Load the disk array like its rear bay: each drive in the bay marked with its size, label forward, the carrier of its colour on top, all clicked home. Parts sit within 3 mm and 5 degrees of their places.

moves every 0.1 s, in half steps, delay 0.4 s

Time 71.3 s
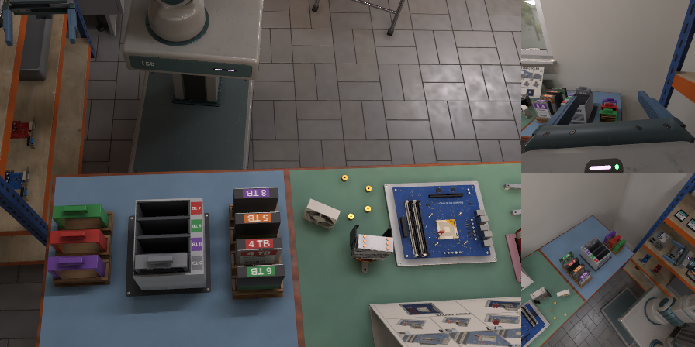C566 R398730417516507402402490483110e435651478

hold
R505502494501498501500
R514504485506494503500
R529510472513488507500
R544516459517482511500
R553520449522478512500
R556520446524476512500
R558520447523476513500
R559520448523476513500
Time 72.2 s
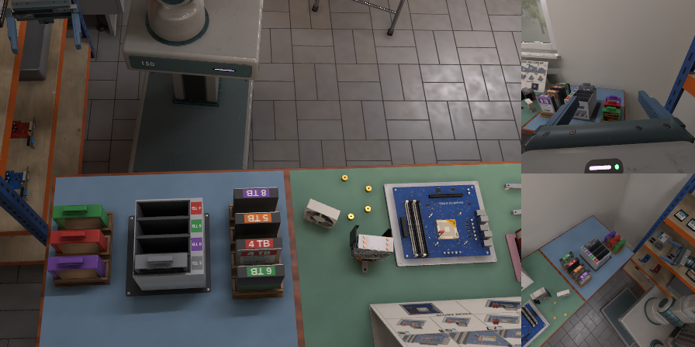C566 R402731413522514403404488476110e437650477

R558520447523476513500
R558520447525474515500
R558522447523476513500
R558522447523476513500
R559520448524476512500
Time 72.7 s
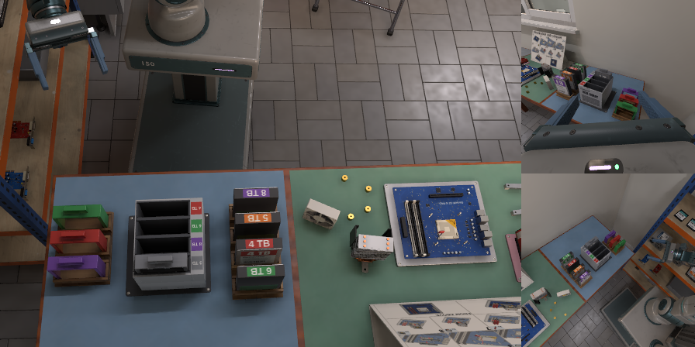C566 R418737398540537416413485452110e446649474

R559520448523476513500
R558520450523476513500
R559520448523476513500
R560520450523476513500
R560520450523476513500
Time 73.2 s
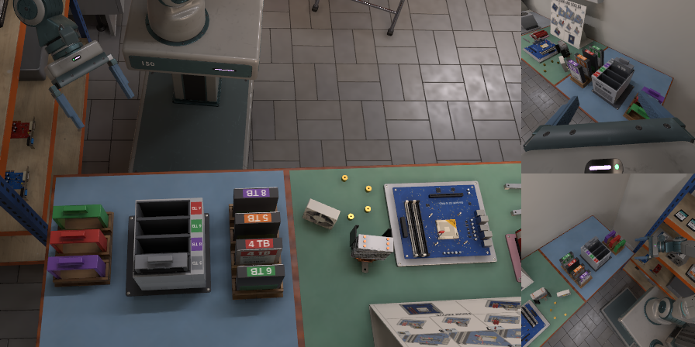C566 R434743384551560438429489430110e447649470

R562520445517490508500
R564518437507510504500
R570518434499524499500
R573518431493532496500
R571520430493536496500e499510469
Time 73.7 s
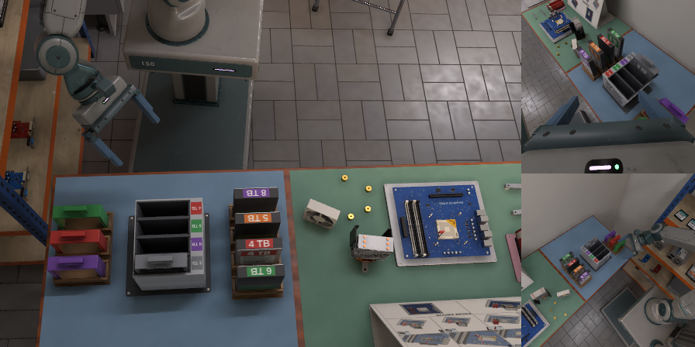C566 R450748369554577465447498415110e442652459

R571518432493536496500
R573518434491536495500
R575520434491538495500
R578524436493538496500
R580524441494536497500e459550421
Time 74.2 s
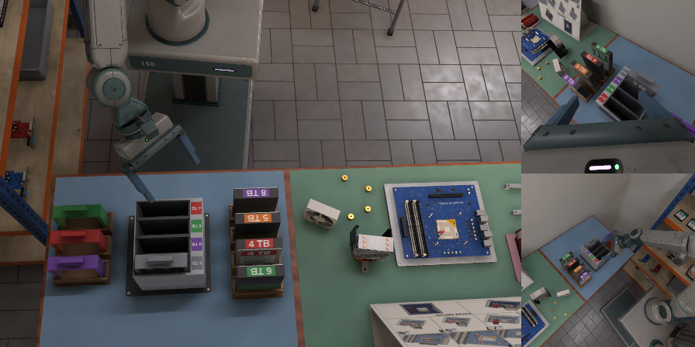C566 R469754351545575452428498431110e442655449

R577522443493536496500e467560412
R580522443491536495500e495564408
R580528446493536496500e527564410
R573534451494534497500
R561534458494528497500
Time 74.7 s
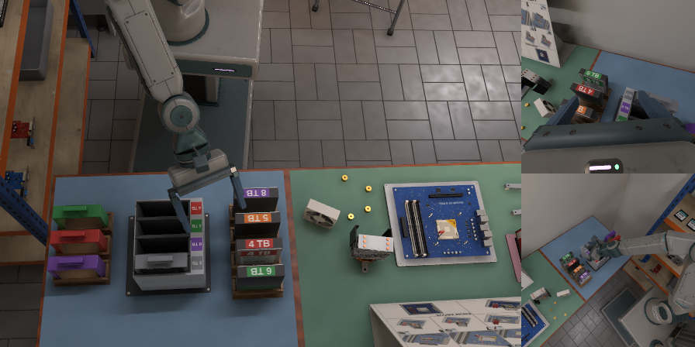C566 R491760333529570435409498458110e438663433

R544536467494522497500
R526532481496516499500
R511524491497510500500
R501514499497506500500
hold
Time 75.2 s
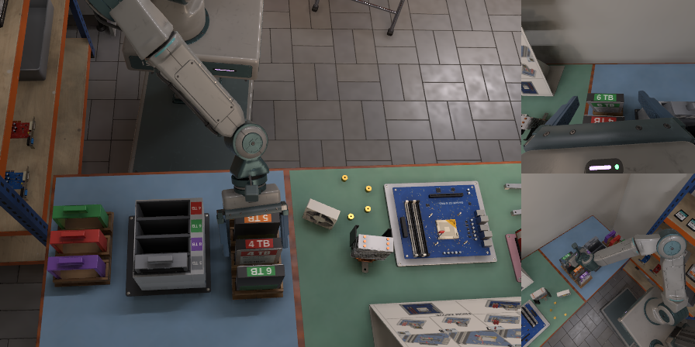C566 R510768320511565425401500486110e445679410

hold
hold
R500500500
R501502499
R500510494
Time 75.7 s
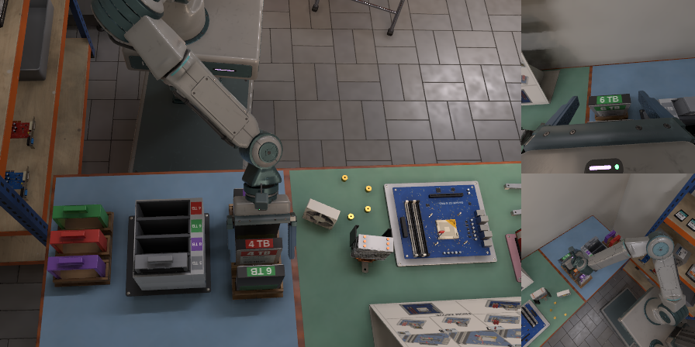C566 R513773318505563423400500493110e450685404

R499522486
R501534479500502500500
R501542476
R501542482
R500538489
R500528494
R500518497
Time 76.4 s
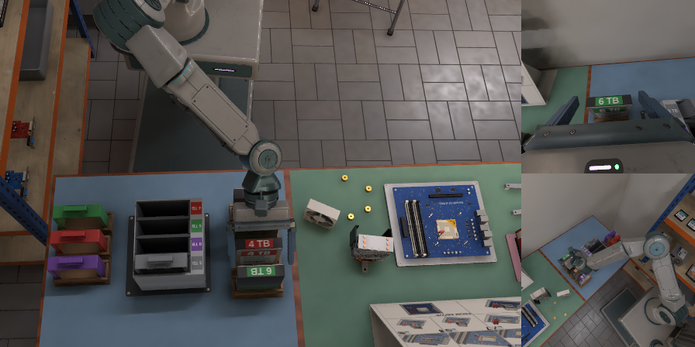C566 R513777315505564423400500494110e451689401

R500508497
R500502500
hold
R500500500501500499460
R500500500501500499460
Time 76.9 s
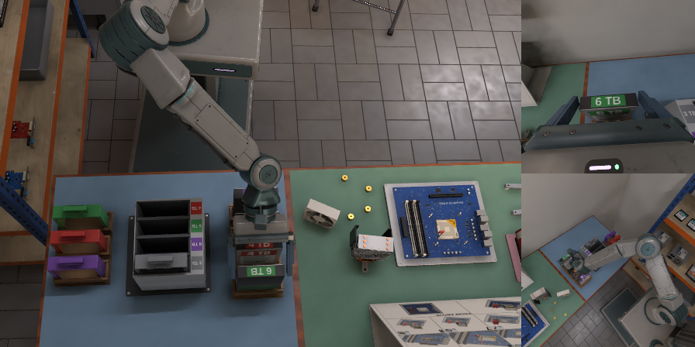C566 R513786312505564423400500494110e452696397

R500500500500500500460
R500500500500500500490
R500500500501500501490
R500500500500500500490
R499500501
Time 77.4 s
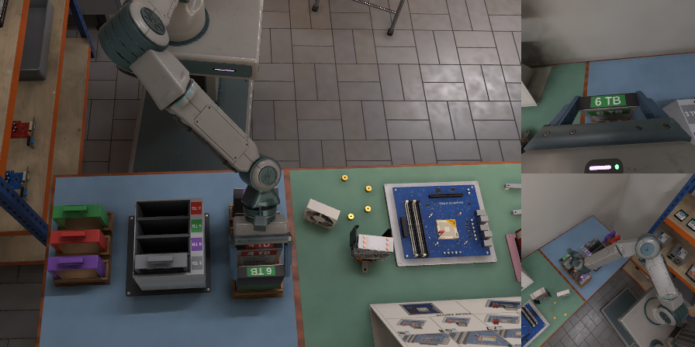C566 R513786312505564423400500494101e452696397

hold
hold
hold
hold
R500484500
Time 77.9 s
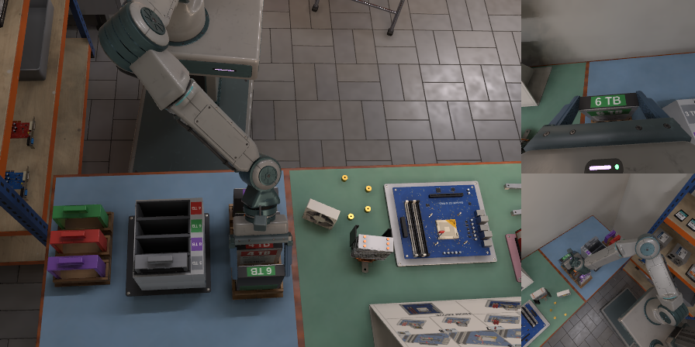C566 R513786312505564423400500494101e452696397

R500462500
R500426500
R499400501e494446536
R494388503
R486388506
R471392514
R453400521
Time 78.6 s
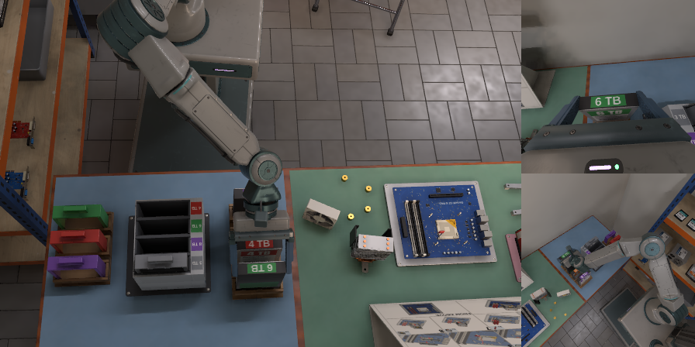C566 R513779312505564424400500494101e452691400

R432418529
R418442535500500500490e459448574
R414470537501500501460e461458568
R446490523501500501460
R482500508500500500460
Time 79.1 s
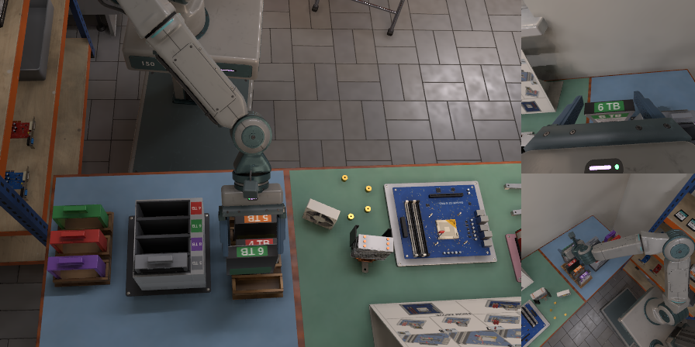C566 R505748316505564423400501494091e447674415

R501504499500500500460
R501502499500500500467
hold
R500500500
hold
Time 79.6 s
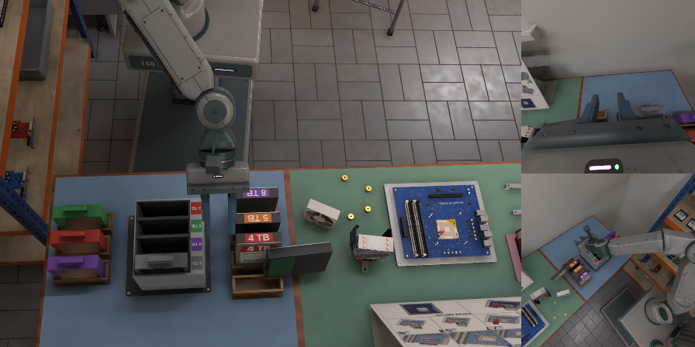C566 R491742322505564423400500494018e440665429

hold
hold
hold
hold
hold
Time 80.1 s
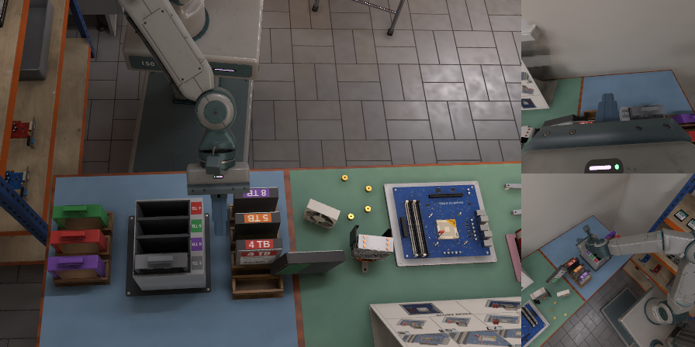C566 R491742322505564423400500494000e440665429

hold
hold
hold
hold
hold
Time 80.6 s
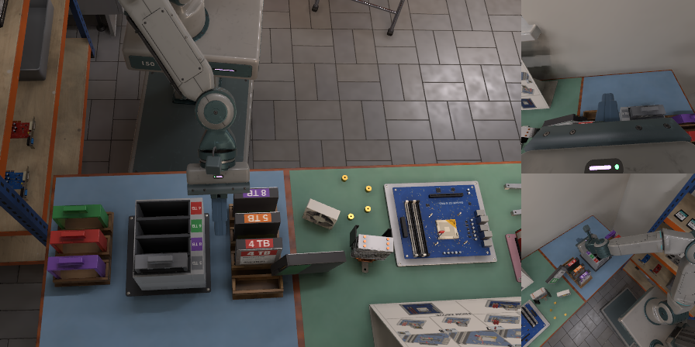C566 R491742322505564423400500494000e440665429

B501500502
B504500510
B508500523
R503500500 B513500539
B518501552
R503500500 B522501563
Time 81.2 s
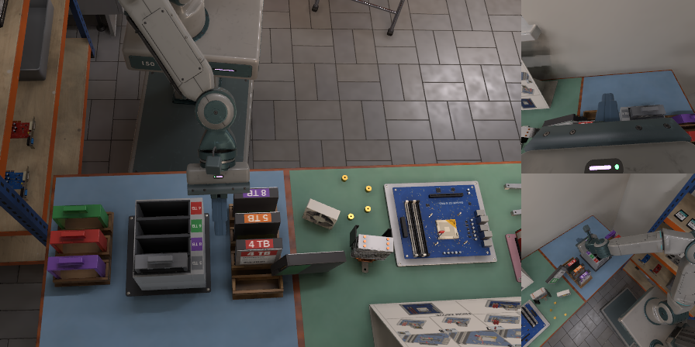C566 R491742322505564423400500494000e440665428

R503502500 B525502569
B526502572
B526502573
B525502570
B523502565
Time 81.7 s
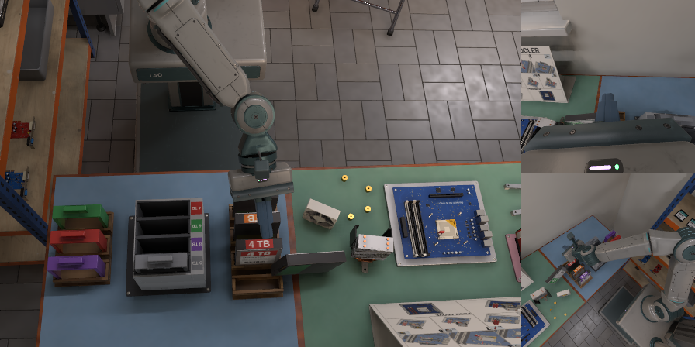C566 R517742321517564425402500478000e451665419

B520501556
B517501545
R497498500 B512501532
B507500518
R497498500
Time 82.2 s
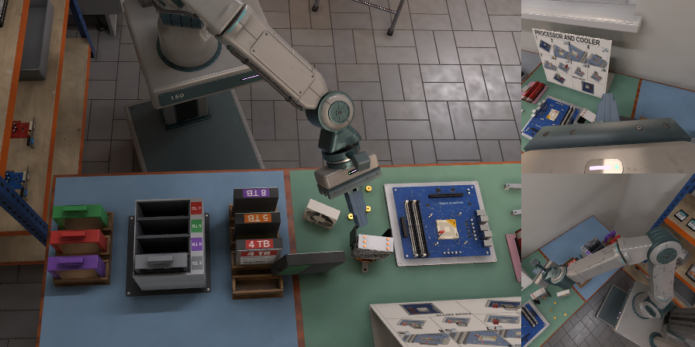C566 R563743329536564432412500453000e472665405

R496498499
R497500497
hold
hold
hold
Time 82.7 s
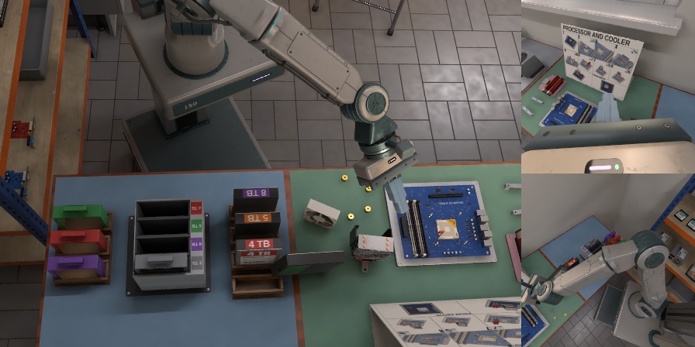C566 R579742335543564436417500445000e482665402

R496508499503496506500
R493518496506490514510
R488530492512484522508
R486540492517478529500
R481544494518476533504
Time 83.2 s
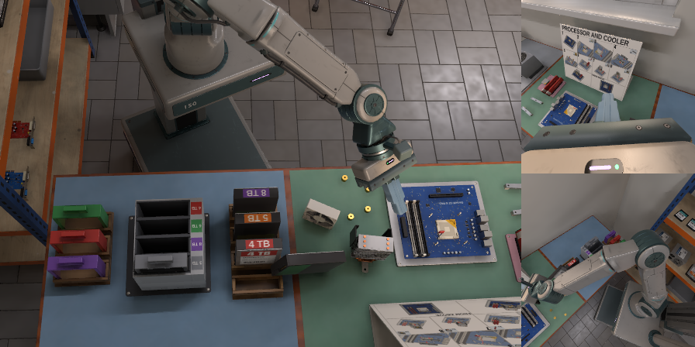C566 R579742334543564436417500445000e481665402

R481544494518474533509
R483542495518474533500
R481544494518474533504
R483544495517476532500
R483542495517476532504
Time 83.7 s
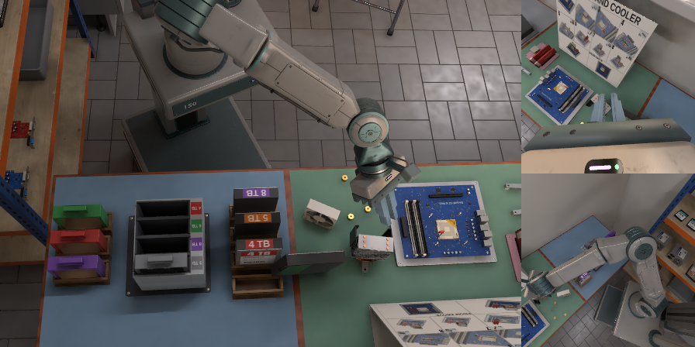C566 R575752333535581453429489430015e479671393

R481542494517476535500
R481542494517476535504
R483542495517476532500
R481540496517476532505
R480540495518476533500
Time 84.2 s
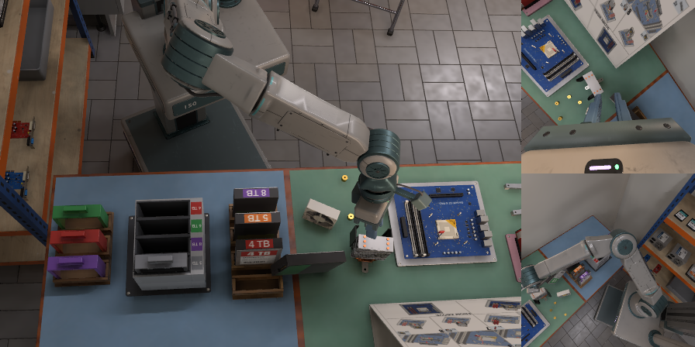C566 R570764331516595474452484414023e481685380

R481540494518476533504
R481540494515476533500
R481538494515474533504
R481538494518476533500
R483538492517476532505
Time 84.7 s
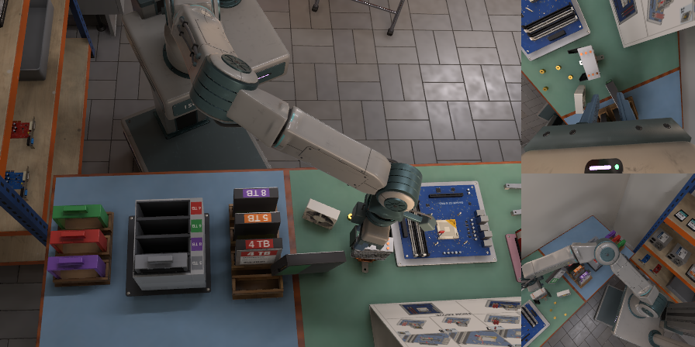C566 R565775330490599491478489403036e492698374

R484536493515478531500
R486530495512480528500
R490522496509486519500
R494512497505490513500
R496506499
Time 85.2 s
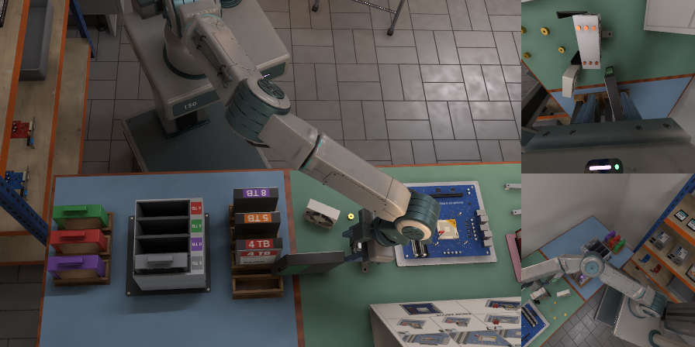C566 R560786328461592501503502400045e507712372

hold
hold
hold
hold
R500508497497498500500
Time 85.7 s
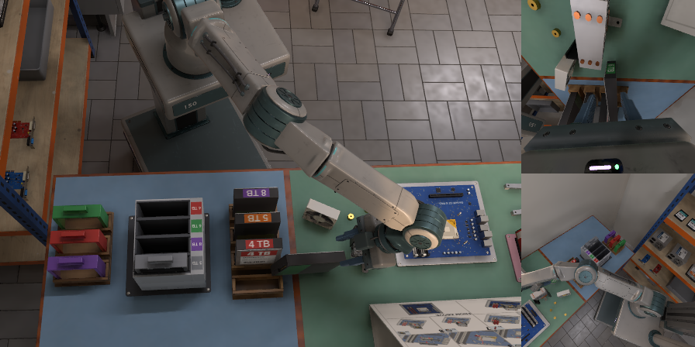C566 R558790328449586502512509401045e516721373

R500518497494498500500
R498530496492498500500
R498536496492498500500
R497538497
R499536499
R499536499
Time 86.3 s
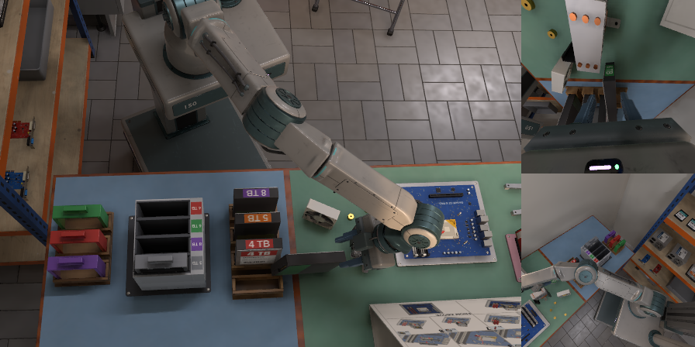C566 R558793327449586499513507401045e516721373

R497536500
R497528500
R500518500
R500508500
hold
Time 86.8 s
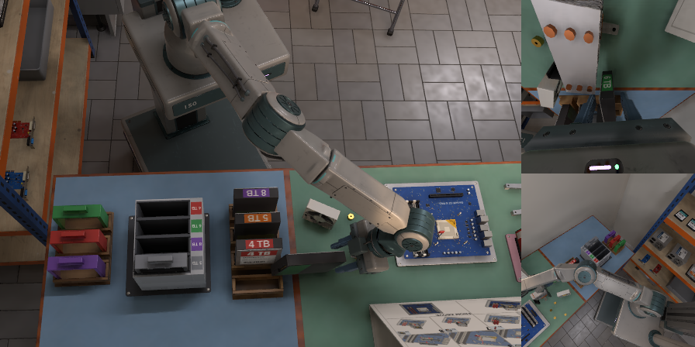C566 R557803326449586496513504401045e516725372

R497500500500500500460
R499500501500500500460
R500500500500500500467
hold
hold
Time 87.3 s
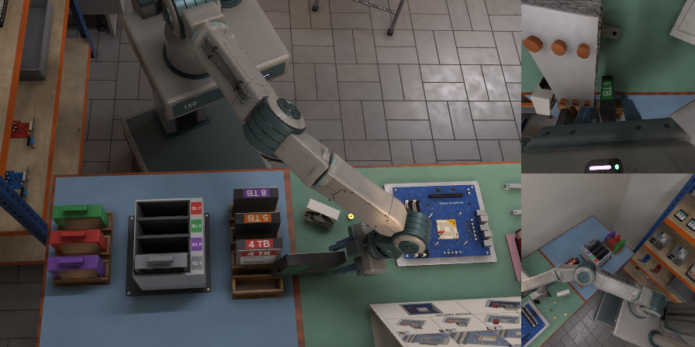C566 R557806326449586496513504401045e516728372

hold
R500488497500500494500
R500472494501500487500
R497450492502500480500
R493430490503502476500
R488420489503502470500
R481416488503502467500e412442489
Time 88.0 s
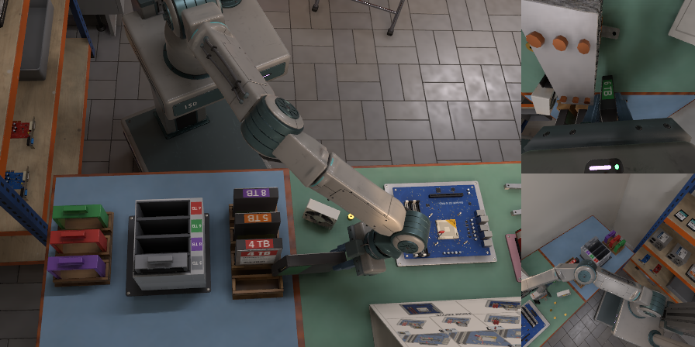C566 R557805326452588496514503401025e515727371

R478414488503502467500
R477414489503502467500
R473414491502502466500
R466416493503502465500
R460420496504502466500
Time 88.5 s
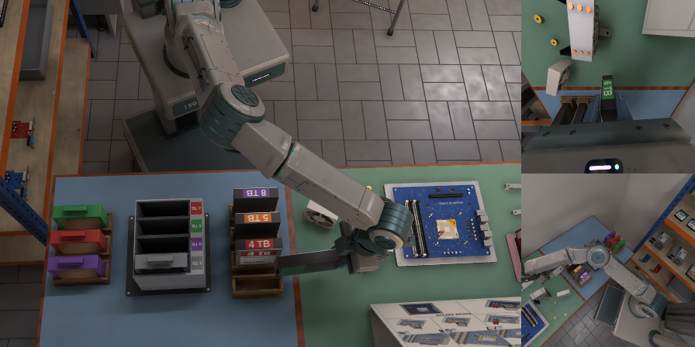C566 R554787323479598500513502401025e496712368

R457424496504502466500
R453426497504502466500
R448426500502502466500
R446430502502502466500
R442432503503502465500
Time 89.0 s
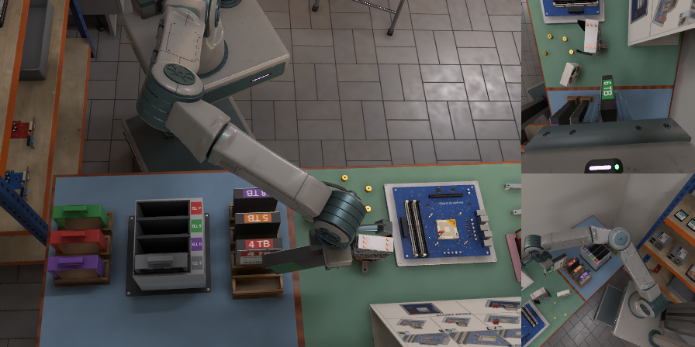C566 R546766321514599502511501401025e469700370

R434438507506502464500
R421444511504502466500
R413454517503500465500
R405466523503500465500
R400476525503502467500
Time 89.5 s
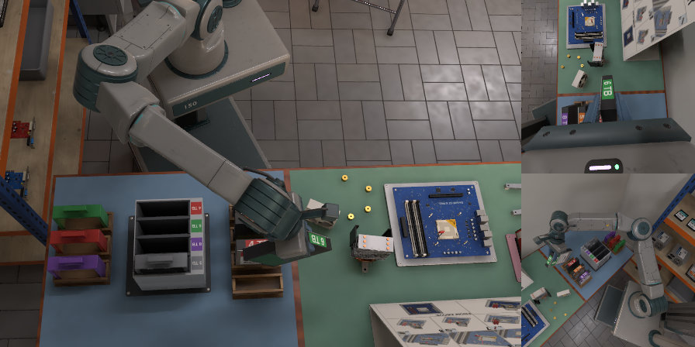C566 R532747321546588504509500400025e442698376

R401484528503502467500e399584553
R401488530503500467500e407608550
R398492528503500467500e420604554
R402496526503502470500e434588559
R407504523503502473500e449600551
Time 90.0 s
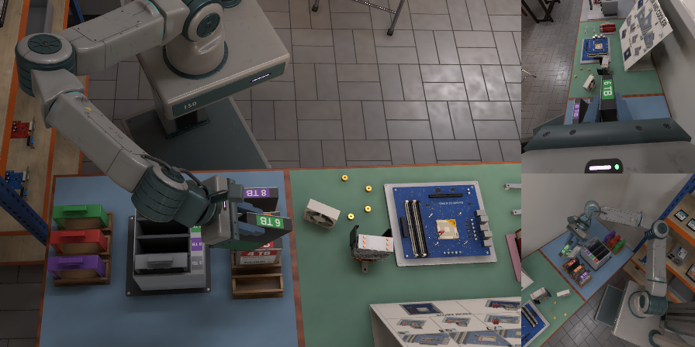C566 R507738327572569505507499400025e412709389

R413512520503500476500e463602542
R416518517503500476500e472584542
R420524516502500477500
R421526514502500480500
R430524511502500483500
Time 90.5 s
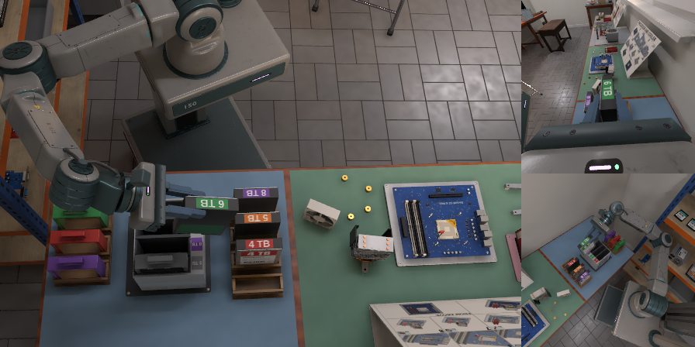C566 R481737334588547505506500400025e391735404

R441522511501500484500
R459514509501500487500
R475508507
hold
R497498500
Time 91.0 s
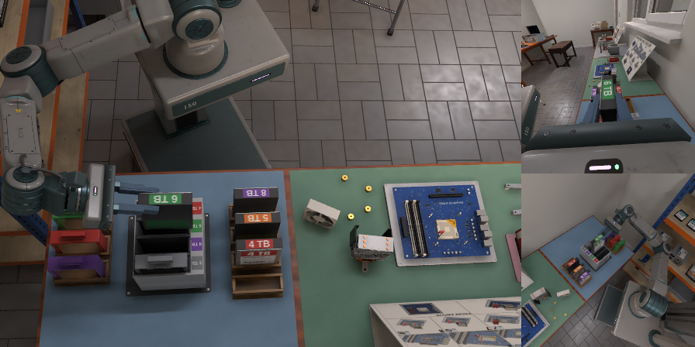C566 R460744338595530505505500400025e385754415

R500498500500500497500
hold
R501500501
R503512500
R503526500
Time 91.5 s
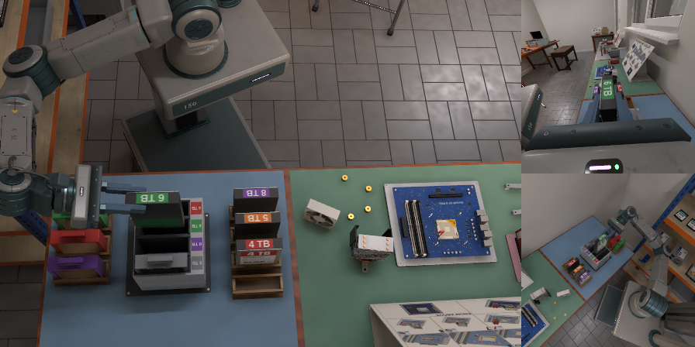C566 R455746339596527505505500400025e385758418

R503538500
R501546501
R500554500
R500562500
R500574500
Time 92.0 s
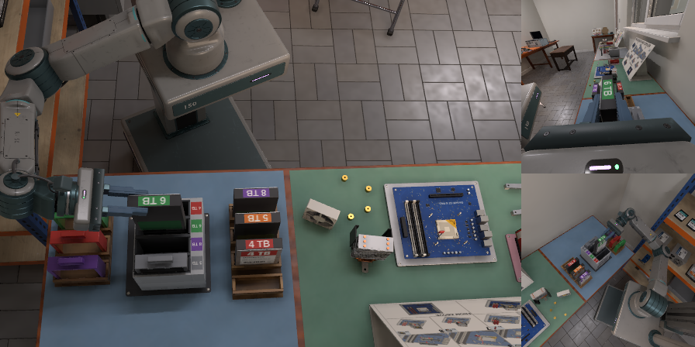C566 R456750339596526505505500400025e385760418

R499582501
R499578501e507534510
R501566501e500510508
R501552501501500499500e499504507
R501546501
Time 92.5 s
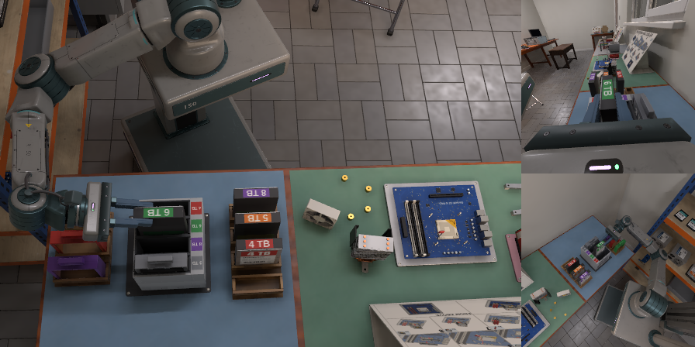C566 R456768339596526505505500400025e386770420

R500534500
R499520501
R503520500
hold
hold
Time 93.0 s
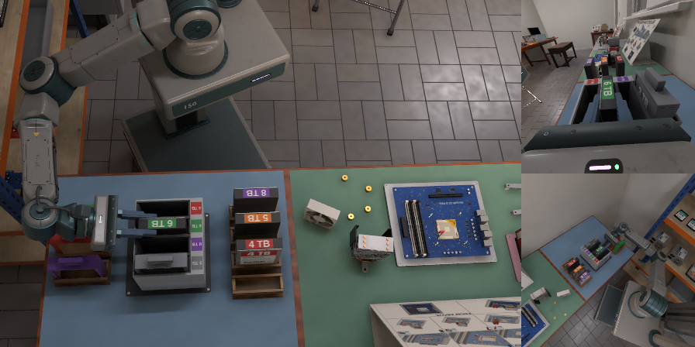C566 R456784339596526505505501400025e387775422

R503504500
R503494500
R501492501
R501490501
hold
hold
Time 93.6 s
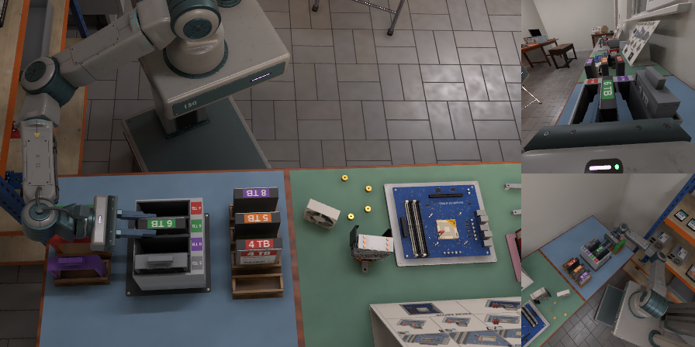C566 R456784339597525505505501400025e388776422

R501496501500500497500
hold
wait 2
R500498500
hold
hold
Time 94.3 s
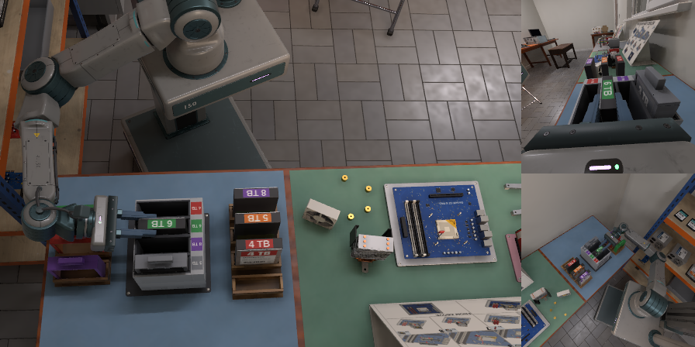C566 R456784339597525505505501400025e388776423

hold
R501500501500500500510
R501500501500500500508
hold
hold
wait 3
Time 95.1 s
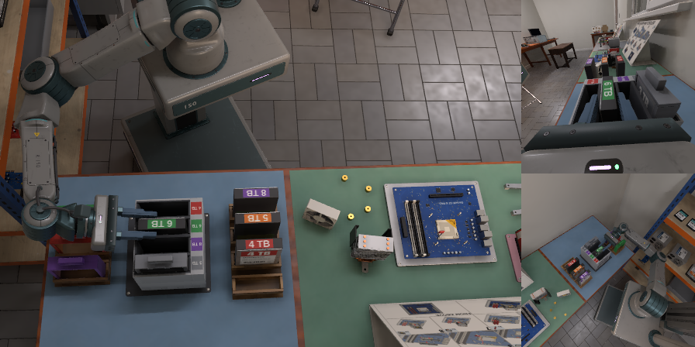C566 R456784339597525505505501400035e388775423

R500478500499500501503
R504458498500500503500
R519444491500500506500
R540442480499500507500
R568452468499500510500
R589468457499500513500
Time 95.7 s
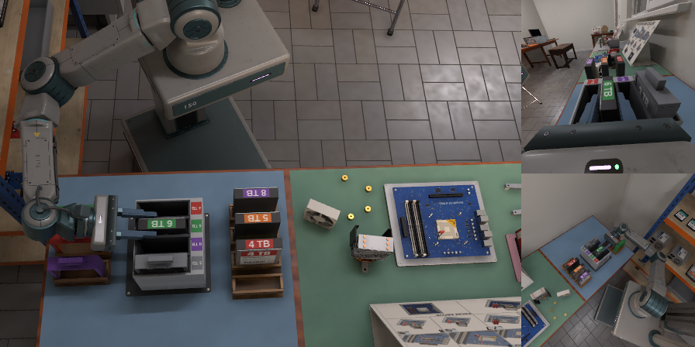C566 R456783339597525505505501400036e387775422

R597482451499500516500
R599488453499500516506
R599490453499500518500
R599492453498502520500
R597494451498502523500
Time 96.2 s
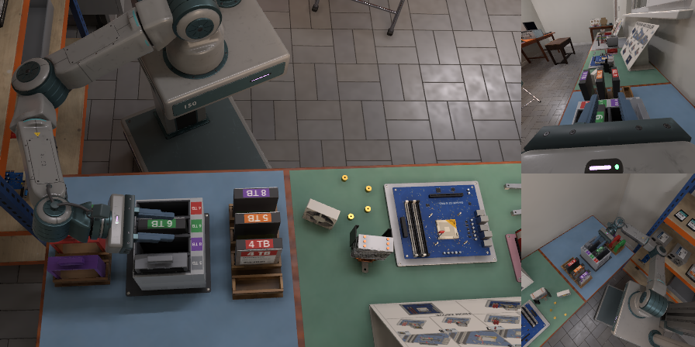C566 R469770332594533505506501400036e389763412

R596496453498500523500
R596500453498500523500
R592508454498502526500
R576514459498502523500
R558518470499500518500
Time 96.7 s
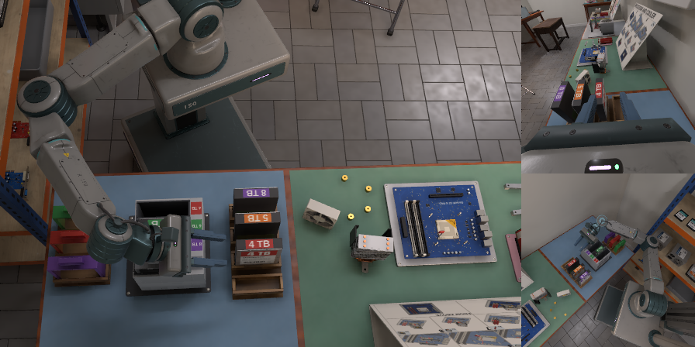C566 R496767319587550505506501400042e401749391

R533522482499500513500
R515520492499502507500
R503512497499502504500
hold
hold
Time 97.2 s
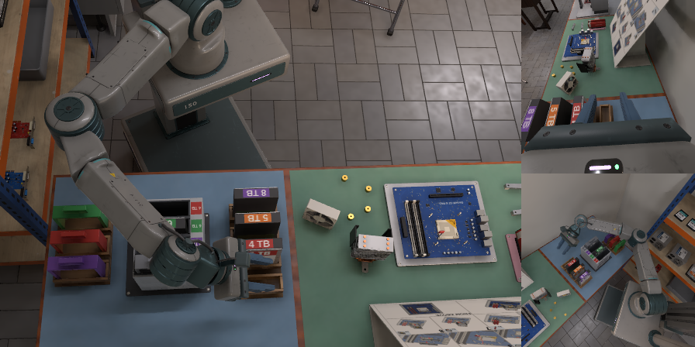C566 R518770308575566505506501400042e421736374

hold
R500500500 B499500500
B490500500
B475500500
B461500499
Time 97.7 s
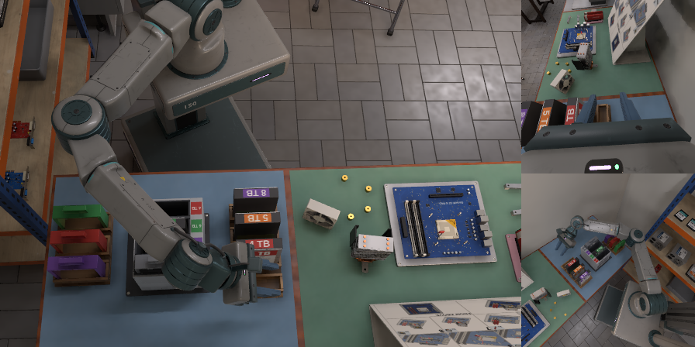C566 R520772307572569504505501400042e423736373

B453500497
B454500498
B463500498
B478500499
hold
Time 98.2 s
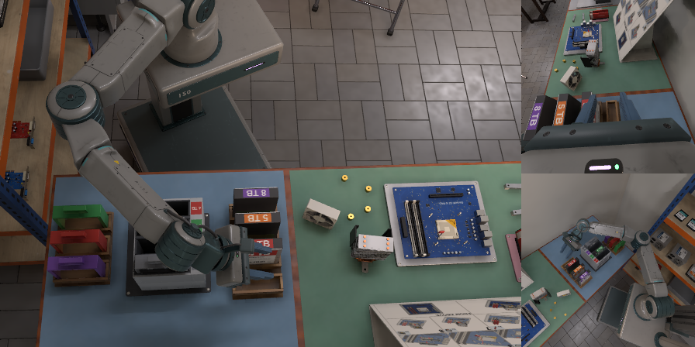C566 R517772315572569505506501400042e419736381

hold
hold
hold
hold
hold
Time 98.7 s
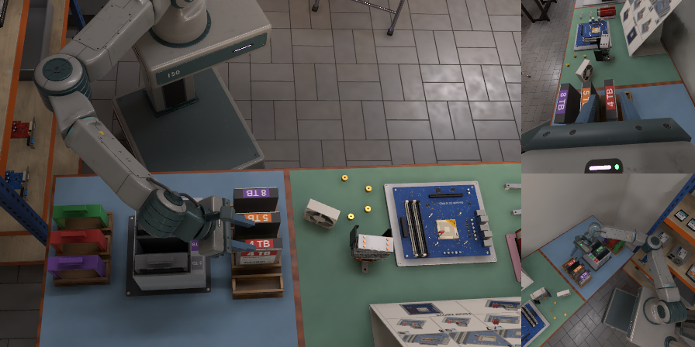C566 R508772329572569504505501400042e411736396

hold
hold
hold
R507510501
R516520501
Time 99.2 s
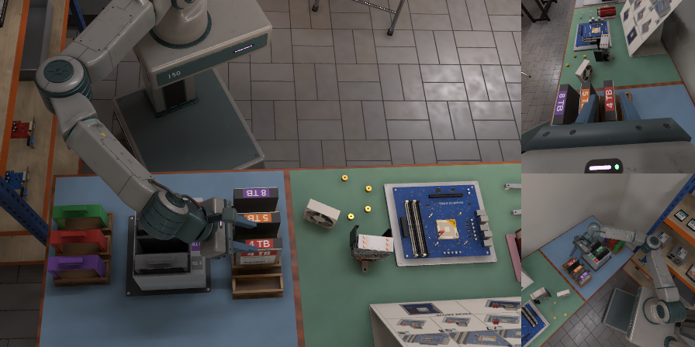C566 R509772329572569504505501400042e412736395

R527532500
R530540500
R521544501
R510542501
R501532501
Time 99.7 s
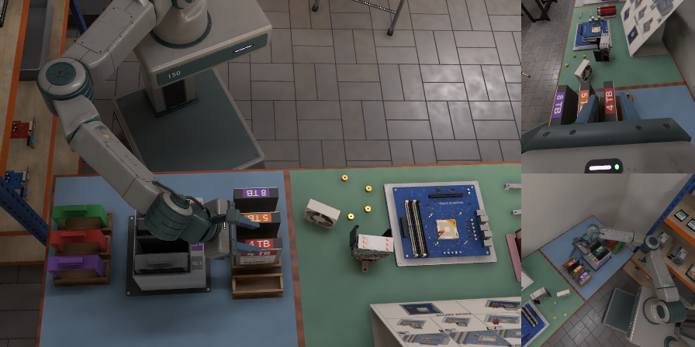C566 R511775329572569505505501400042e413737395

R500520500
hold
hold
R500500500499498501460
R500500500499498501460
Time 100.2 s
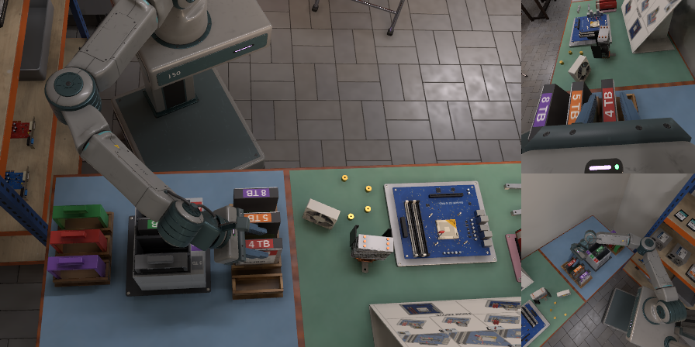C566 R515785330572569505505501400042e415742393

R500500500500500500473
hold
hold
hold
hold
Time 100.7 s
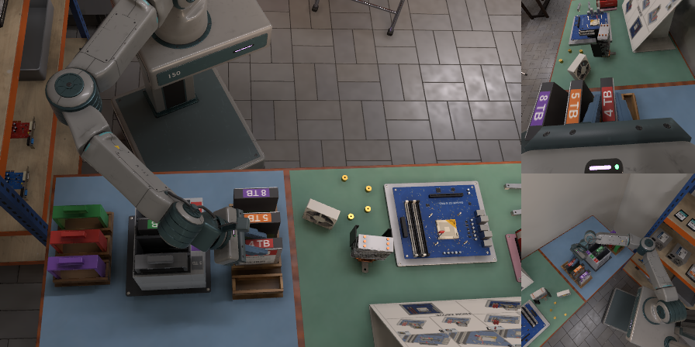C566 R515786330572570505506500400025e415742393

hold
R500484500
R500462500
R500424500
R499396501
R499384501
R499386499
R496406499499506499500
R492426500499516499500
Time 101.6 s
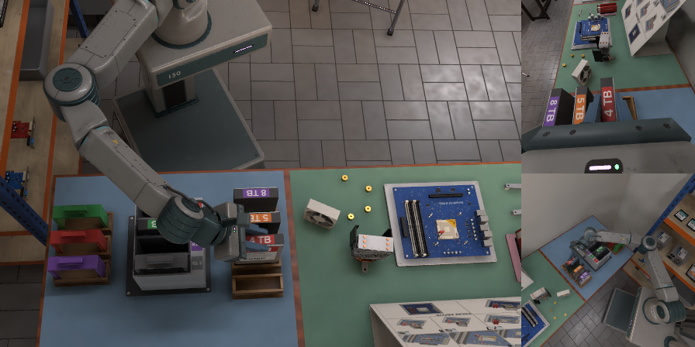C566 R515776329572570505506501400025e415738393

R480440504500532500500
R469446504500548500500
R462452506500558500500
R461456507500560500500
R462462506500560500500
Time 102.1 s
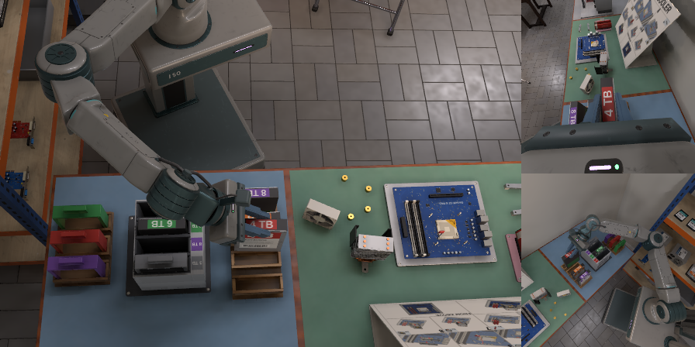C566 R513751329572570498497500400025e415723395

R463464504500560500500
R463464504500560500500
R462464506500562500500
R461466507500562500500e601362594
R462468508501562501500e622378592
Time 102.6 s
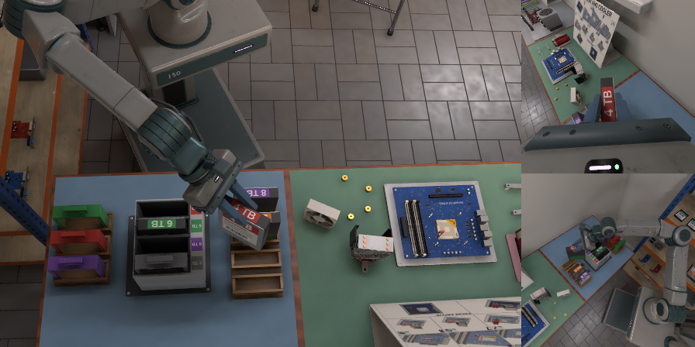C566 R505741330563570465451500413025e405699413

R458470510501562501500e630404586
R454472512500560500500
R450474516500560500500
R447478516499562501500
R447486519499562501500
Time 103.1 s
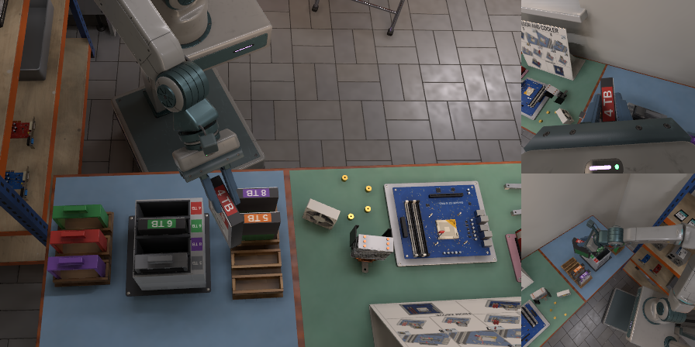C566 R493732332530570435409501459025e426664436

R446494520500562500500
R446500520500562500500
R448506520500562500500
R453512521500562500500
R454516523500562500500
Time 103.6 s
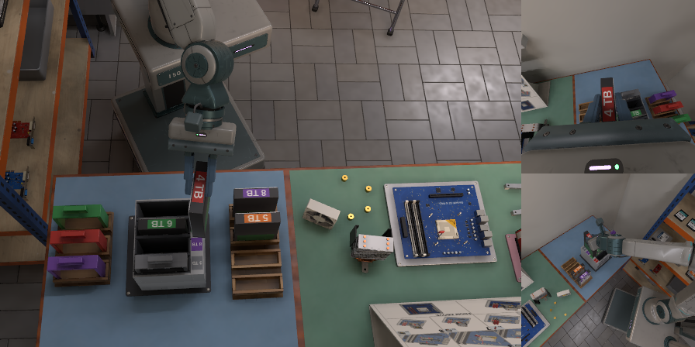C566 R480727336490570429401500514025e452652452

R455520521500560500500
R458526521501560501500e495524438
R463532523501562501500e495530432
R465538522500562500500
R474544522500560500500
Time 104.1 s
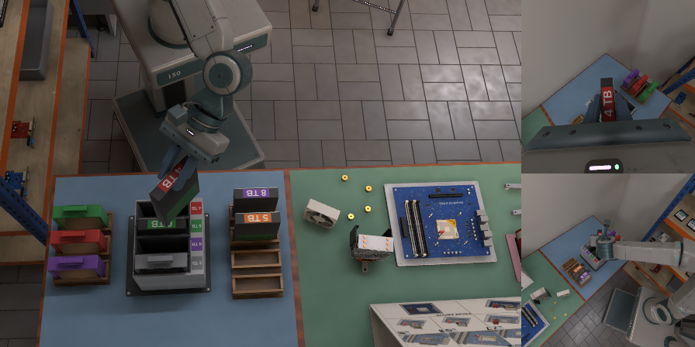C566 R466730342453570446425501566025e455653446

R479546519501556501500
R488546513501546501500
R493542510500534500500
R499530507500520500500
R499520504501510501500
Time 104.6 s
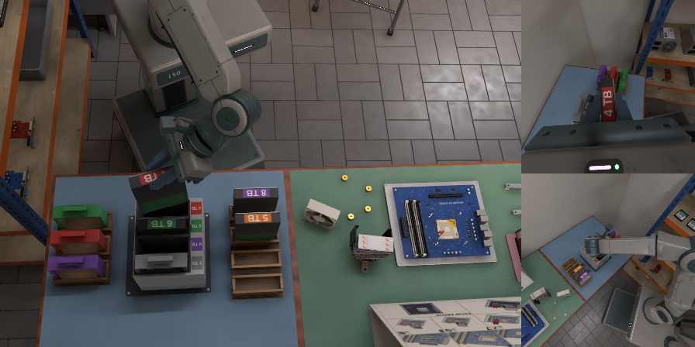C566 R457740348431570480473501596025e455661429

R501508501
hold
R501496501
hold
R500500500
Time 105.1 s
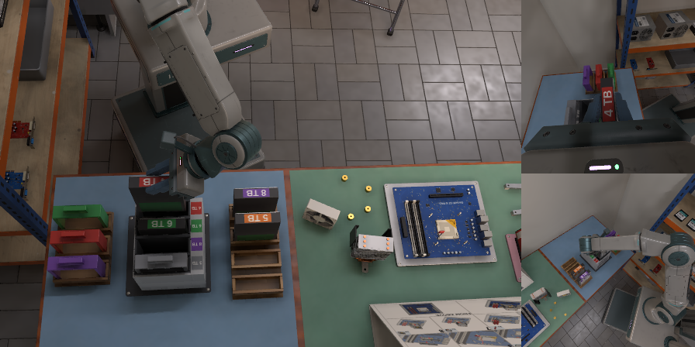C566 R455750349428569497495500600025e456669418

R500512500
R501526499499498499500
R501548499e494518478
R499566501
R500584500
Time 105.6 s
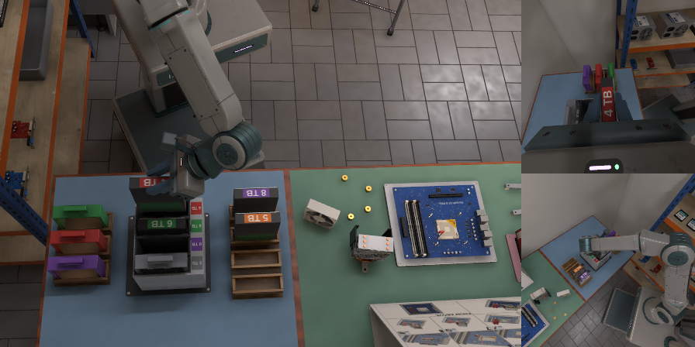C566 R456750349428569497495500600025e456669418

R501590501
R501580501
R501564501
R503550503e499530475
R501544501
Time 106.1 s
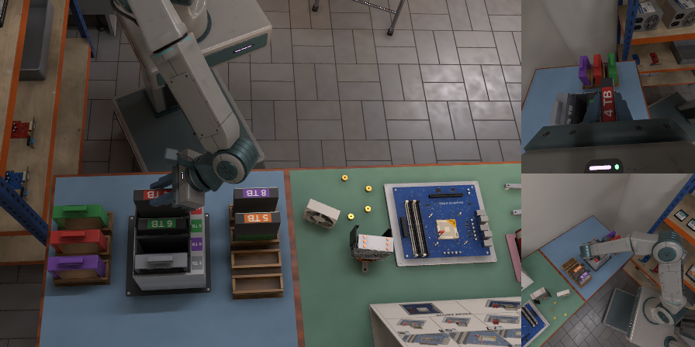C566 R455768349429570495494501600025e456675411

R501532501
R501528501
R501528501
R501526501
R500510500
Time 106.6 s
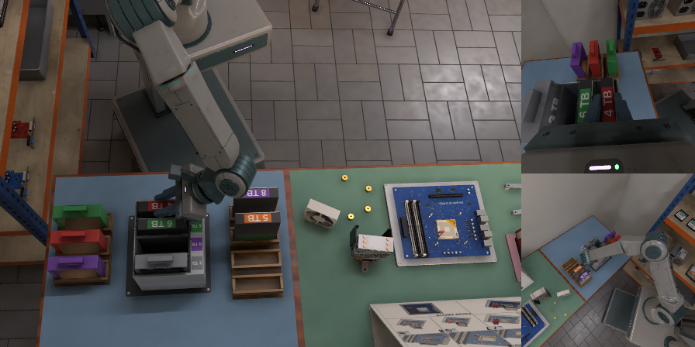C566 R455783349428569496494501600025e457683403

R500494500
R500492500
hold
hold
R501496501500500500500
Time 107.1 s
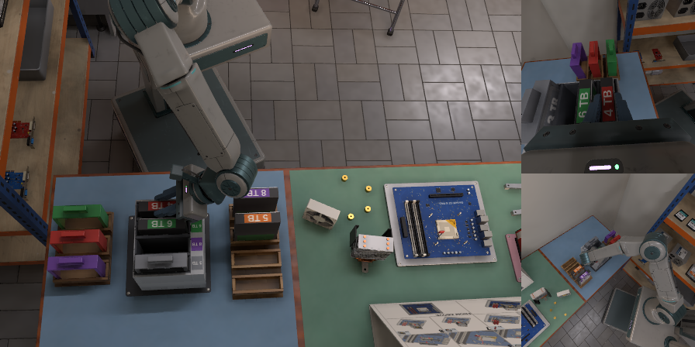C566 R455783349427568496495501600025e457684402

hold
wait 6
R500500500500500500510
R500500500500500500506
hold
hold
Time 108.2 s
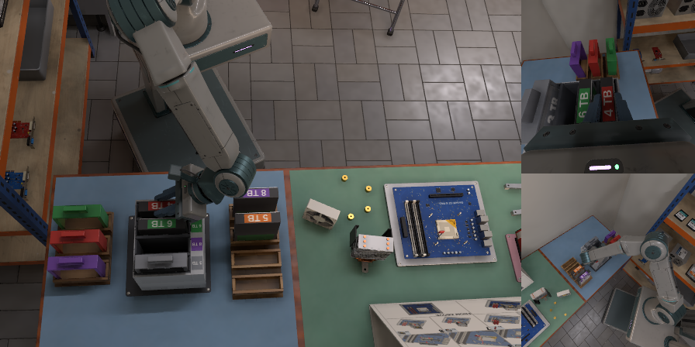C566 R455783349428570496495500600025e457683403

hold
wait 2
R500480500
R503462500500498500509
R514452502500486500500
R530452503500472500511
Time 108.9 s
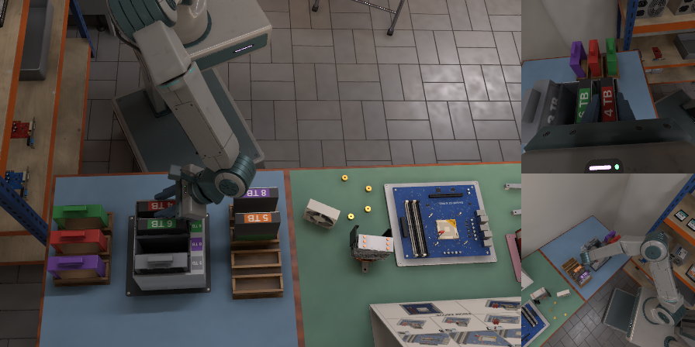C566 R455783349428570496495500600031e457684403

R550462508500458500500
R564478510500448500510
R567488510500442500500e508468535
R567494510500442500510
R566496512500442500500
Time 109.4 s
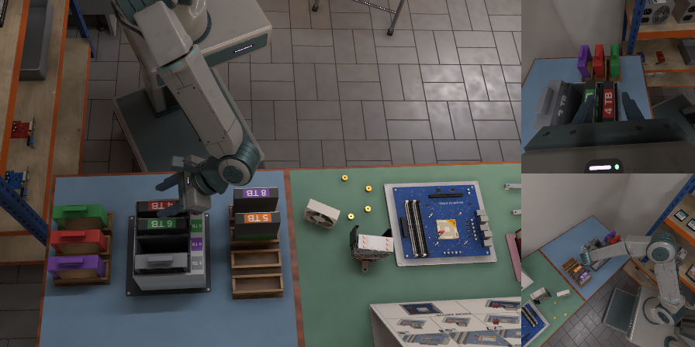C566 R457775349429570491487500599050e458677409

R568498512500442500511
R574498514499442499500
R577496514499442499511
R577498517501442499500e497484524
R578502518501442499510e494488519
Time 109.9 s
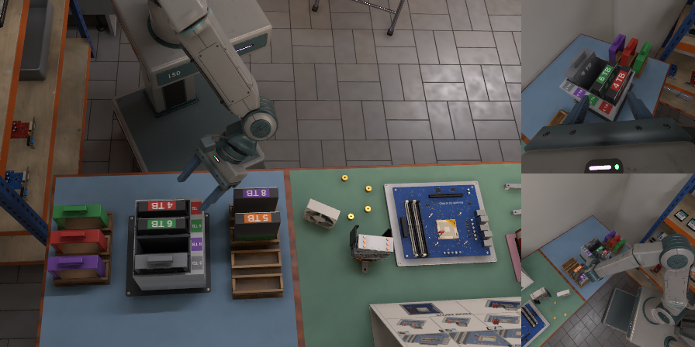C566 R476771352444569455437500577070e461668419

R574508517500444500500e498494511
R569512517500448500508e497498503
R554520515500456500500e494506492
R536526509500466500500
R520524505501478499500
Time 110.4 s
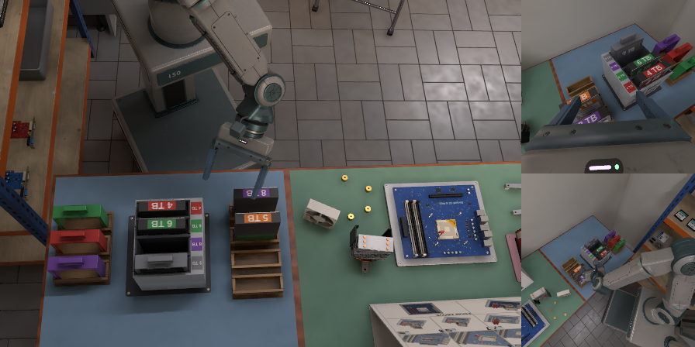C566 R497770357477570432406500533102e461663426

R509514503501486499500
R501506501
R500502500
hold
hold
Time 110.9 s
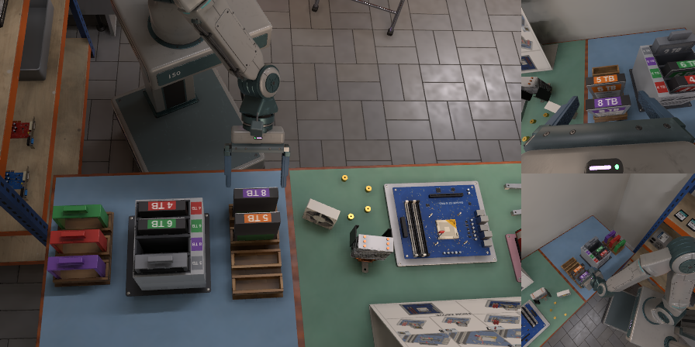C566 R510776360502570428400500497110e460664424

hold
R500512494
R500526489
R499536486
R500540489
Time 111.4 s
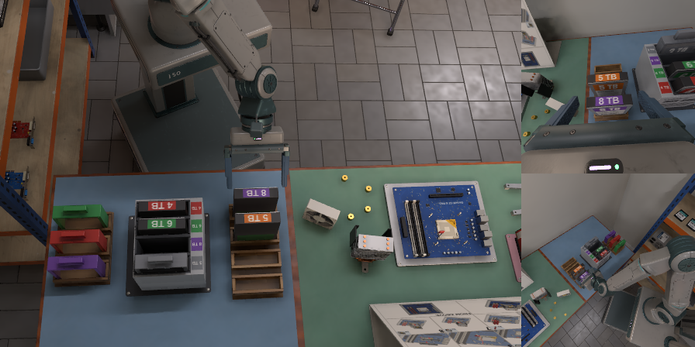C566 R510776360504570429400500494110e459665423

R501534493
R501524496
R500510497
hold
hold
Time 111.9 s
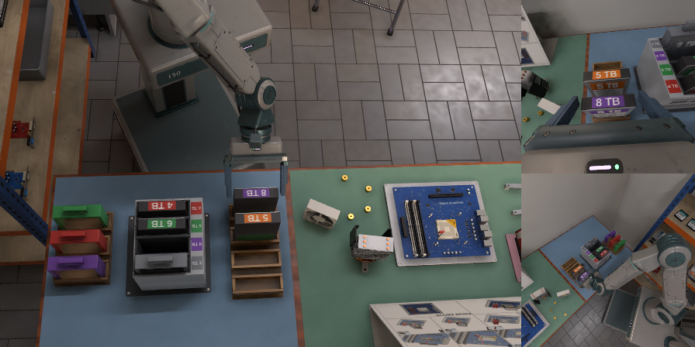C566 R510785357504570429400500494110e459671416

R499500501499500499460
R500500500499500499460
R500502500500500500490
R500502500500500500490
R500500500500500500490
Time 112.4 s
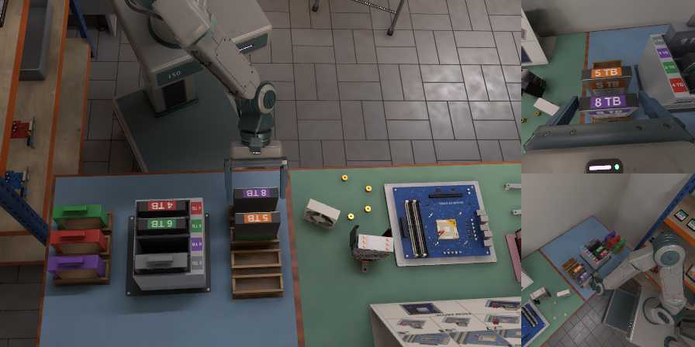C566 R510787357504570429400500494104e460673413

hold
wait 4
R500486500
R500468500
R500436500
R499410501
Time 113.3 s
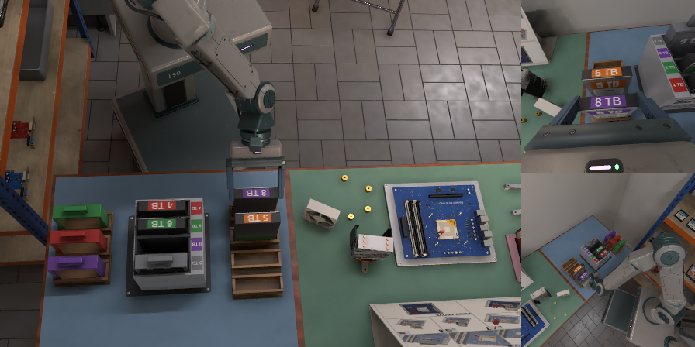C566 R510787357505570428400500494101e460673413

R499396499
R496394496
R487396488
R478398477e496464584
R462408462
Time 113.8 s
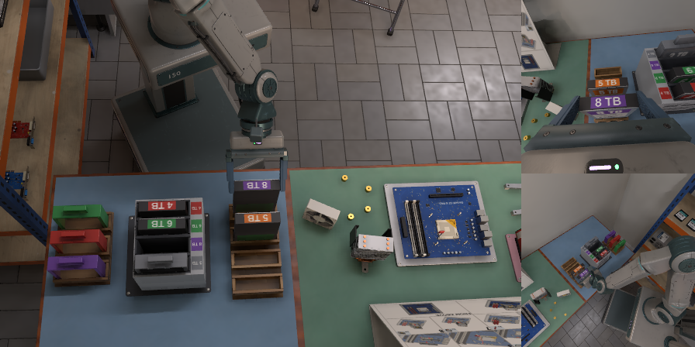C566 R510772357505570429400500494101e459664424

R449424449
R438450440
R428470433
R420486434
R416494441
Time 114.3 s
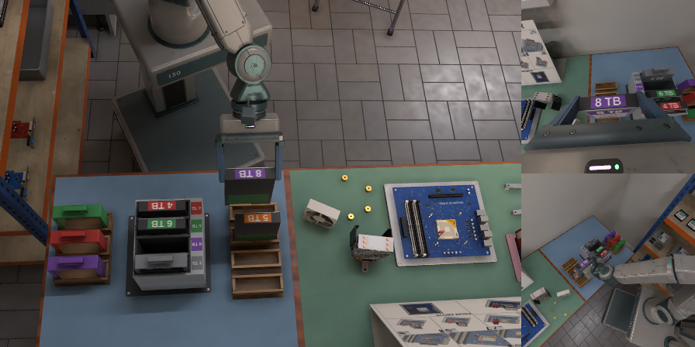C566 R504747351505570429400501494101e459653447

R411498452
R405498461e456512486
R404504468e451512488
R411512475e456514486
R434524483e472512483
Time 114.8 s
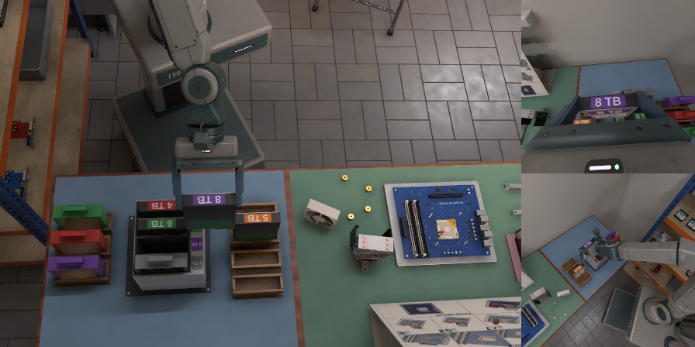C566 R483742334505570428400501494101e452654445

R457530490e491510481
R480528495e508506483
R494520500e515504490
R500508503e513502495
Re504500498
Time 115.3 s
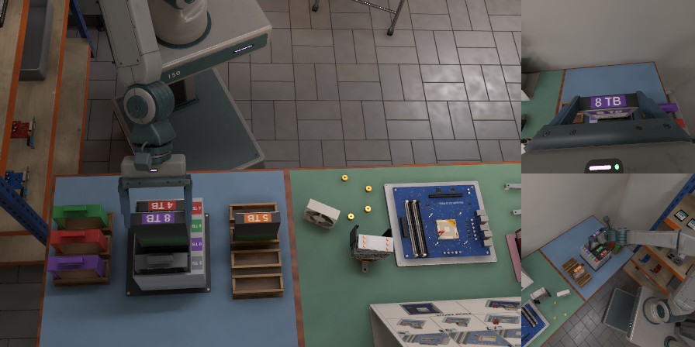C566 R461746326505569428400501494101e441657441

hold
hold
R500512503
R500530503
R502552504
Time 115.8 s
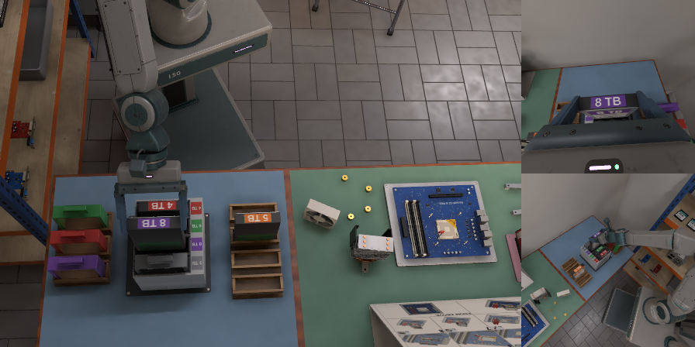C566 R459750326505570428400500494101e443658438

R497570503
R499582501
R501588501
R503578503
R502564504
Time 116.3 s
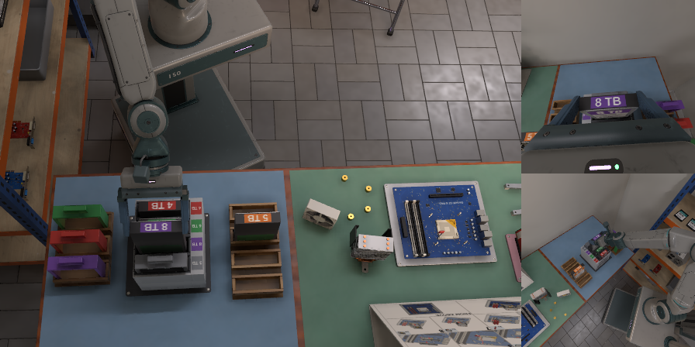C566 R459759326504569428400500494101e439661434

R502550504
R500542503
R500532503
R500528503
R500528503
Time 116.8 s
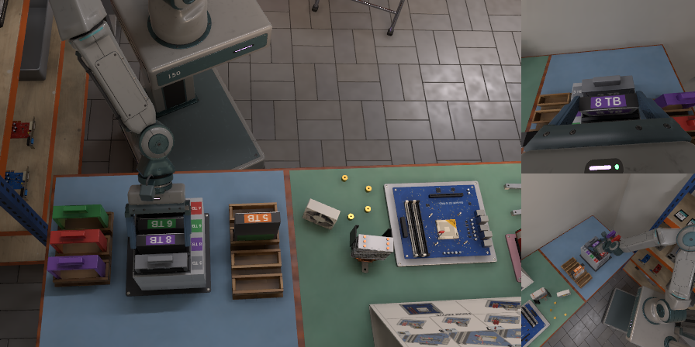C566 R460780326505569428400500494101e422677421

R500526503
R500510503
R500496503506500500500
R500492503
hold
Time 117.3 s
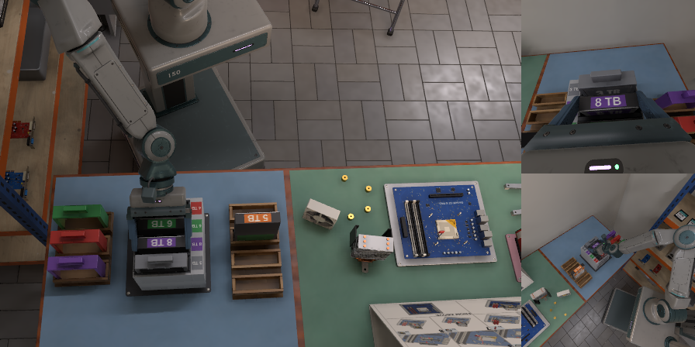C566 R460784326504568427400500494101e418682417

hold
R500496503500500500500
hold
hold
hold
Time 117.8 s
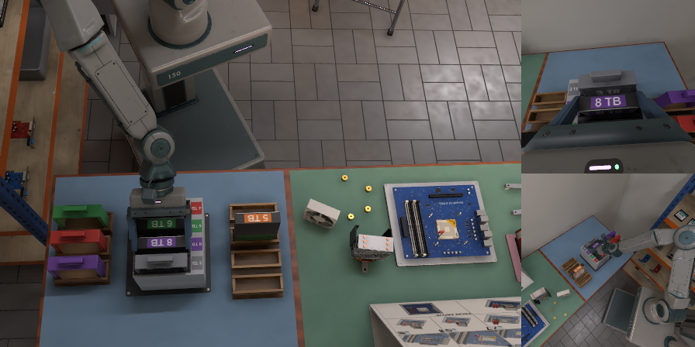C566 R459784326504569428400500494101e419681418

R500498500500500500510
hold
R500500503
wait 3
R500486500501500499497
R499468501
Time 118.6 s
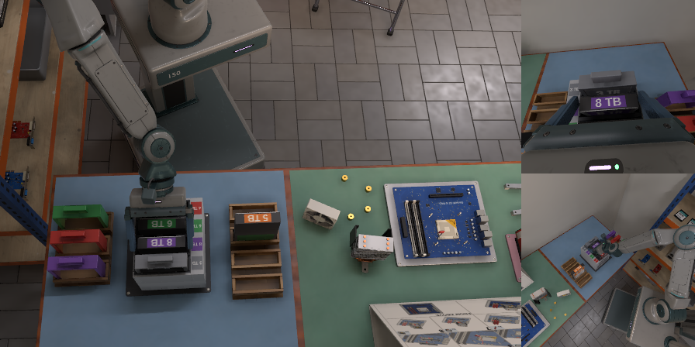C566 R460783326504569428400500494110e419681418

R492458500
R476460499500500500492
R445472495
R419486493497500500492
R403498492
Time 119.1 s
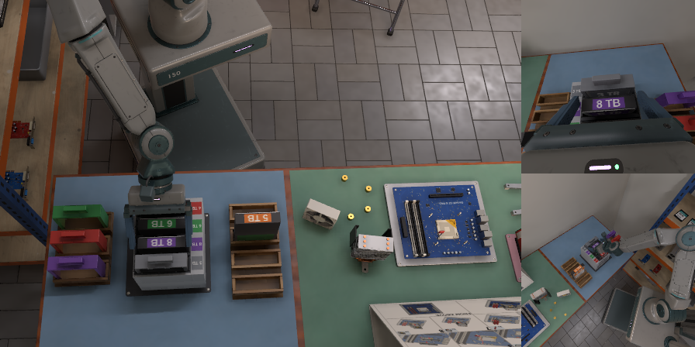C566 R459779326505569428400501494107e421678420

R401506492497500500491
R401510492497500500500
R401512492496500499492
R403518492
R411524493497500500494
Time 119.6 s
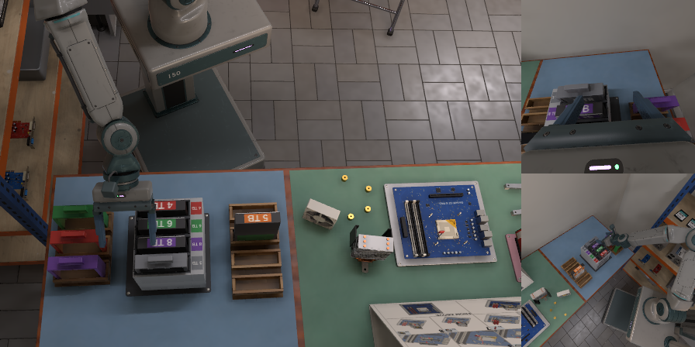C566 R440774325505569427400501494082e416674428

R429528494496502502500
R449530496
R472526498497500500500
R489520498
hold
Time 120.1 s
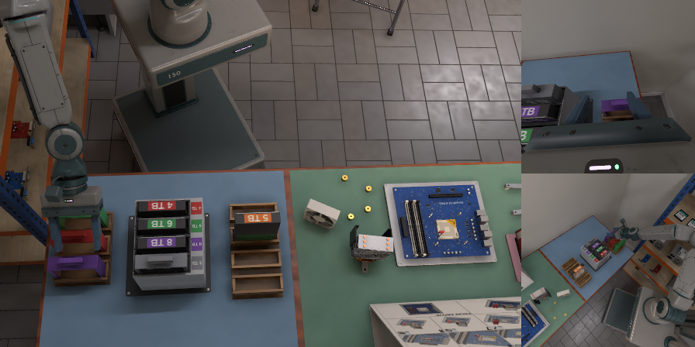C566 R415779323505566425400501494068e401683433

R500502500
R501500501
hold
R500502500
R500512494
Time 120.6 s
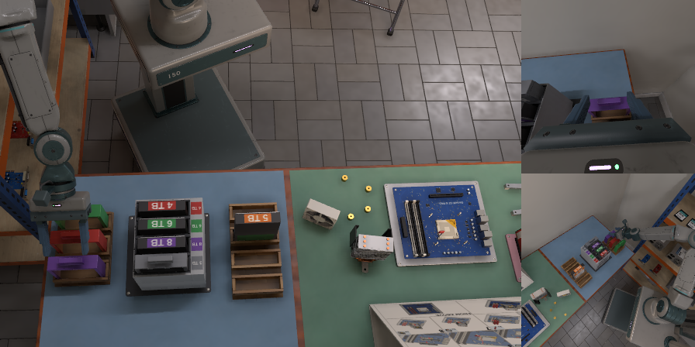C566 R410784322504565424400500494068e393691434

R501524490
R501536487
R501540487
R501534493
R501524496
hold
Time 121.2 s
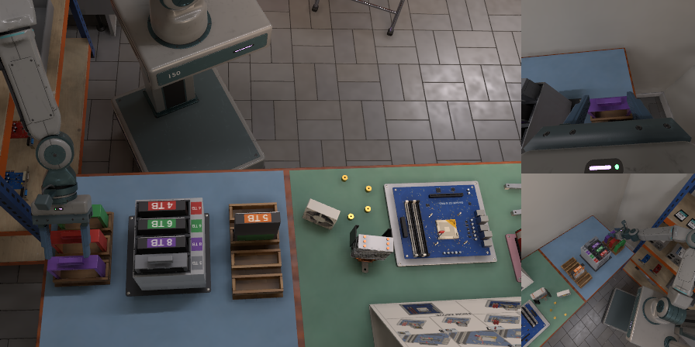C566 R410788321504565424400500494068e392693432

hold
hold
R500500500500500500460
R500500500500500500460
R500500500500500500460
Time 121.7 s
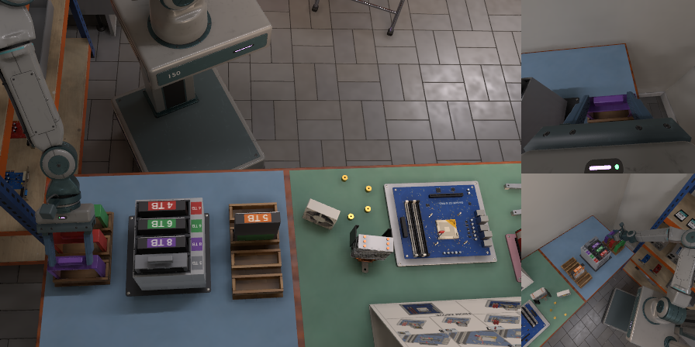C566 R410794319504565424400500495068e390700429

R500500500500500500490
R500500500500500500490
R500500500500500500490
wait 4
R500482500
R500460500
R501430501
R504408501
R511394502
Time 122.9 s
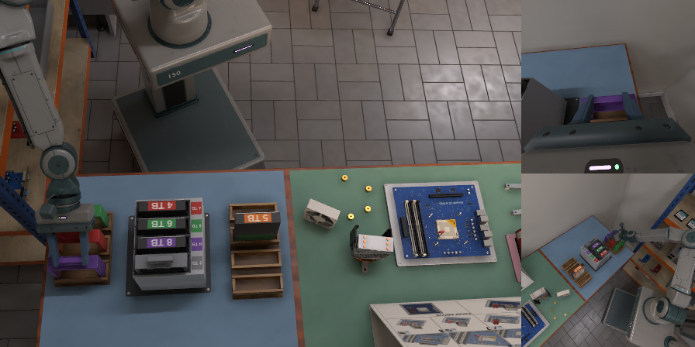C566 R410795319504565424400500495051e390700429

R521392503
R538396506
R555406508
R575422510
R590440512
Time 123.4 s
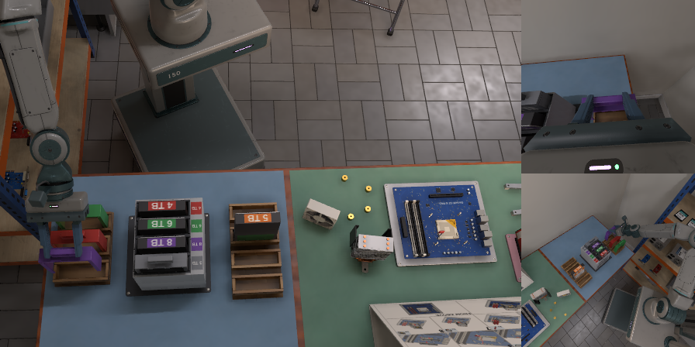C566 R411775320504565424400500495051e401683433

R600458516
R607474517
R610486517
R605494516
R585508514e544492497
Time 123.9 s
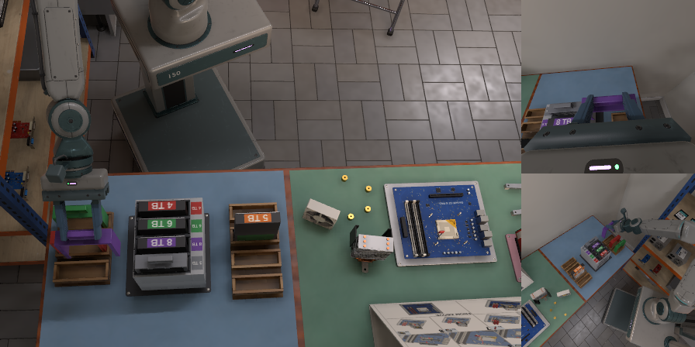C566 R428752322504565424400500495051e425663439

R563522512e518502489
R534528504e495510485
R513524501e484510485
R500512500e487506491
Re494502497
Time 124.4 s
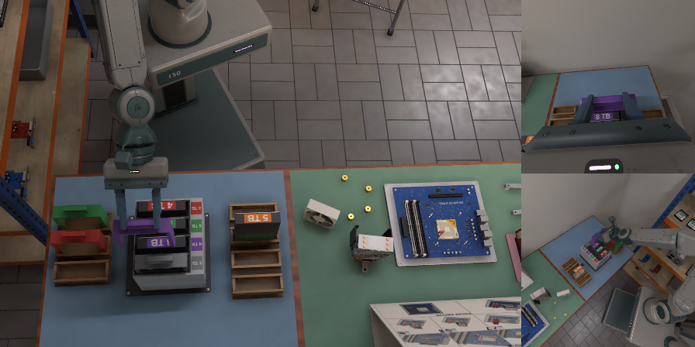C566 R455748326504565424400500495051e443657440

hold
hold
R500502500
R500506500
R500514500
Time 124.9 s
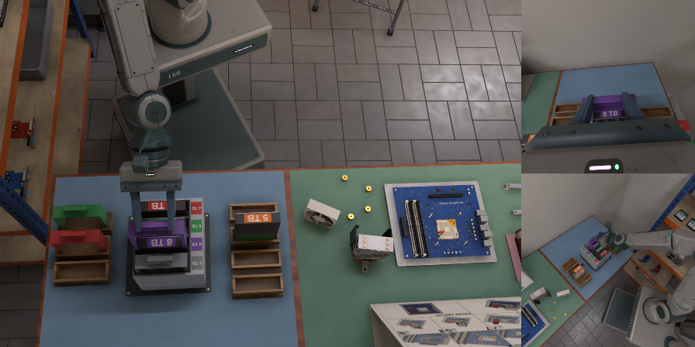C566 R459753327504565424400500495051e441659437

R500516500
R500512500
hold
hold
hold
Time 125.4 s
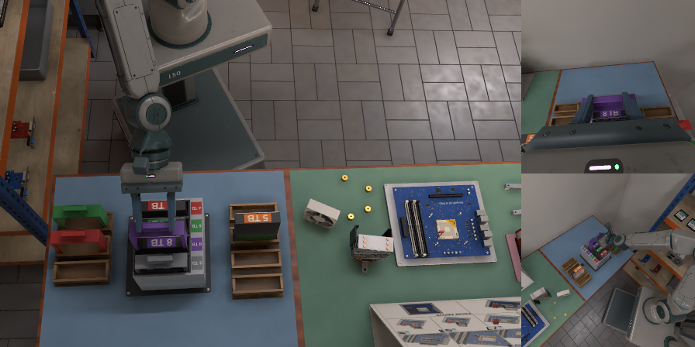C566 R459755327504565424400500495051e440660436

R499514501
R499532501
R499554499
R501570499
R500568500
R500556500
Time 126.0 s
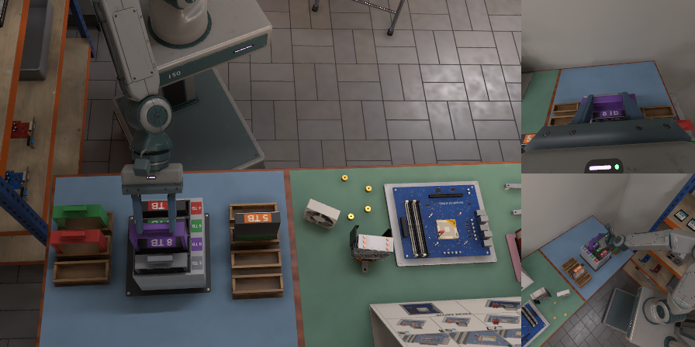C566 R460757327504565424400500495051e437661435

R501546501
R501542501
R500532500
R500534500
R500534500504500498500
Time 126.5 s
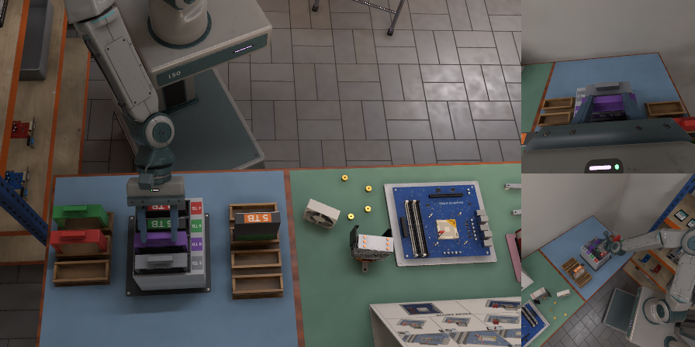C566 R459774327504565424400500495051e427672424

R500530500
R500514500
R500498500
R500496500
R501494501
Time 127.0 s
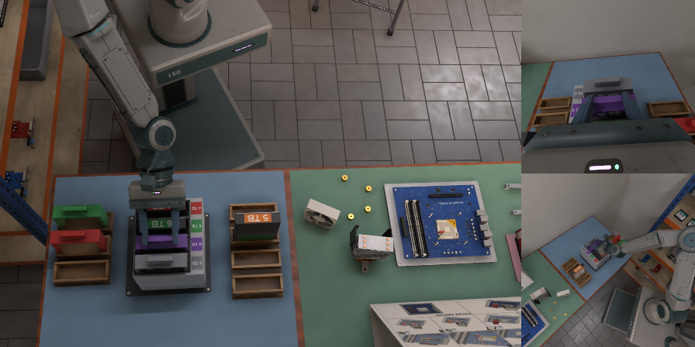C566 R459777327504562422400500495051e422676421

hold
hold
R500500500500500500500
hold
hold
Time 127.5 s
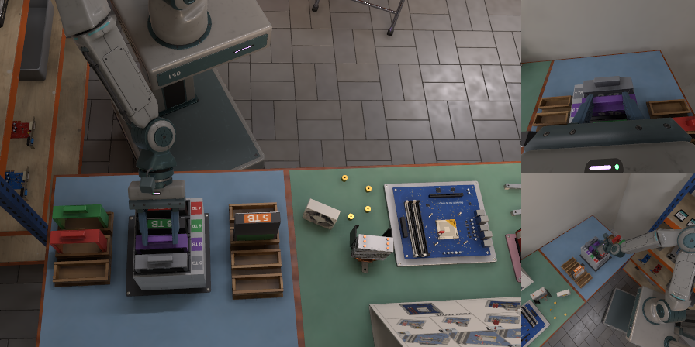C566 R459777327504564424400500495051e424675422

hold
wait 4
R500500500500500500511
hold
hold
hold
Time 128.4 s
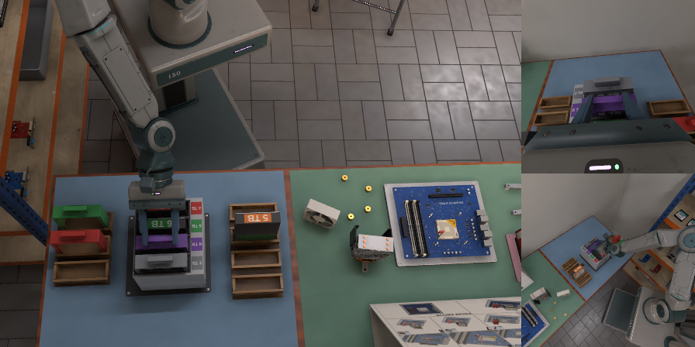C566 R459777327504565424400500495051e424675422

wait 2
R500482500
R499462501
R488456508503500500500
R469466515
R440482529
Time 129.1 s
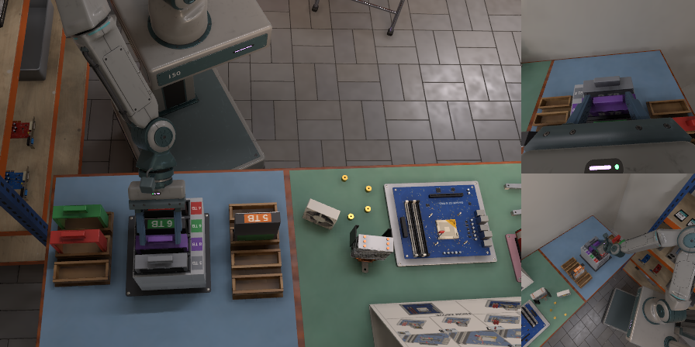C566 R459777327504565424400501495062e424675422

R415498541500500500506
R403510546501500499500
R403518546503500500500
R403522546503500500500
R404526547503498500500
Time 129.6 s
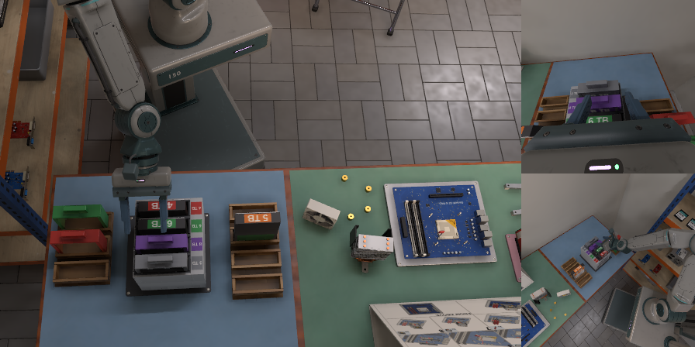C566 R450769332504566425400500495062e425668431

R405530546503500500500
R411532543503500500500
R428536537503500500500
R442538528503500500500
R467534515
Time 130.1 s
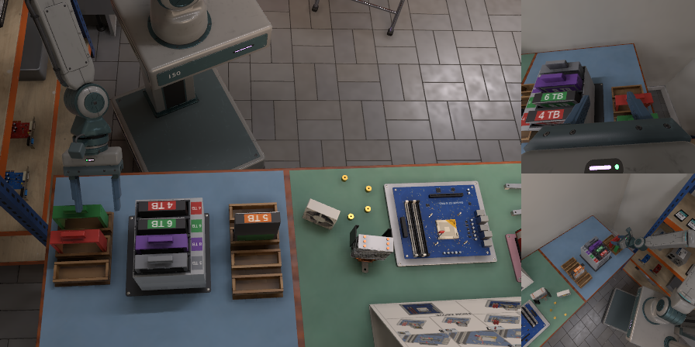C566 R423774345505567426400501494068e406671446

R485524508501500501500
R497514503
R500504500
hold
hold
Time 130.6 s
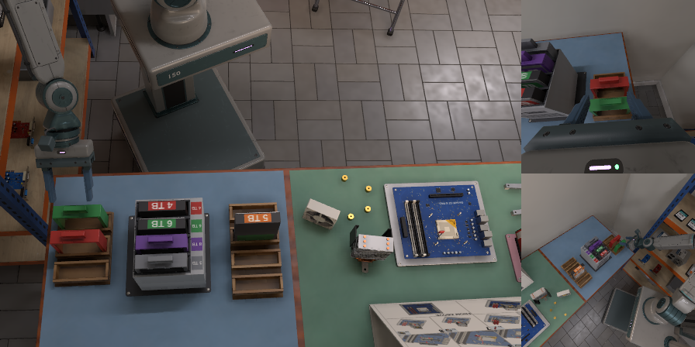C566 R408783352505569428400501494068e393680455

R501512493
R502524489
R501536487
R500540489
R503534491
R500522494
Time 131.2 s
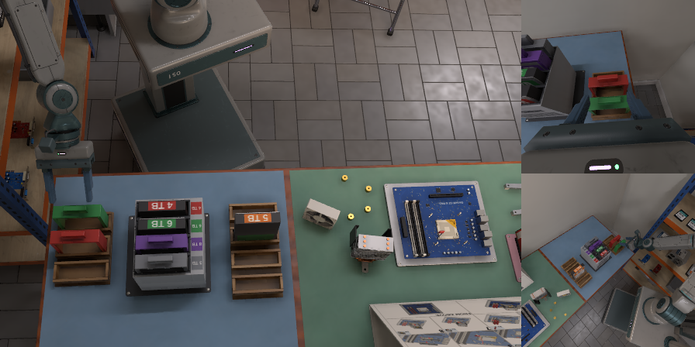C566 R408785352505569428400501494068e391682454

R500510500
hold
hold
R501500499500500500460
R501500499500500500460
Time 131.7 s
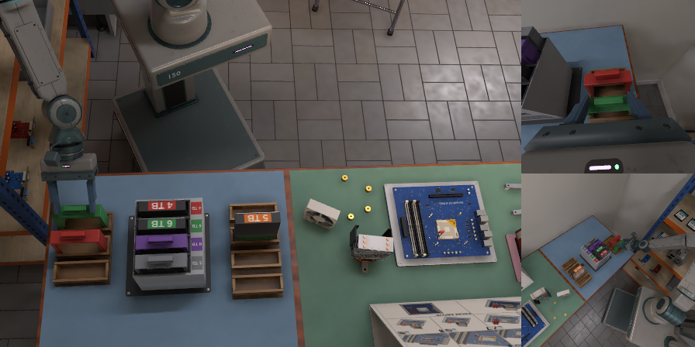C566 R408794349505569428400501494068e387689448

R500500500500500500460
R500500500500500500490
R500500500500500500490
R500500500500500500490
hold
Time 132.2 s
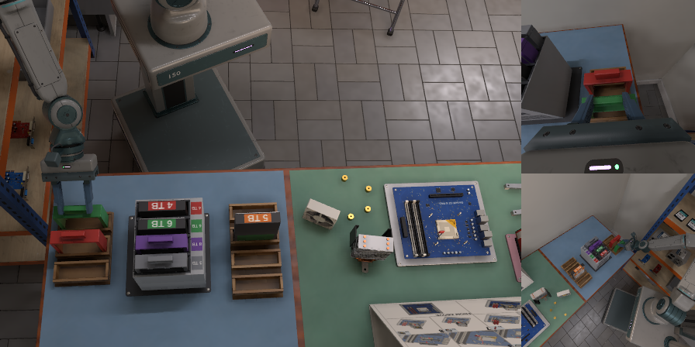C566 R408794349505569428400501494051e387690448

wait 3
R500484500
R500464500
R503438500
R501416499
R507402496
R517398491
R530402482
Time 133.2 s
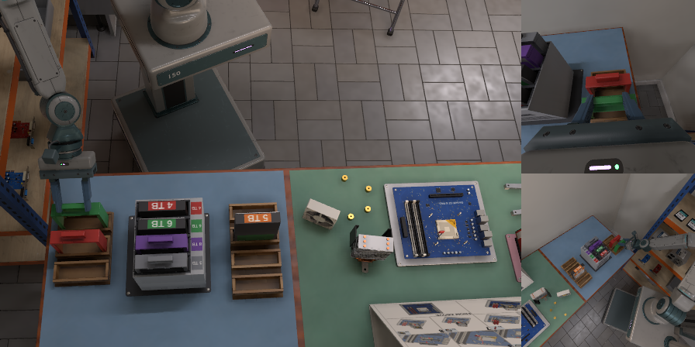C566 R408789349505569428400501494051e389687450

R543410474
R558424467
R574438462
R585452462
R592462466
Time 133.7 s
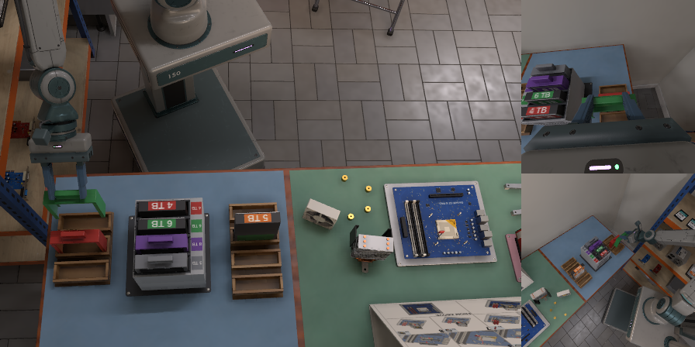C566 R413763346505569428400501494051e406668456

R598468480
R597470492
R591480502
R585492505
R568510503
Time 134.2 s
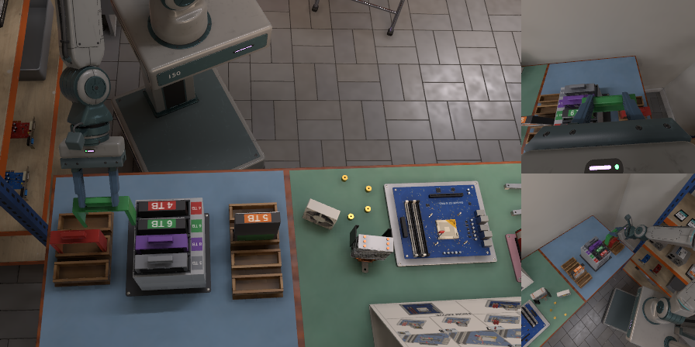C566 R435749337505569428400501494051e431657450

R547532503
R526538502
R510530501
R503516500
hold
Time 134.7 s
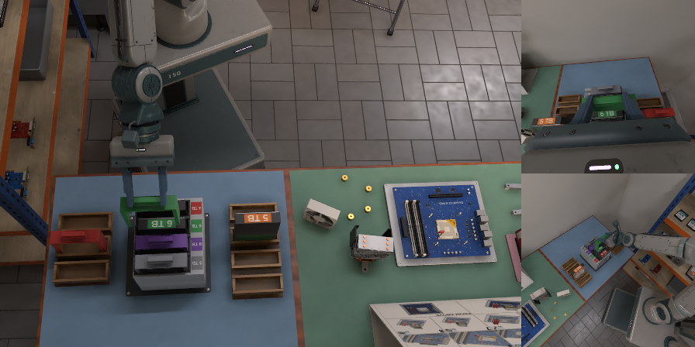C566 R457747337505569428400501494051e450653450

hold
hold
R499502501
R497506500
R499512499e498504490
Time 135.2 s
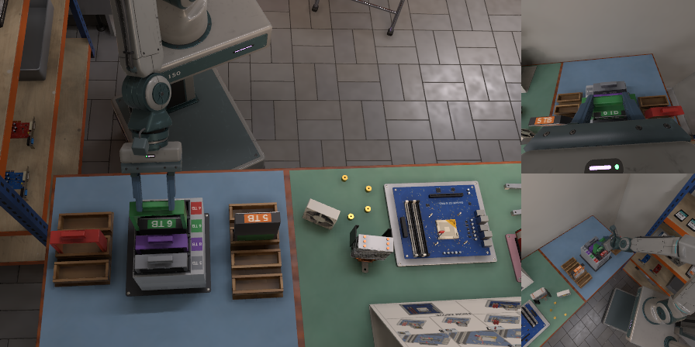C566 R459753337505569428400501494051e448654445

R500516500e498504487
R501512501
hold
hold
hold
R500514500
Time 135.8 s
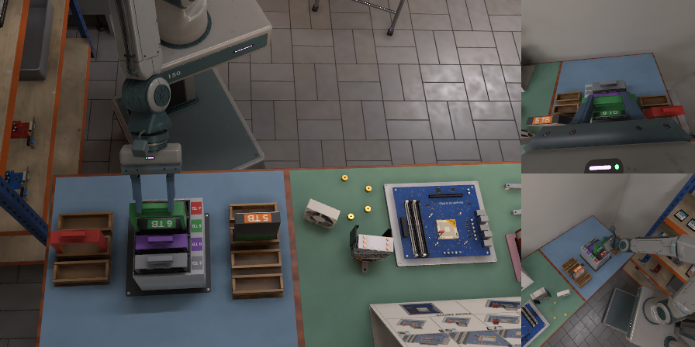C566 R459755337505569428400501494051e448655444

R500532500
R500556500
R500570500
R500568500
R500558500
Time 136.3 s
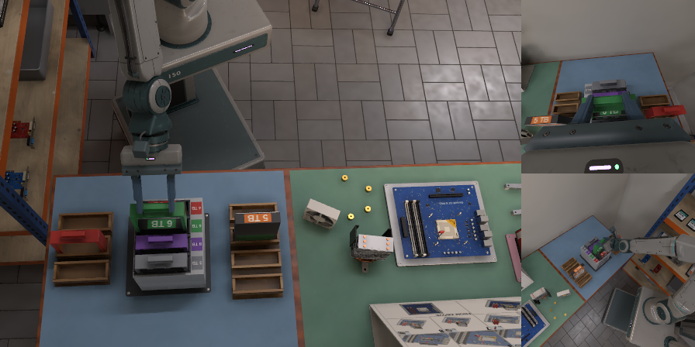C566 R459757337505569428400501494051e447656442

R500546500
R500540500
R500532500
R500530500
R500532500
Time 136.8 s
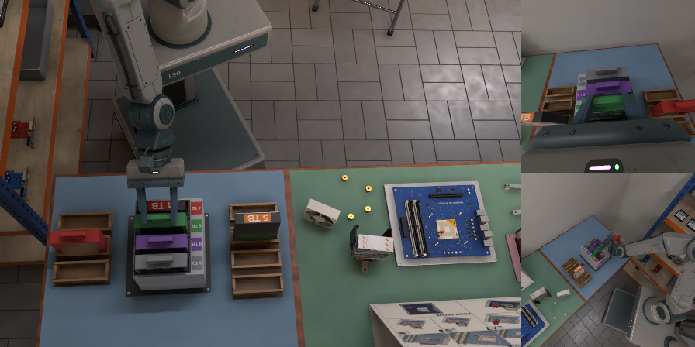C566 R459773337504569428400501494051e438663430

R500530500
R500514500
R500498500
R500494500
hold
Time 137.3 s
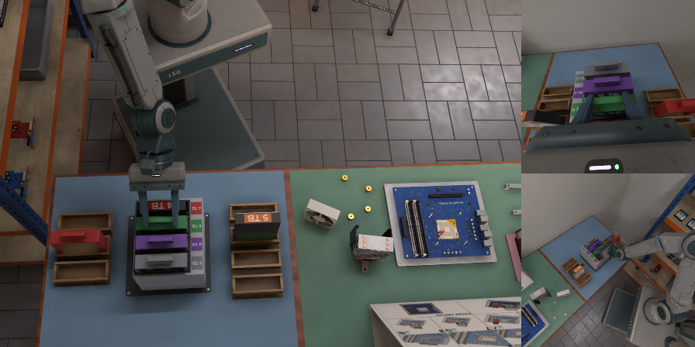C566 R459777337504567426400500494051e435666427

hold
R500500500500500500500
hold
hold
hold
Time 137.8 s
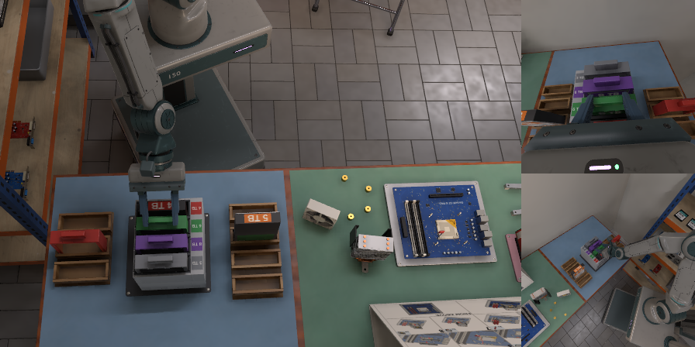C566 R459777337504569427400500494051e437665428

R500500500500500500511
hold
hold
hold
hold
hold
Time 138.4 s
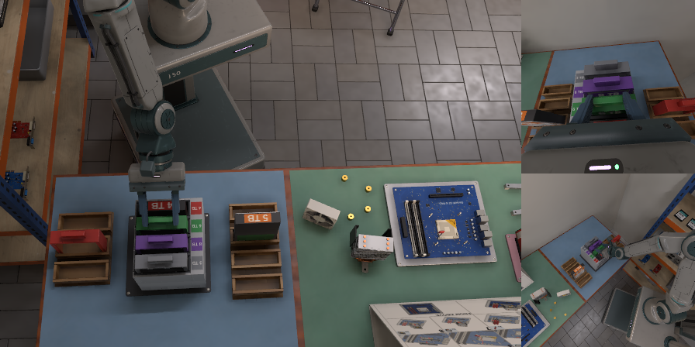C566 R459777337504569427400500494062e437665428

R500482500
R497464500
R489458500
R473462500
R441476499
R414492499500500500506
R400506499
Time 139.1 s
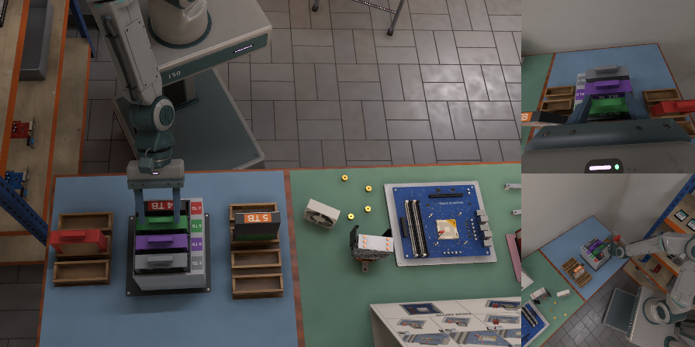C566 R458772337504569427400500494062e438663430

R397512499499500499500
R397516499
R400522499
R405532499497500500500
R412540500
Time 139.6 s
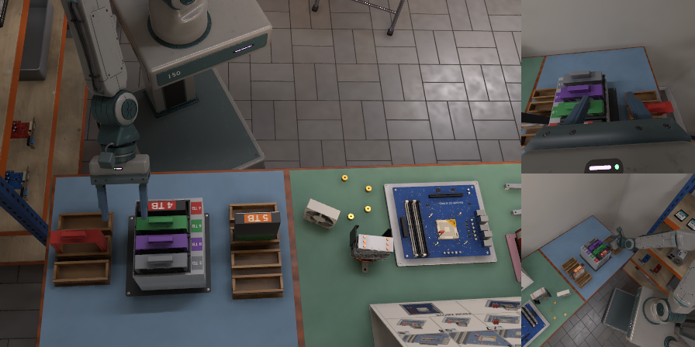C566 R439769337504569428400500494068e428663438

R432544500
R456546500
R479538499
R492526500
R499512501
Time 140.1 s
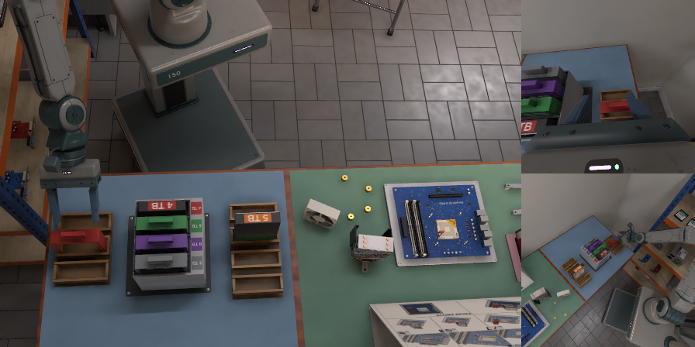C566 R413777337504568426400501495068e405674442

hold
hold
R503512494
R504526490
R504536487
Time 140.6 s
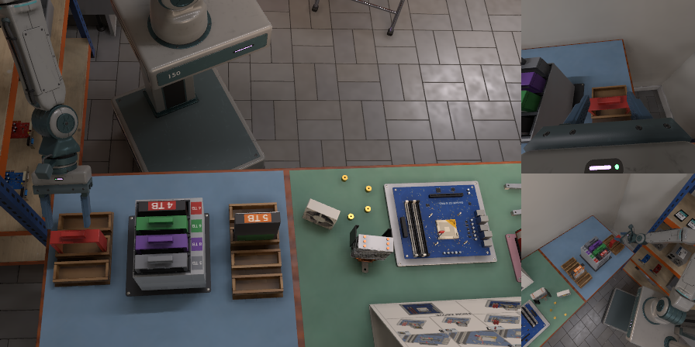C566 R409784337505568426400501495068e398681441

R501540490e492528473
R501534493e494524478
R500522494e495516487
R501510499e497510494
Re500502497
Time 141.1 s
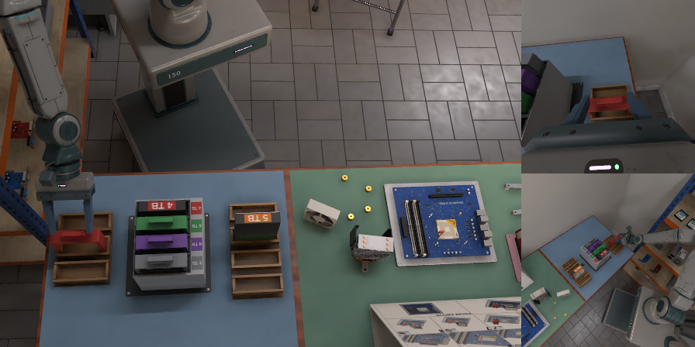C566 R409789336504568426400501495068e396685437

R500500500
R500500500499500501460
R500500500500500500460
R500500500500500500460
R500500500500500500490
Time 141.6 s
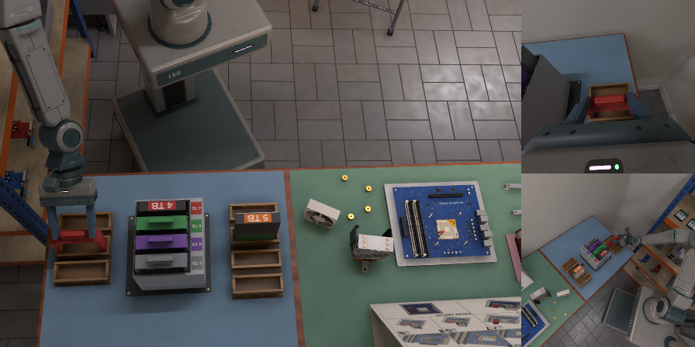C566 R409794334504568426400501495068e395688434

R500500500500500500490
R500500500500500500490
hold
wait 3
R500484500
R500464500
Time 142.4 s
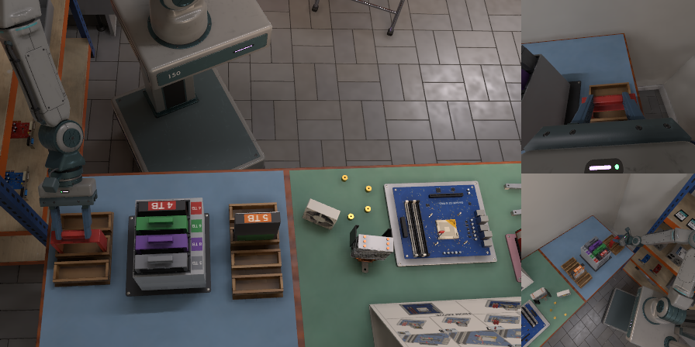C566 R409795334504567426400501495051e395689434

R501436501
R501414501
R504400501
R509396503
R520398505
R536402509
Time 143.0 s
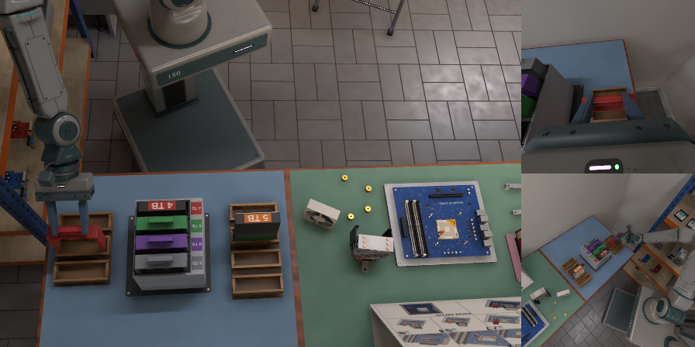C566 R409785334504567426400500495051e398683437

R553412514
R567424519
R583442523
R593458526
R600472528
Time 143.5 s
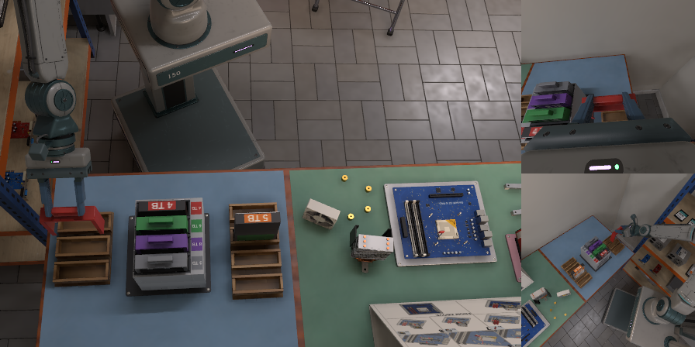C566 R415757336504567426400500495051e412666448

R600484528
R599498526
R593512526
R569526520
R543538513
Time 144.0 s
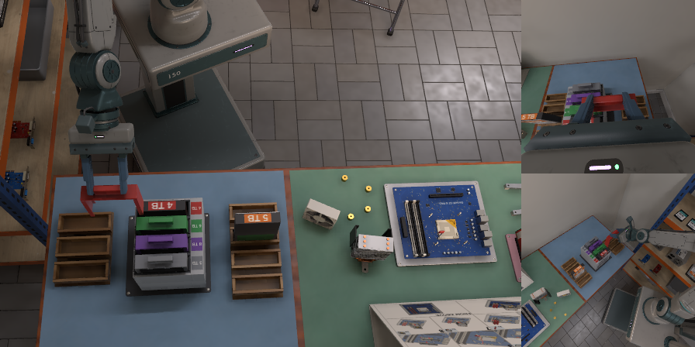C566 R439745343504567426400500495051e434654457

R520536505
R507526501
R500512500
hold
hold
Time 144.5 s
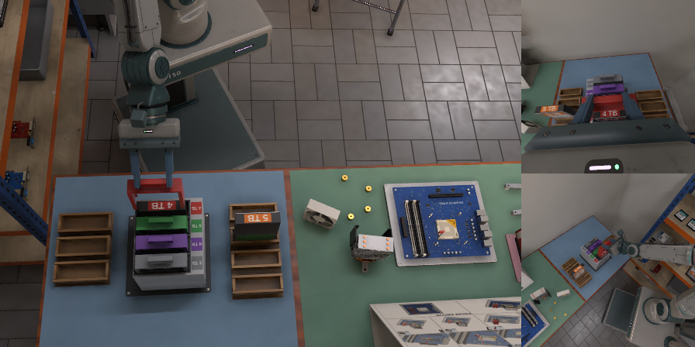C566 R458751348504567426400500495051e447651456

hold
R500502500
R499506499
R499514499
R500516500
R501512501
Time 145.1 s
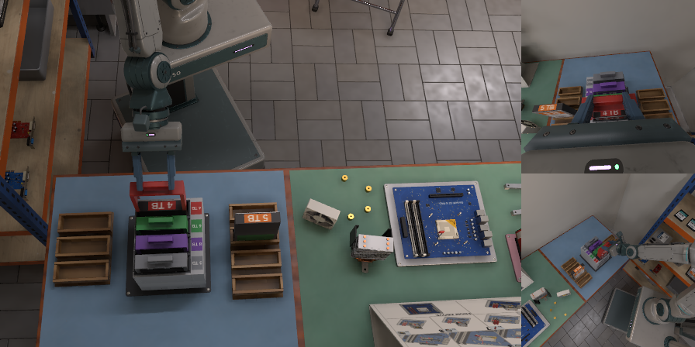C566 R458753348504567426400501495051e446652454

hold
hold
hold
R500514500
R500532500
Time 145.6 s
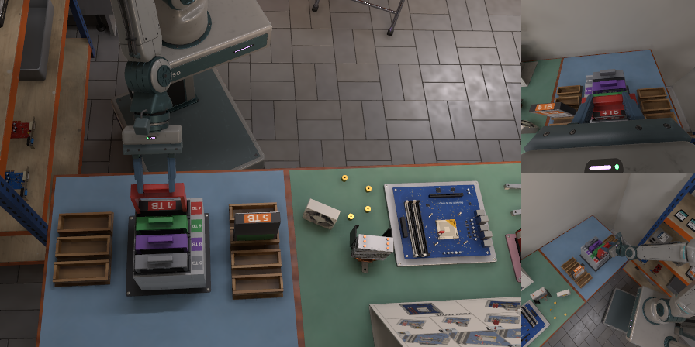C566 R458756348504567426400501495051e444653451

R499556499
R499570499
R500568500
R499558501
R500552500
R500542500
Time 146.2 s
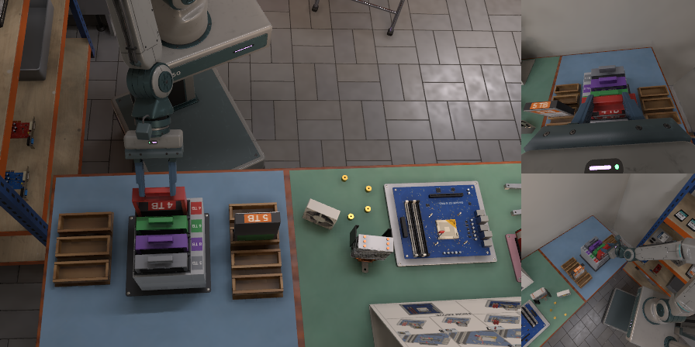C566 R458763348504567426400500495051e439656445

R500530500
R500530500
R500532500
R500528500
R500512500
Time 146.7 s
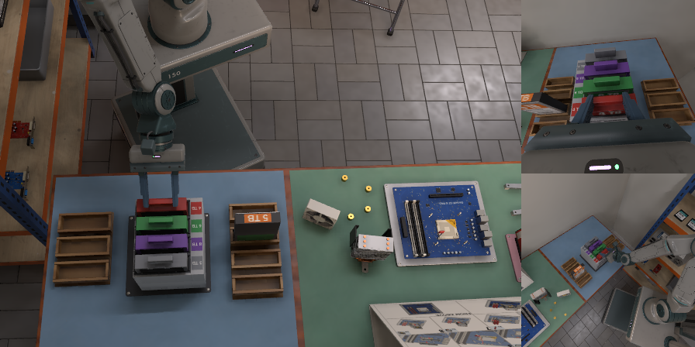C566 R458777348504567426400501495051e430665433

R500498500
R500494500
R500492500
hold
hold
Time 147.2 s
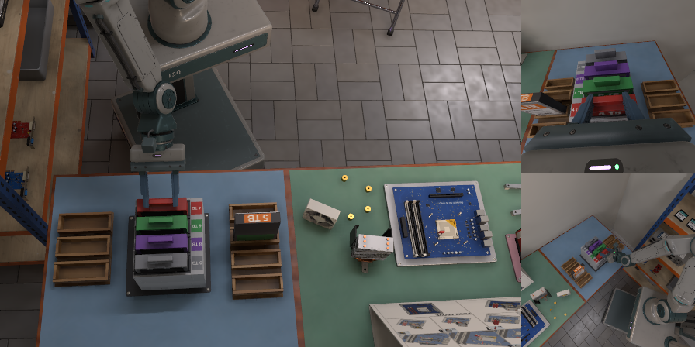C566 R458777348504565424400500495051e429665432

R500500500
hold
hold
hold
R500500500500500500500
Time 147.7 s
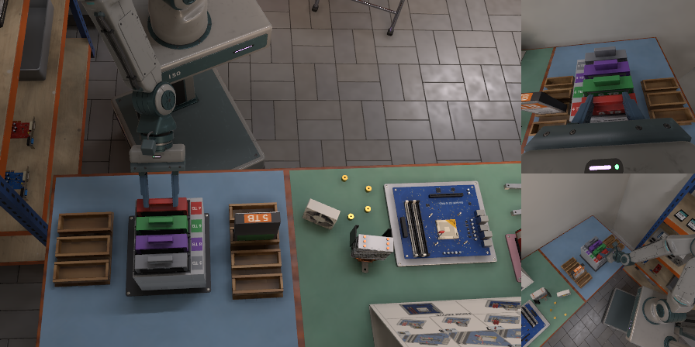C566 R458777348504567426400500495051e431664433

hold
hold
hold
R500500500500500500511
hold
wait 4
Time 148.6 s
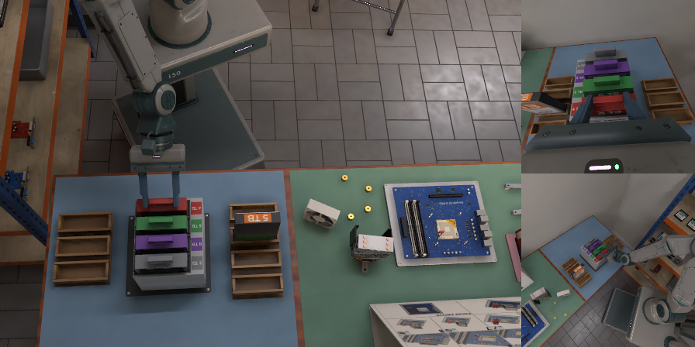C566 R458777348504567426400500495062e431664433

R500482500
R500462500499500499514
R499438507
R499422516500500500527
R498416531500500500500
R497422544500500500515
R496448540
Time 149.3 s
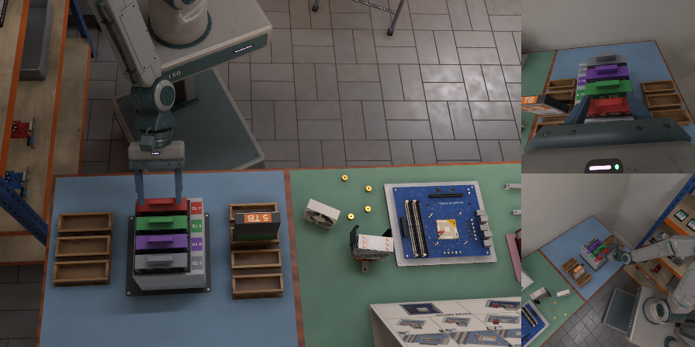C566 R458772348505567426400501495076e432662436

R498472526
R499482516e525492532
R499482518
R499482518
R498486514
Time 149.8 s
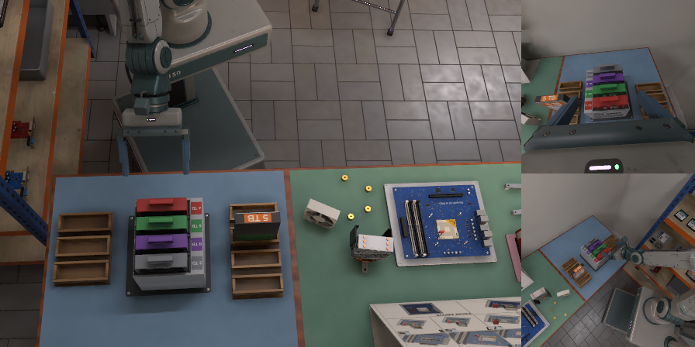C566 R458753357504567426400501495110e446651460

R497490509
R500494506
hold
hold
hold
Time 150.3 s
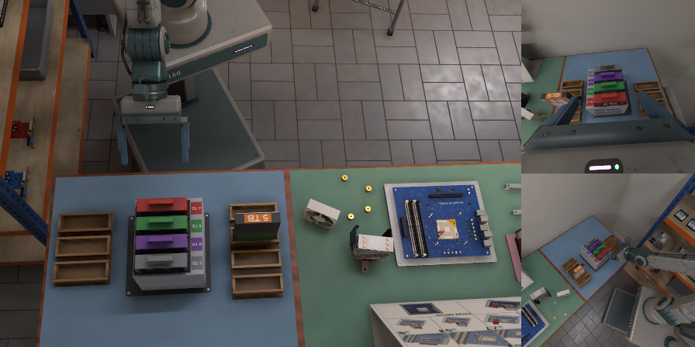C566 R457749361504567426400501495110e451649468

hold
hold
hold
hold
hold
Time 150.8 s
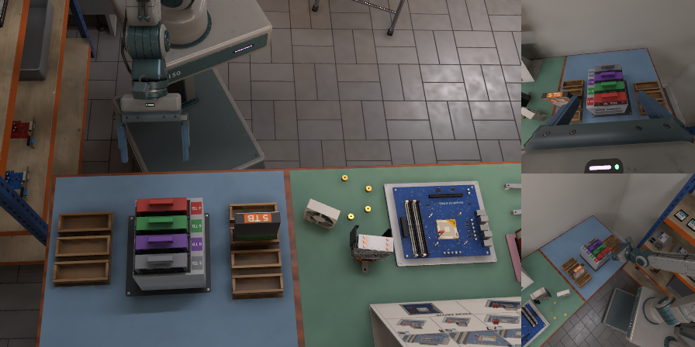C566 R457748362504567426400501495110e451649469

hold
hold
hold
hold
hold
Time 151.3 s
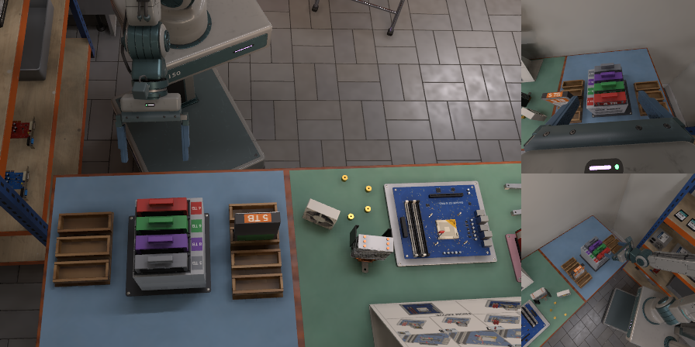C566 R457748361504567426400501495110e451649469

done
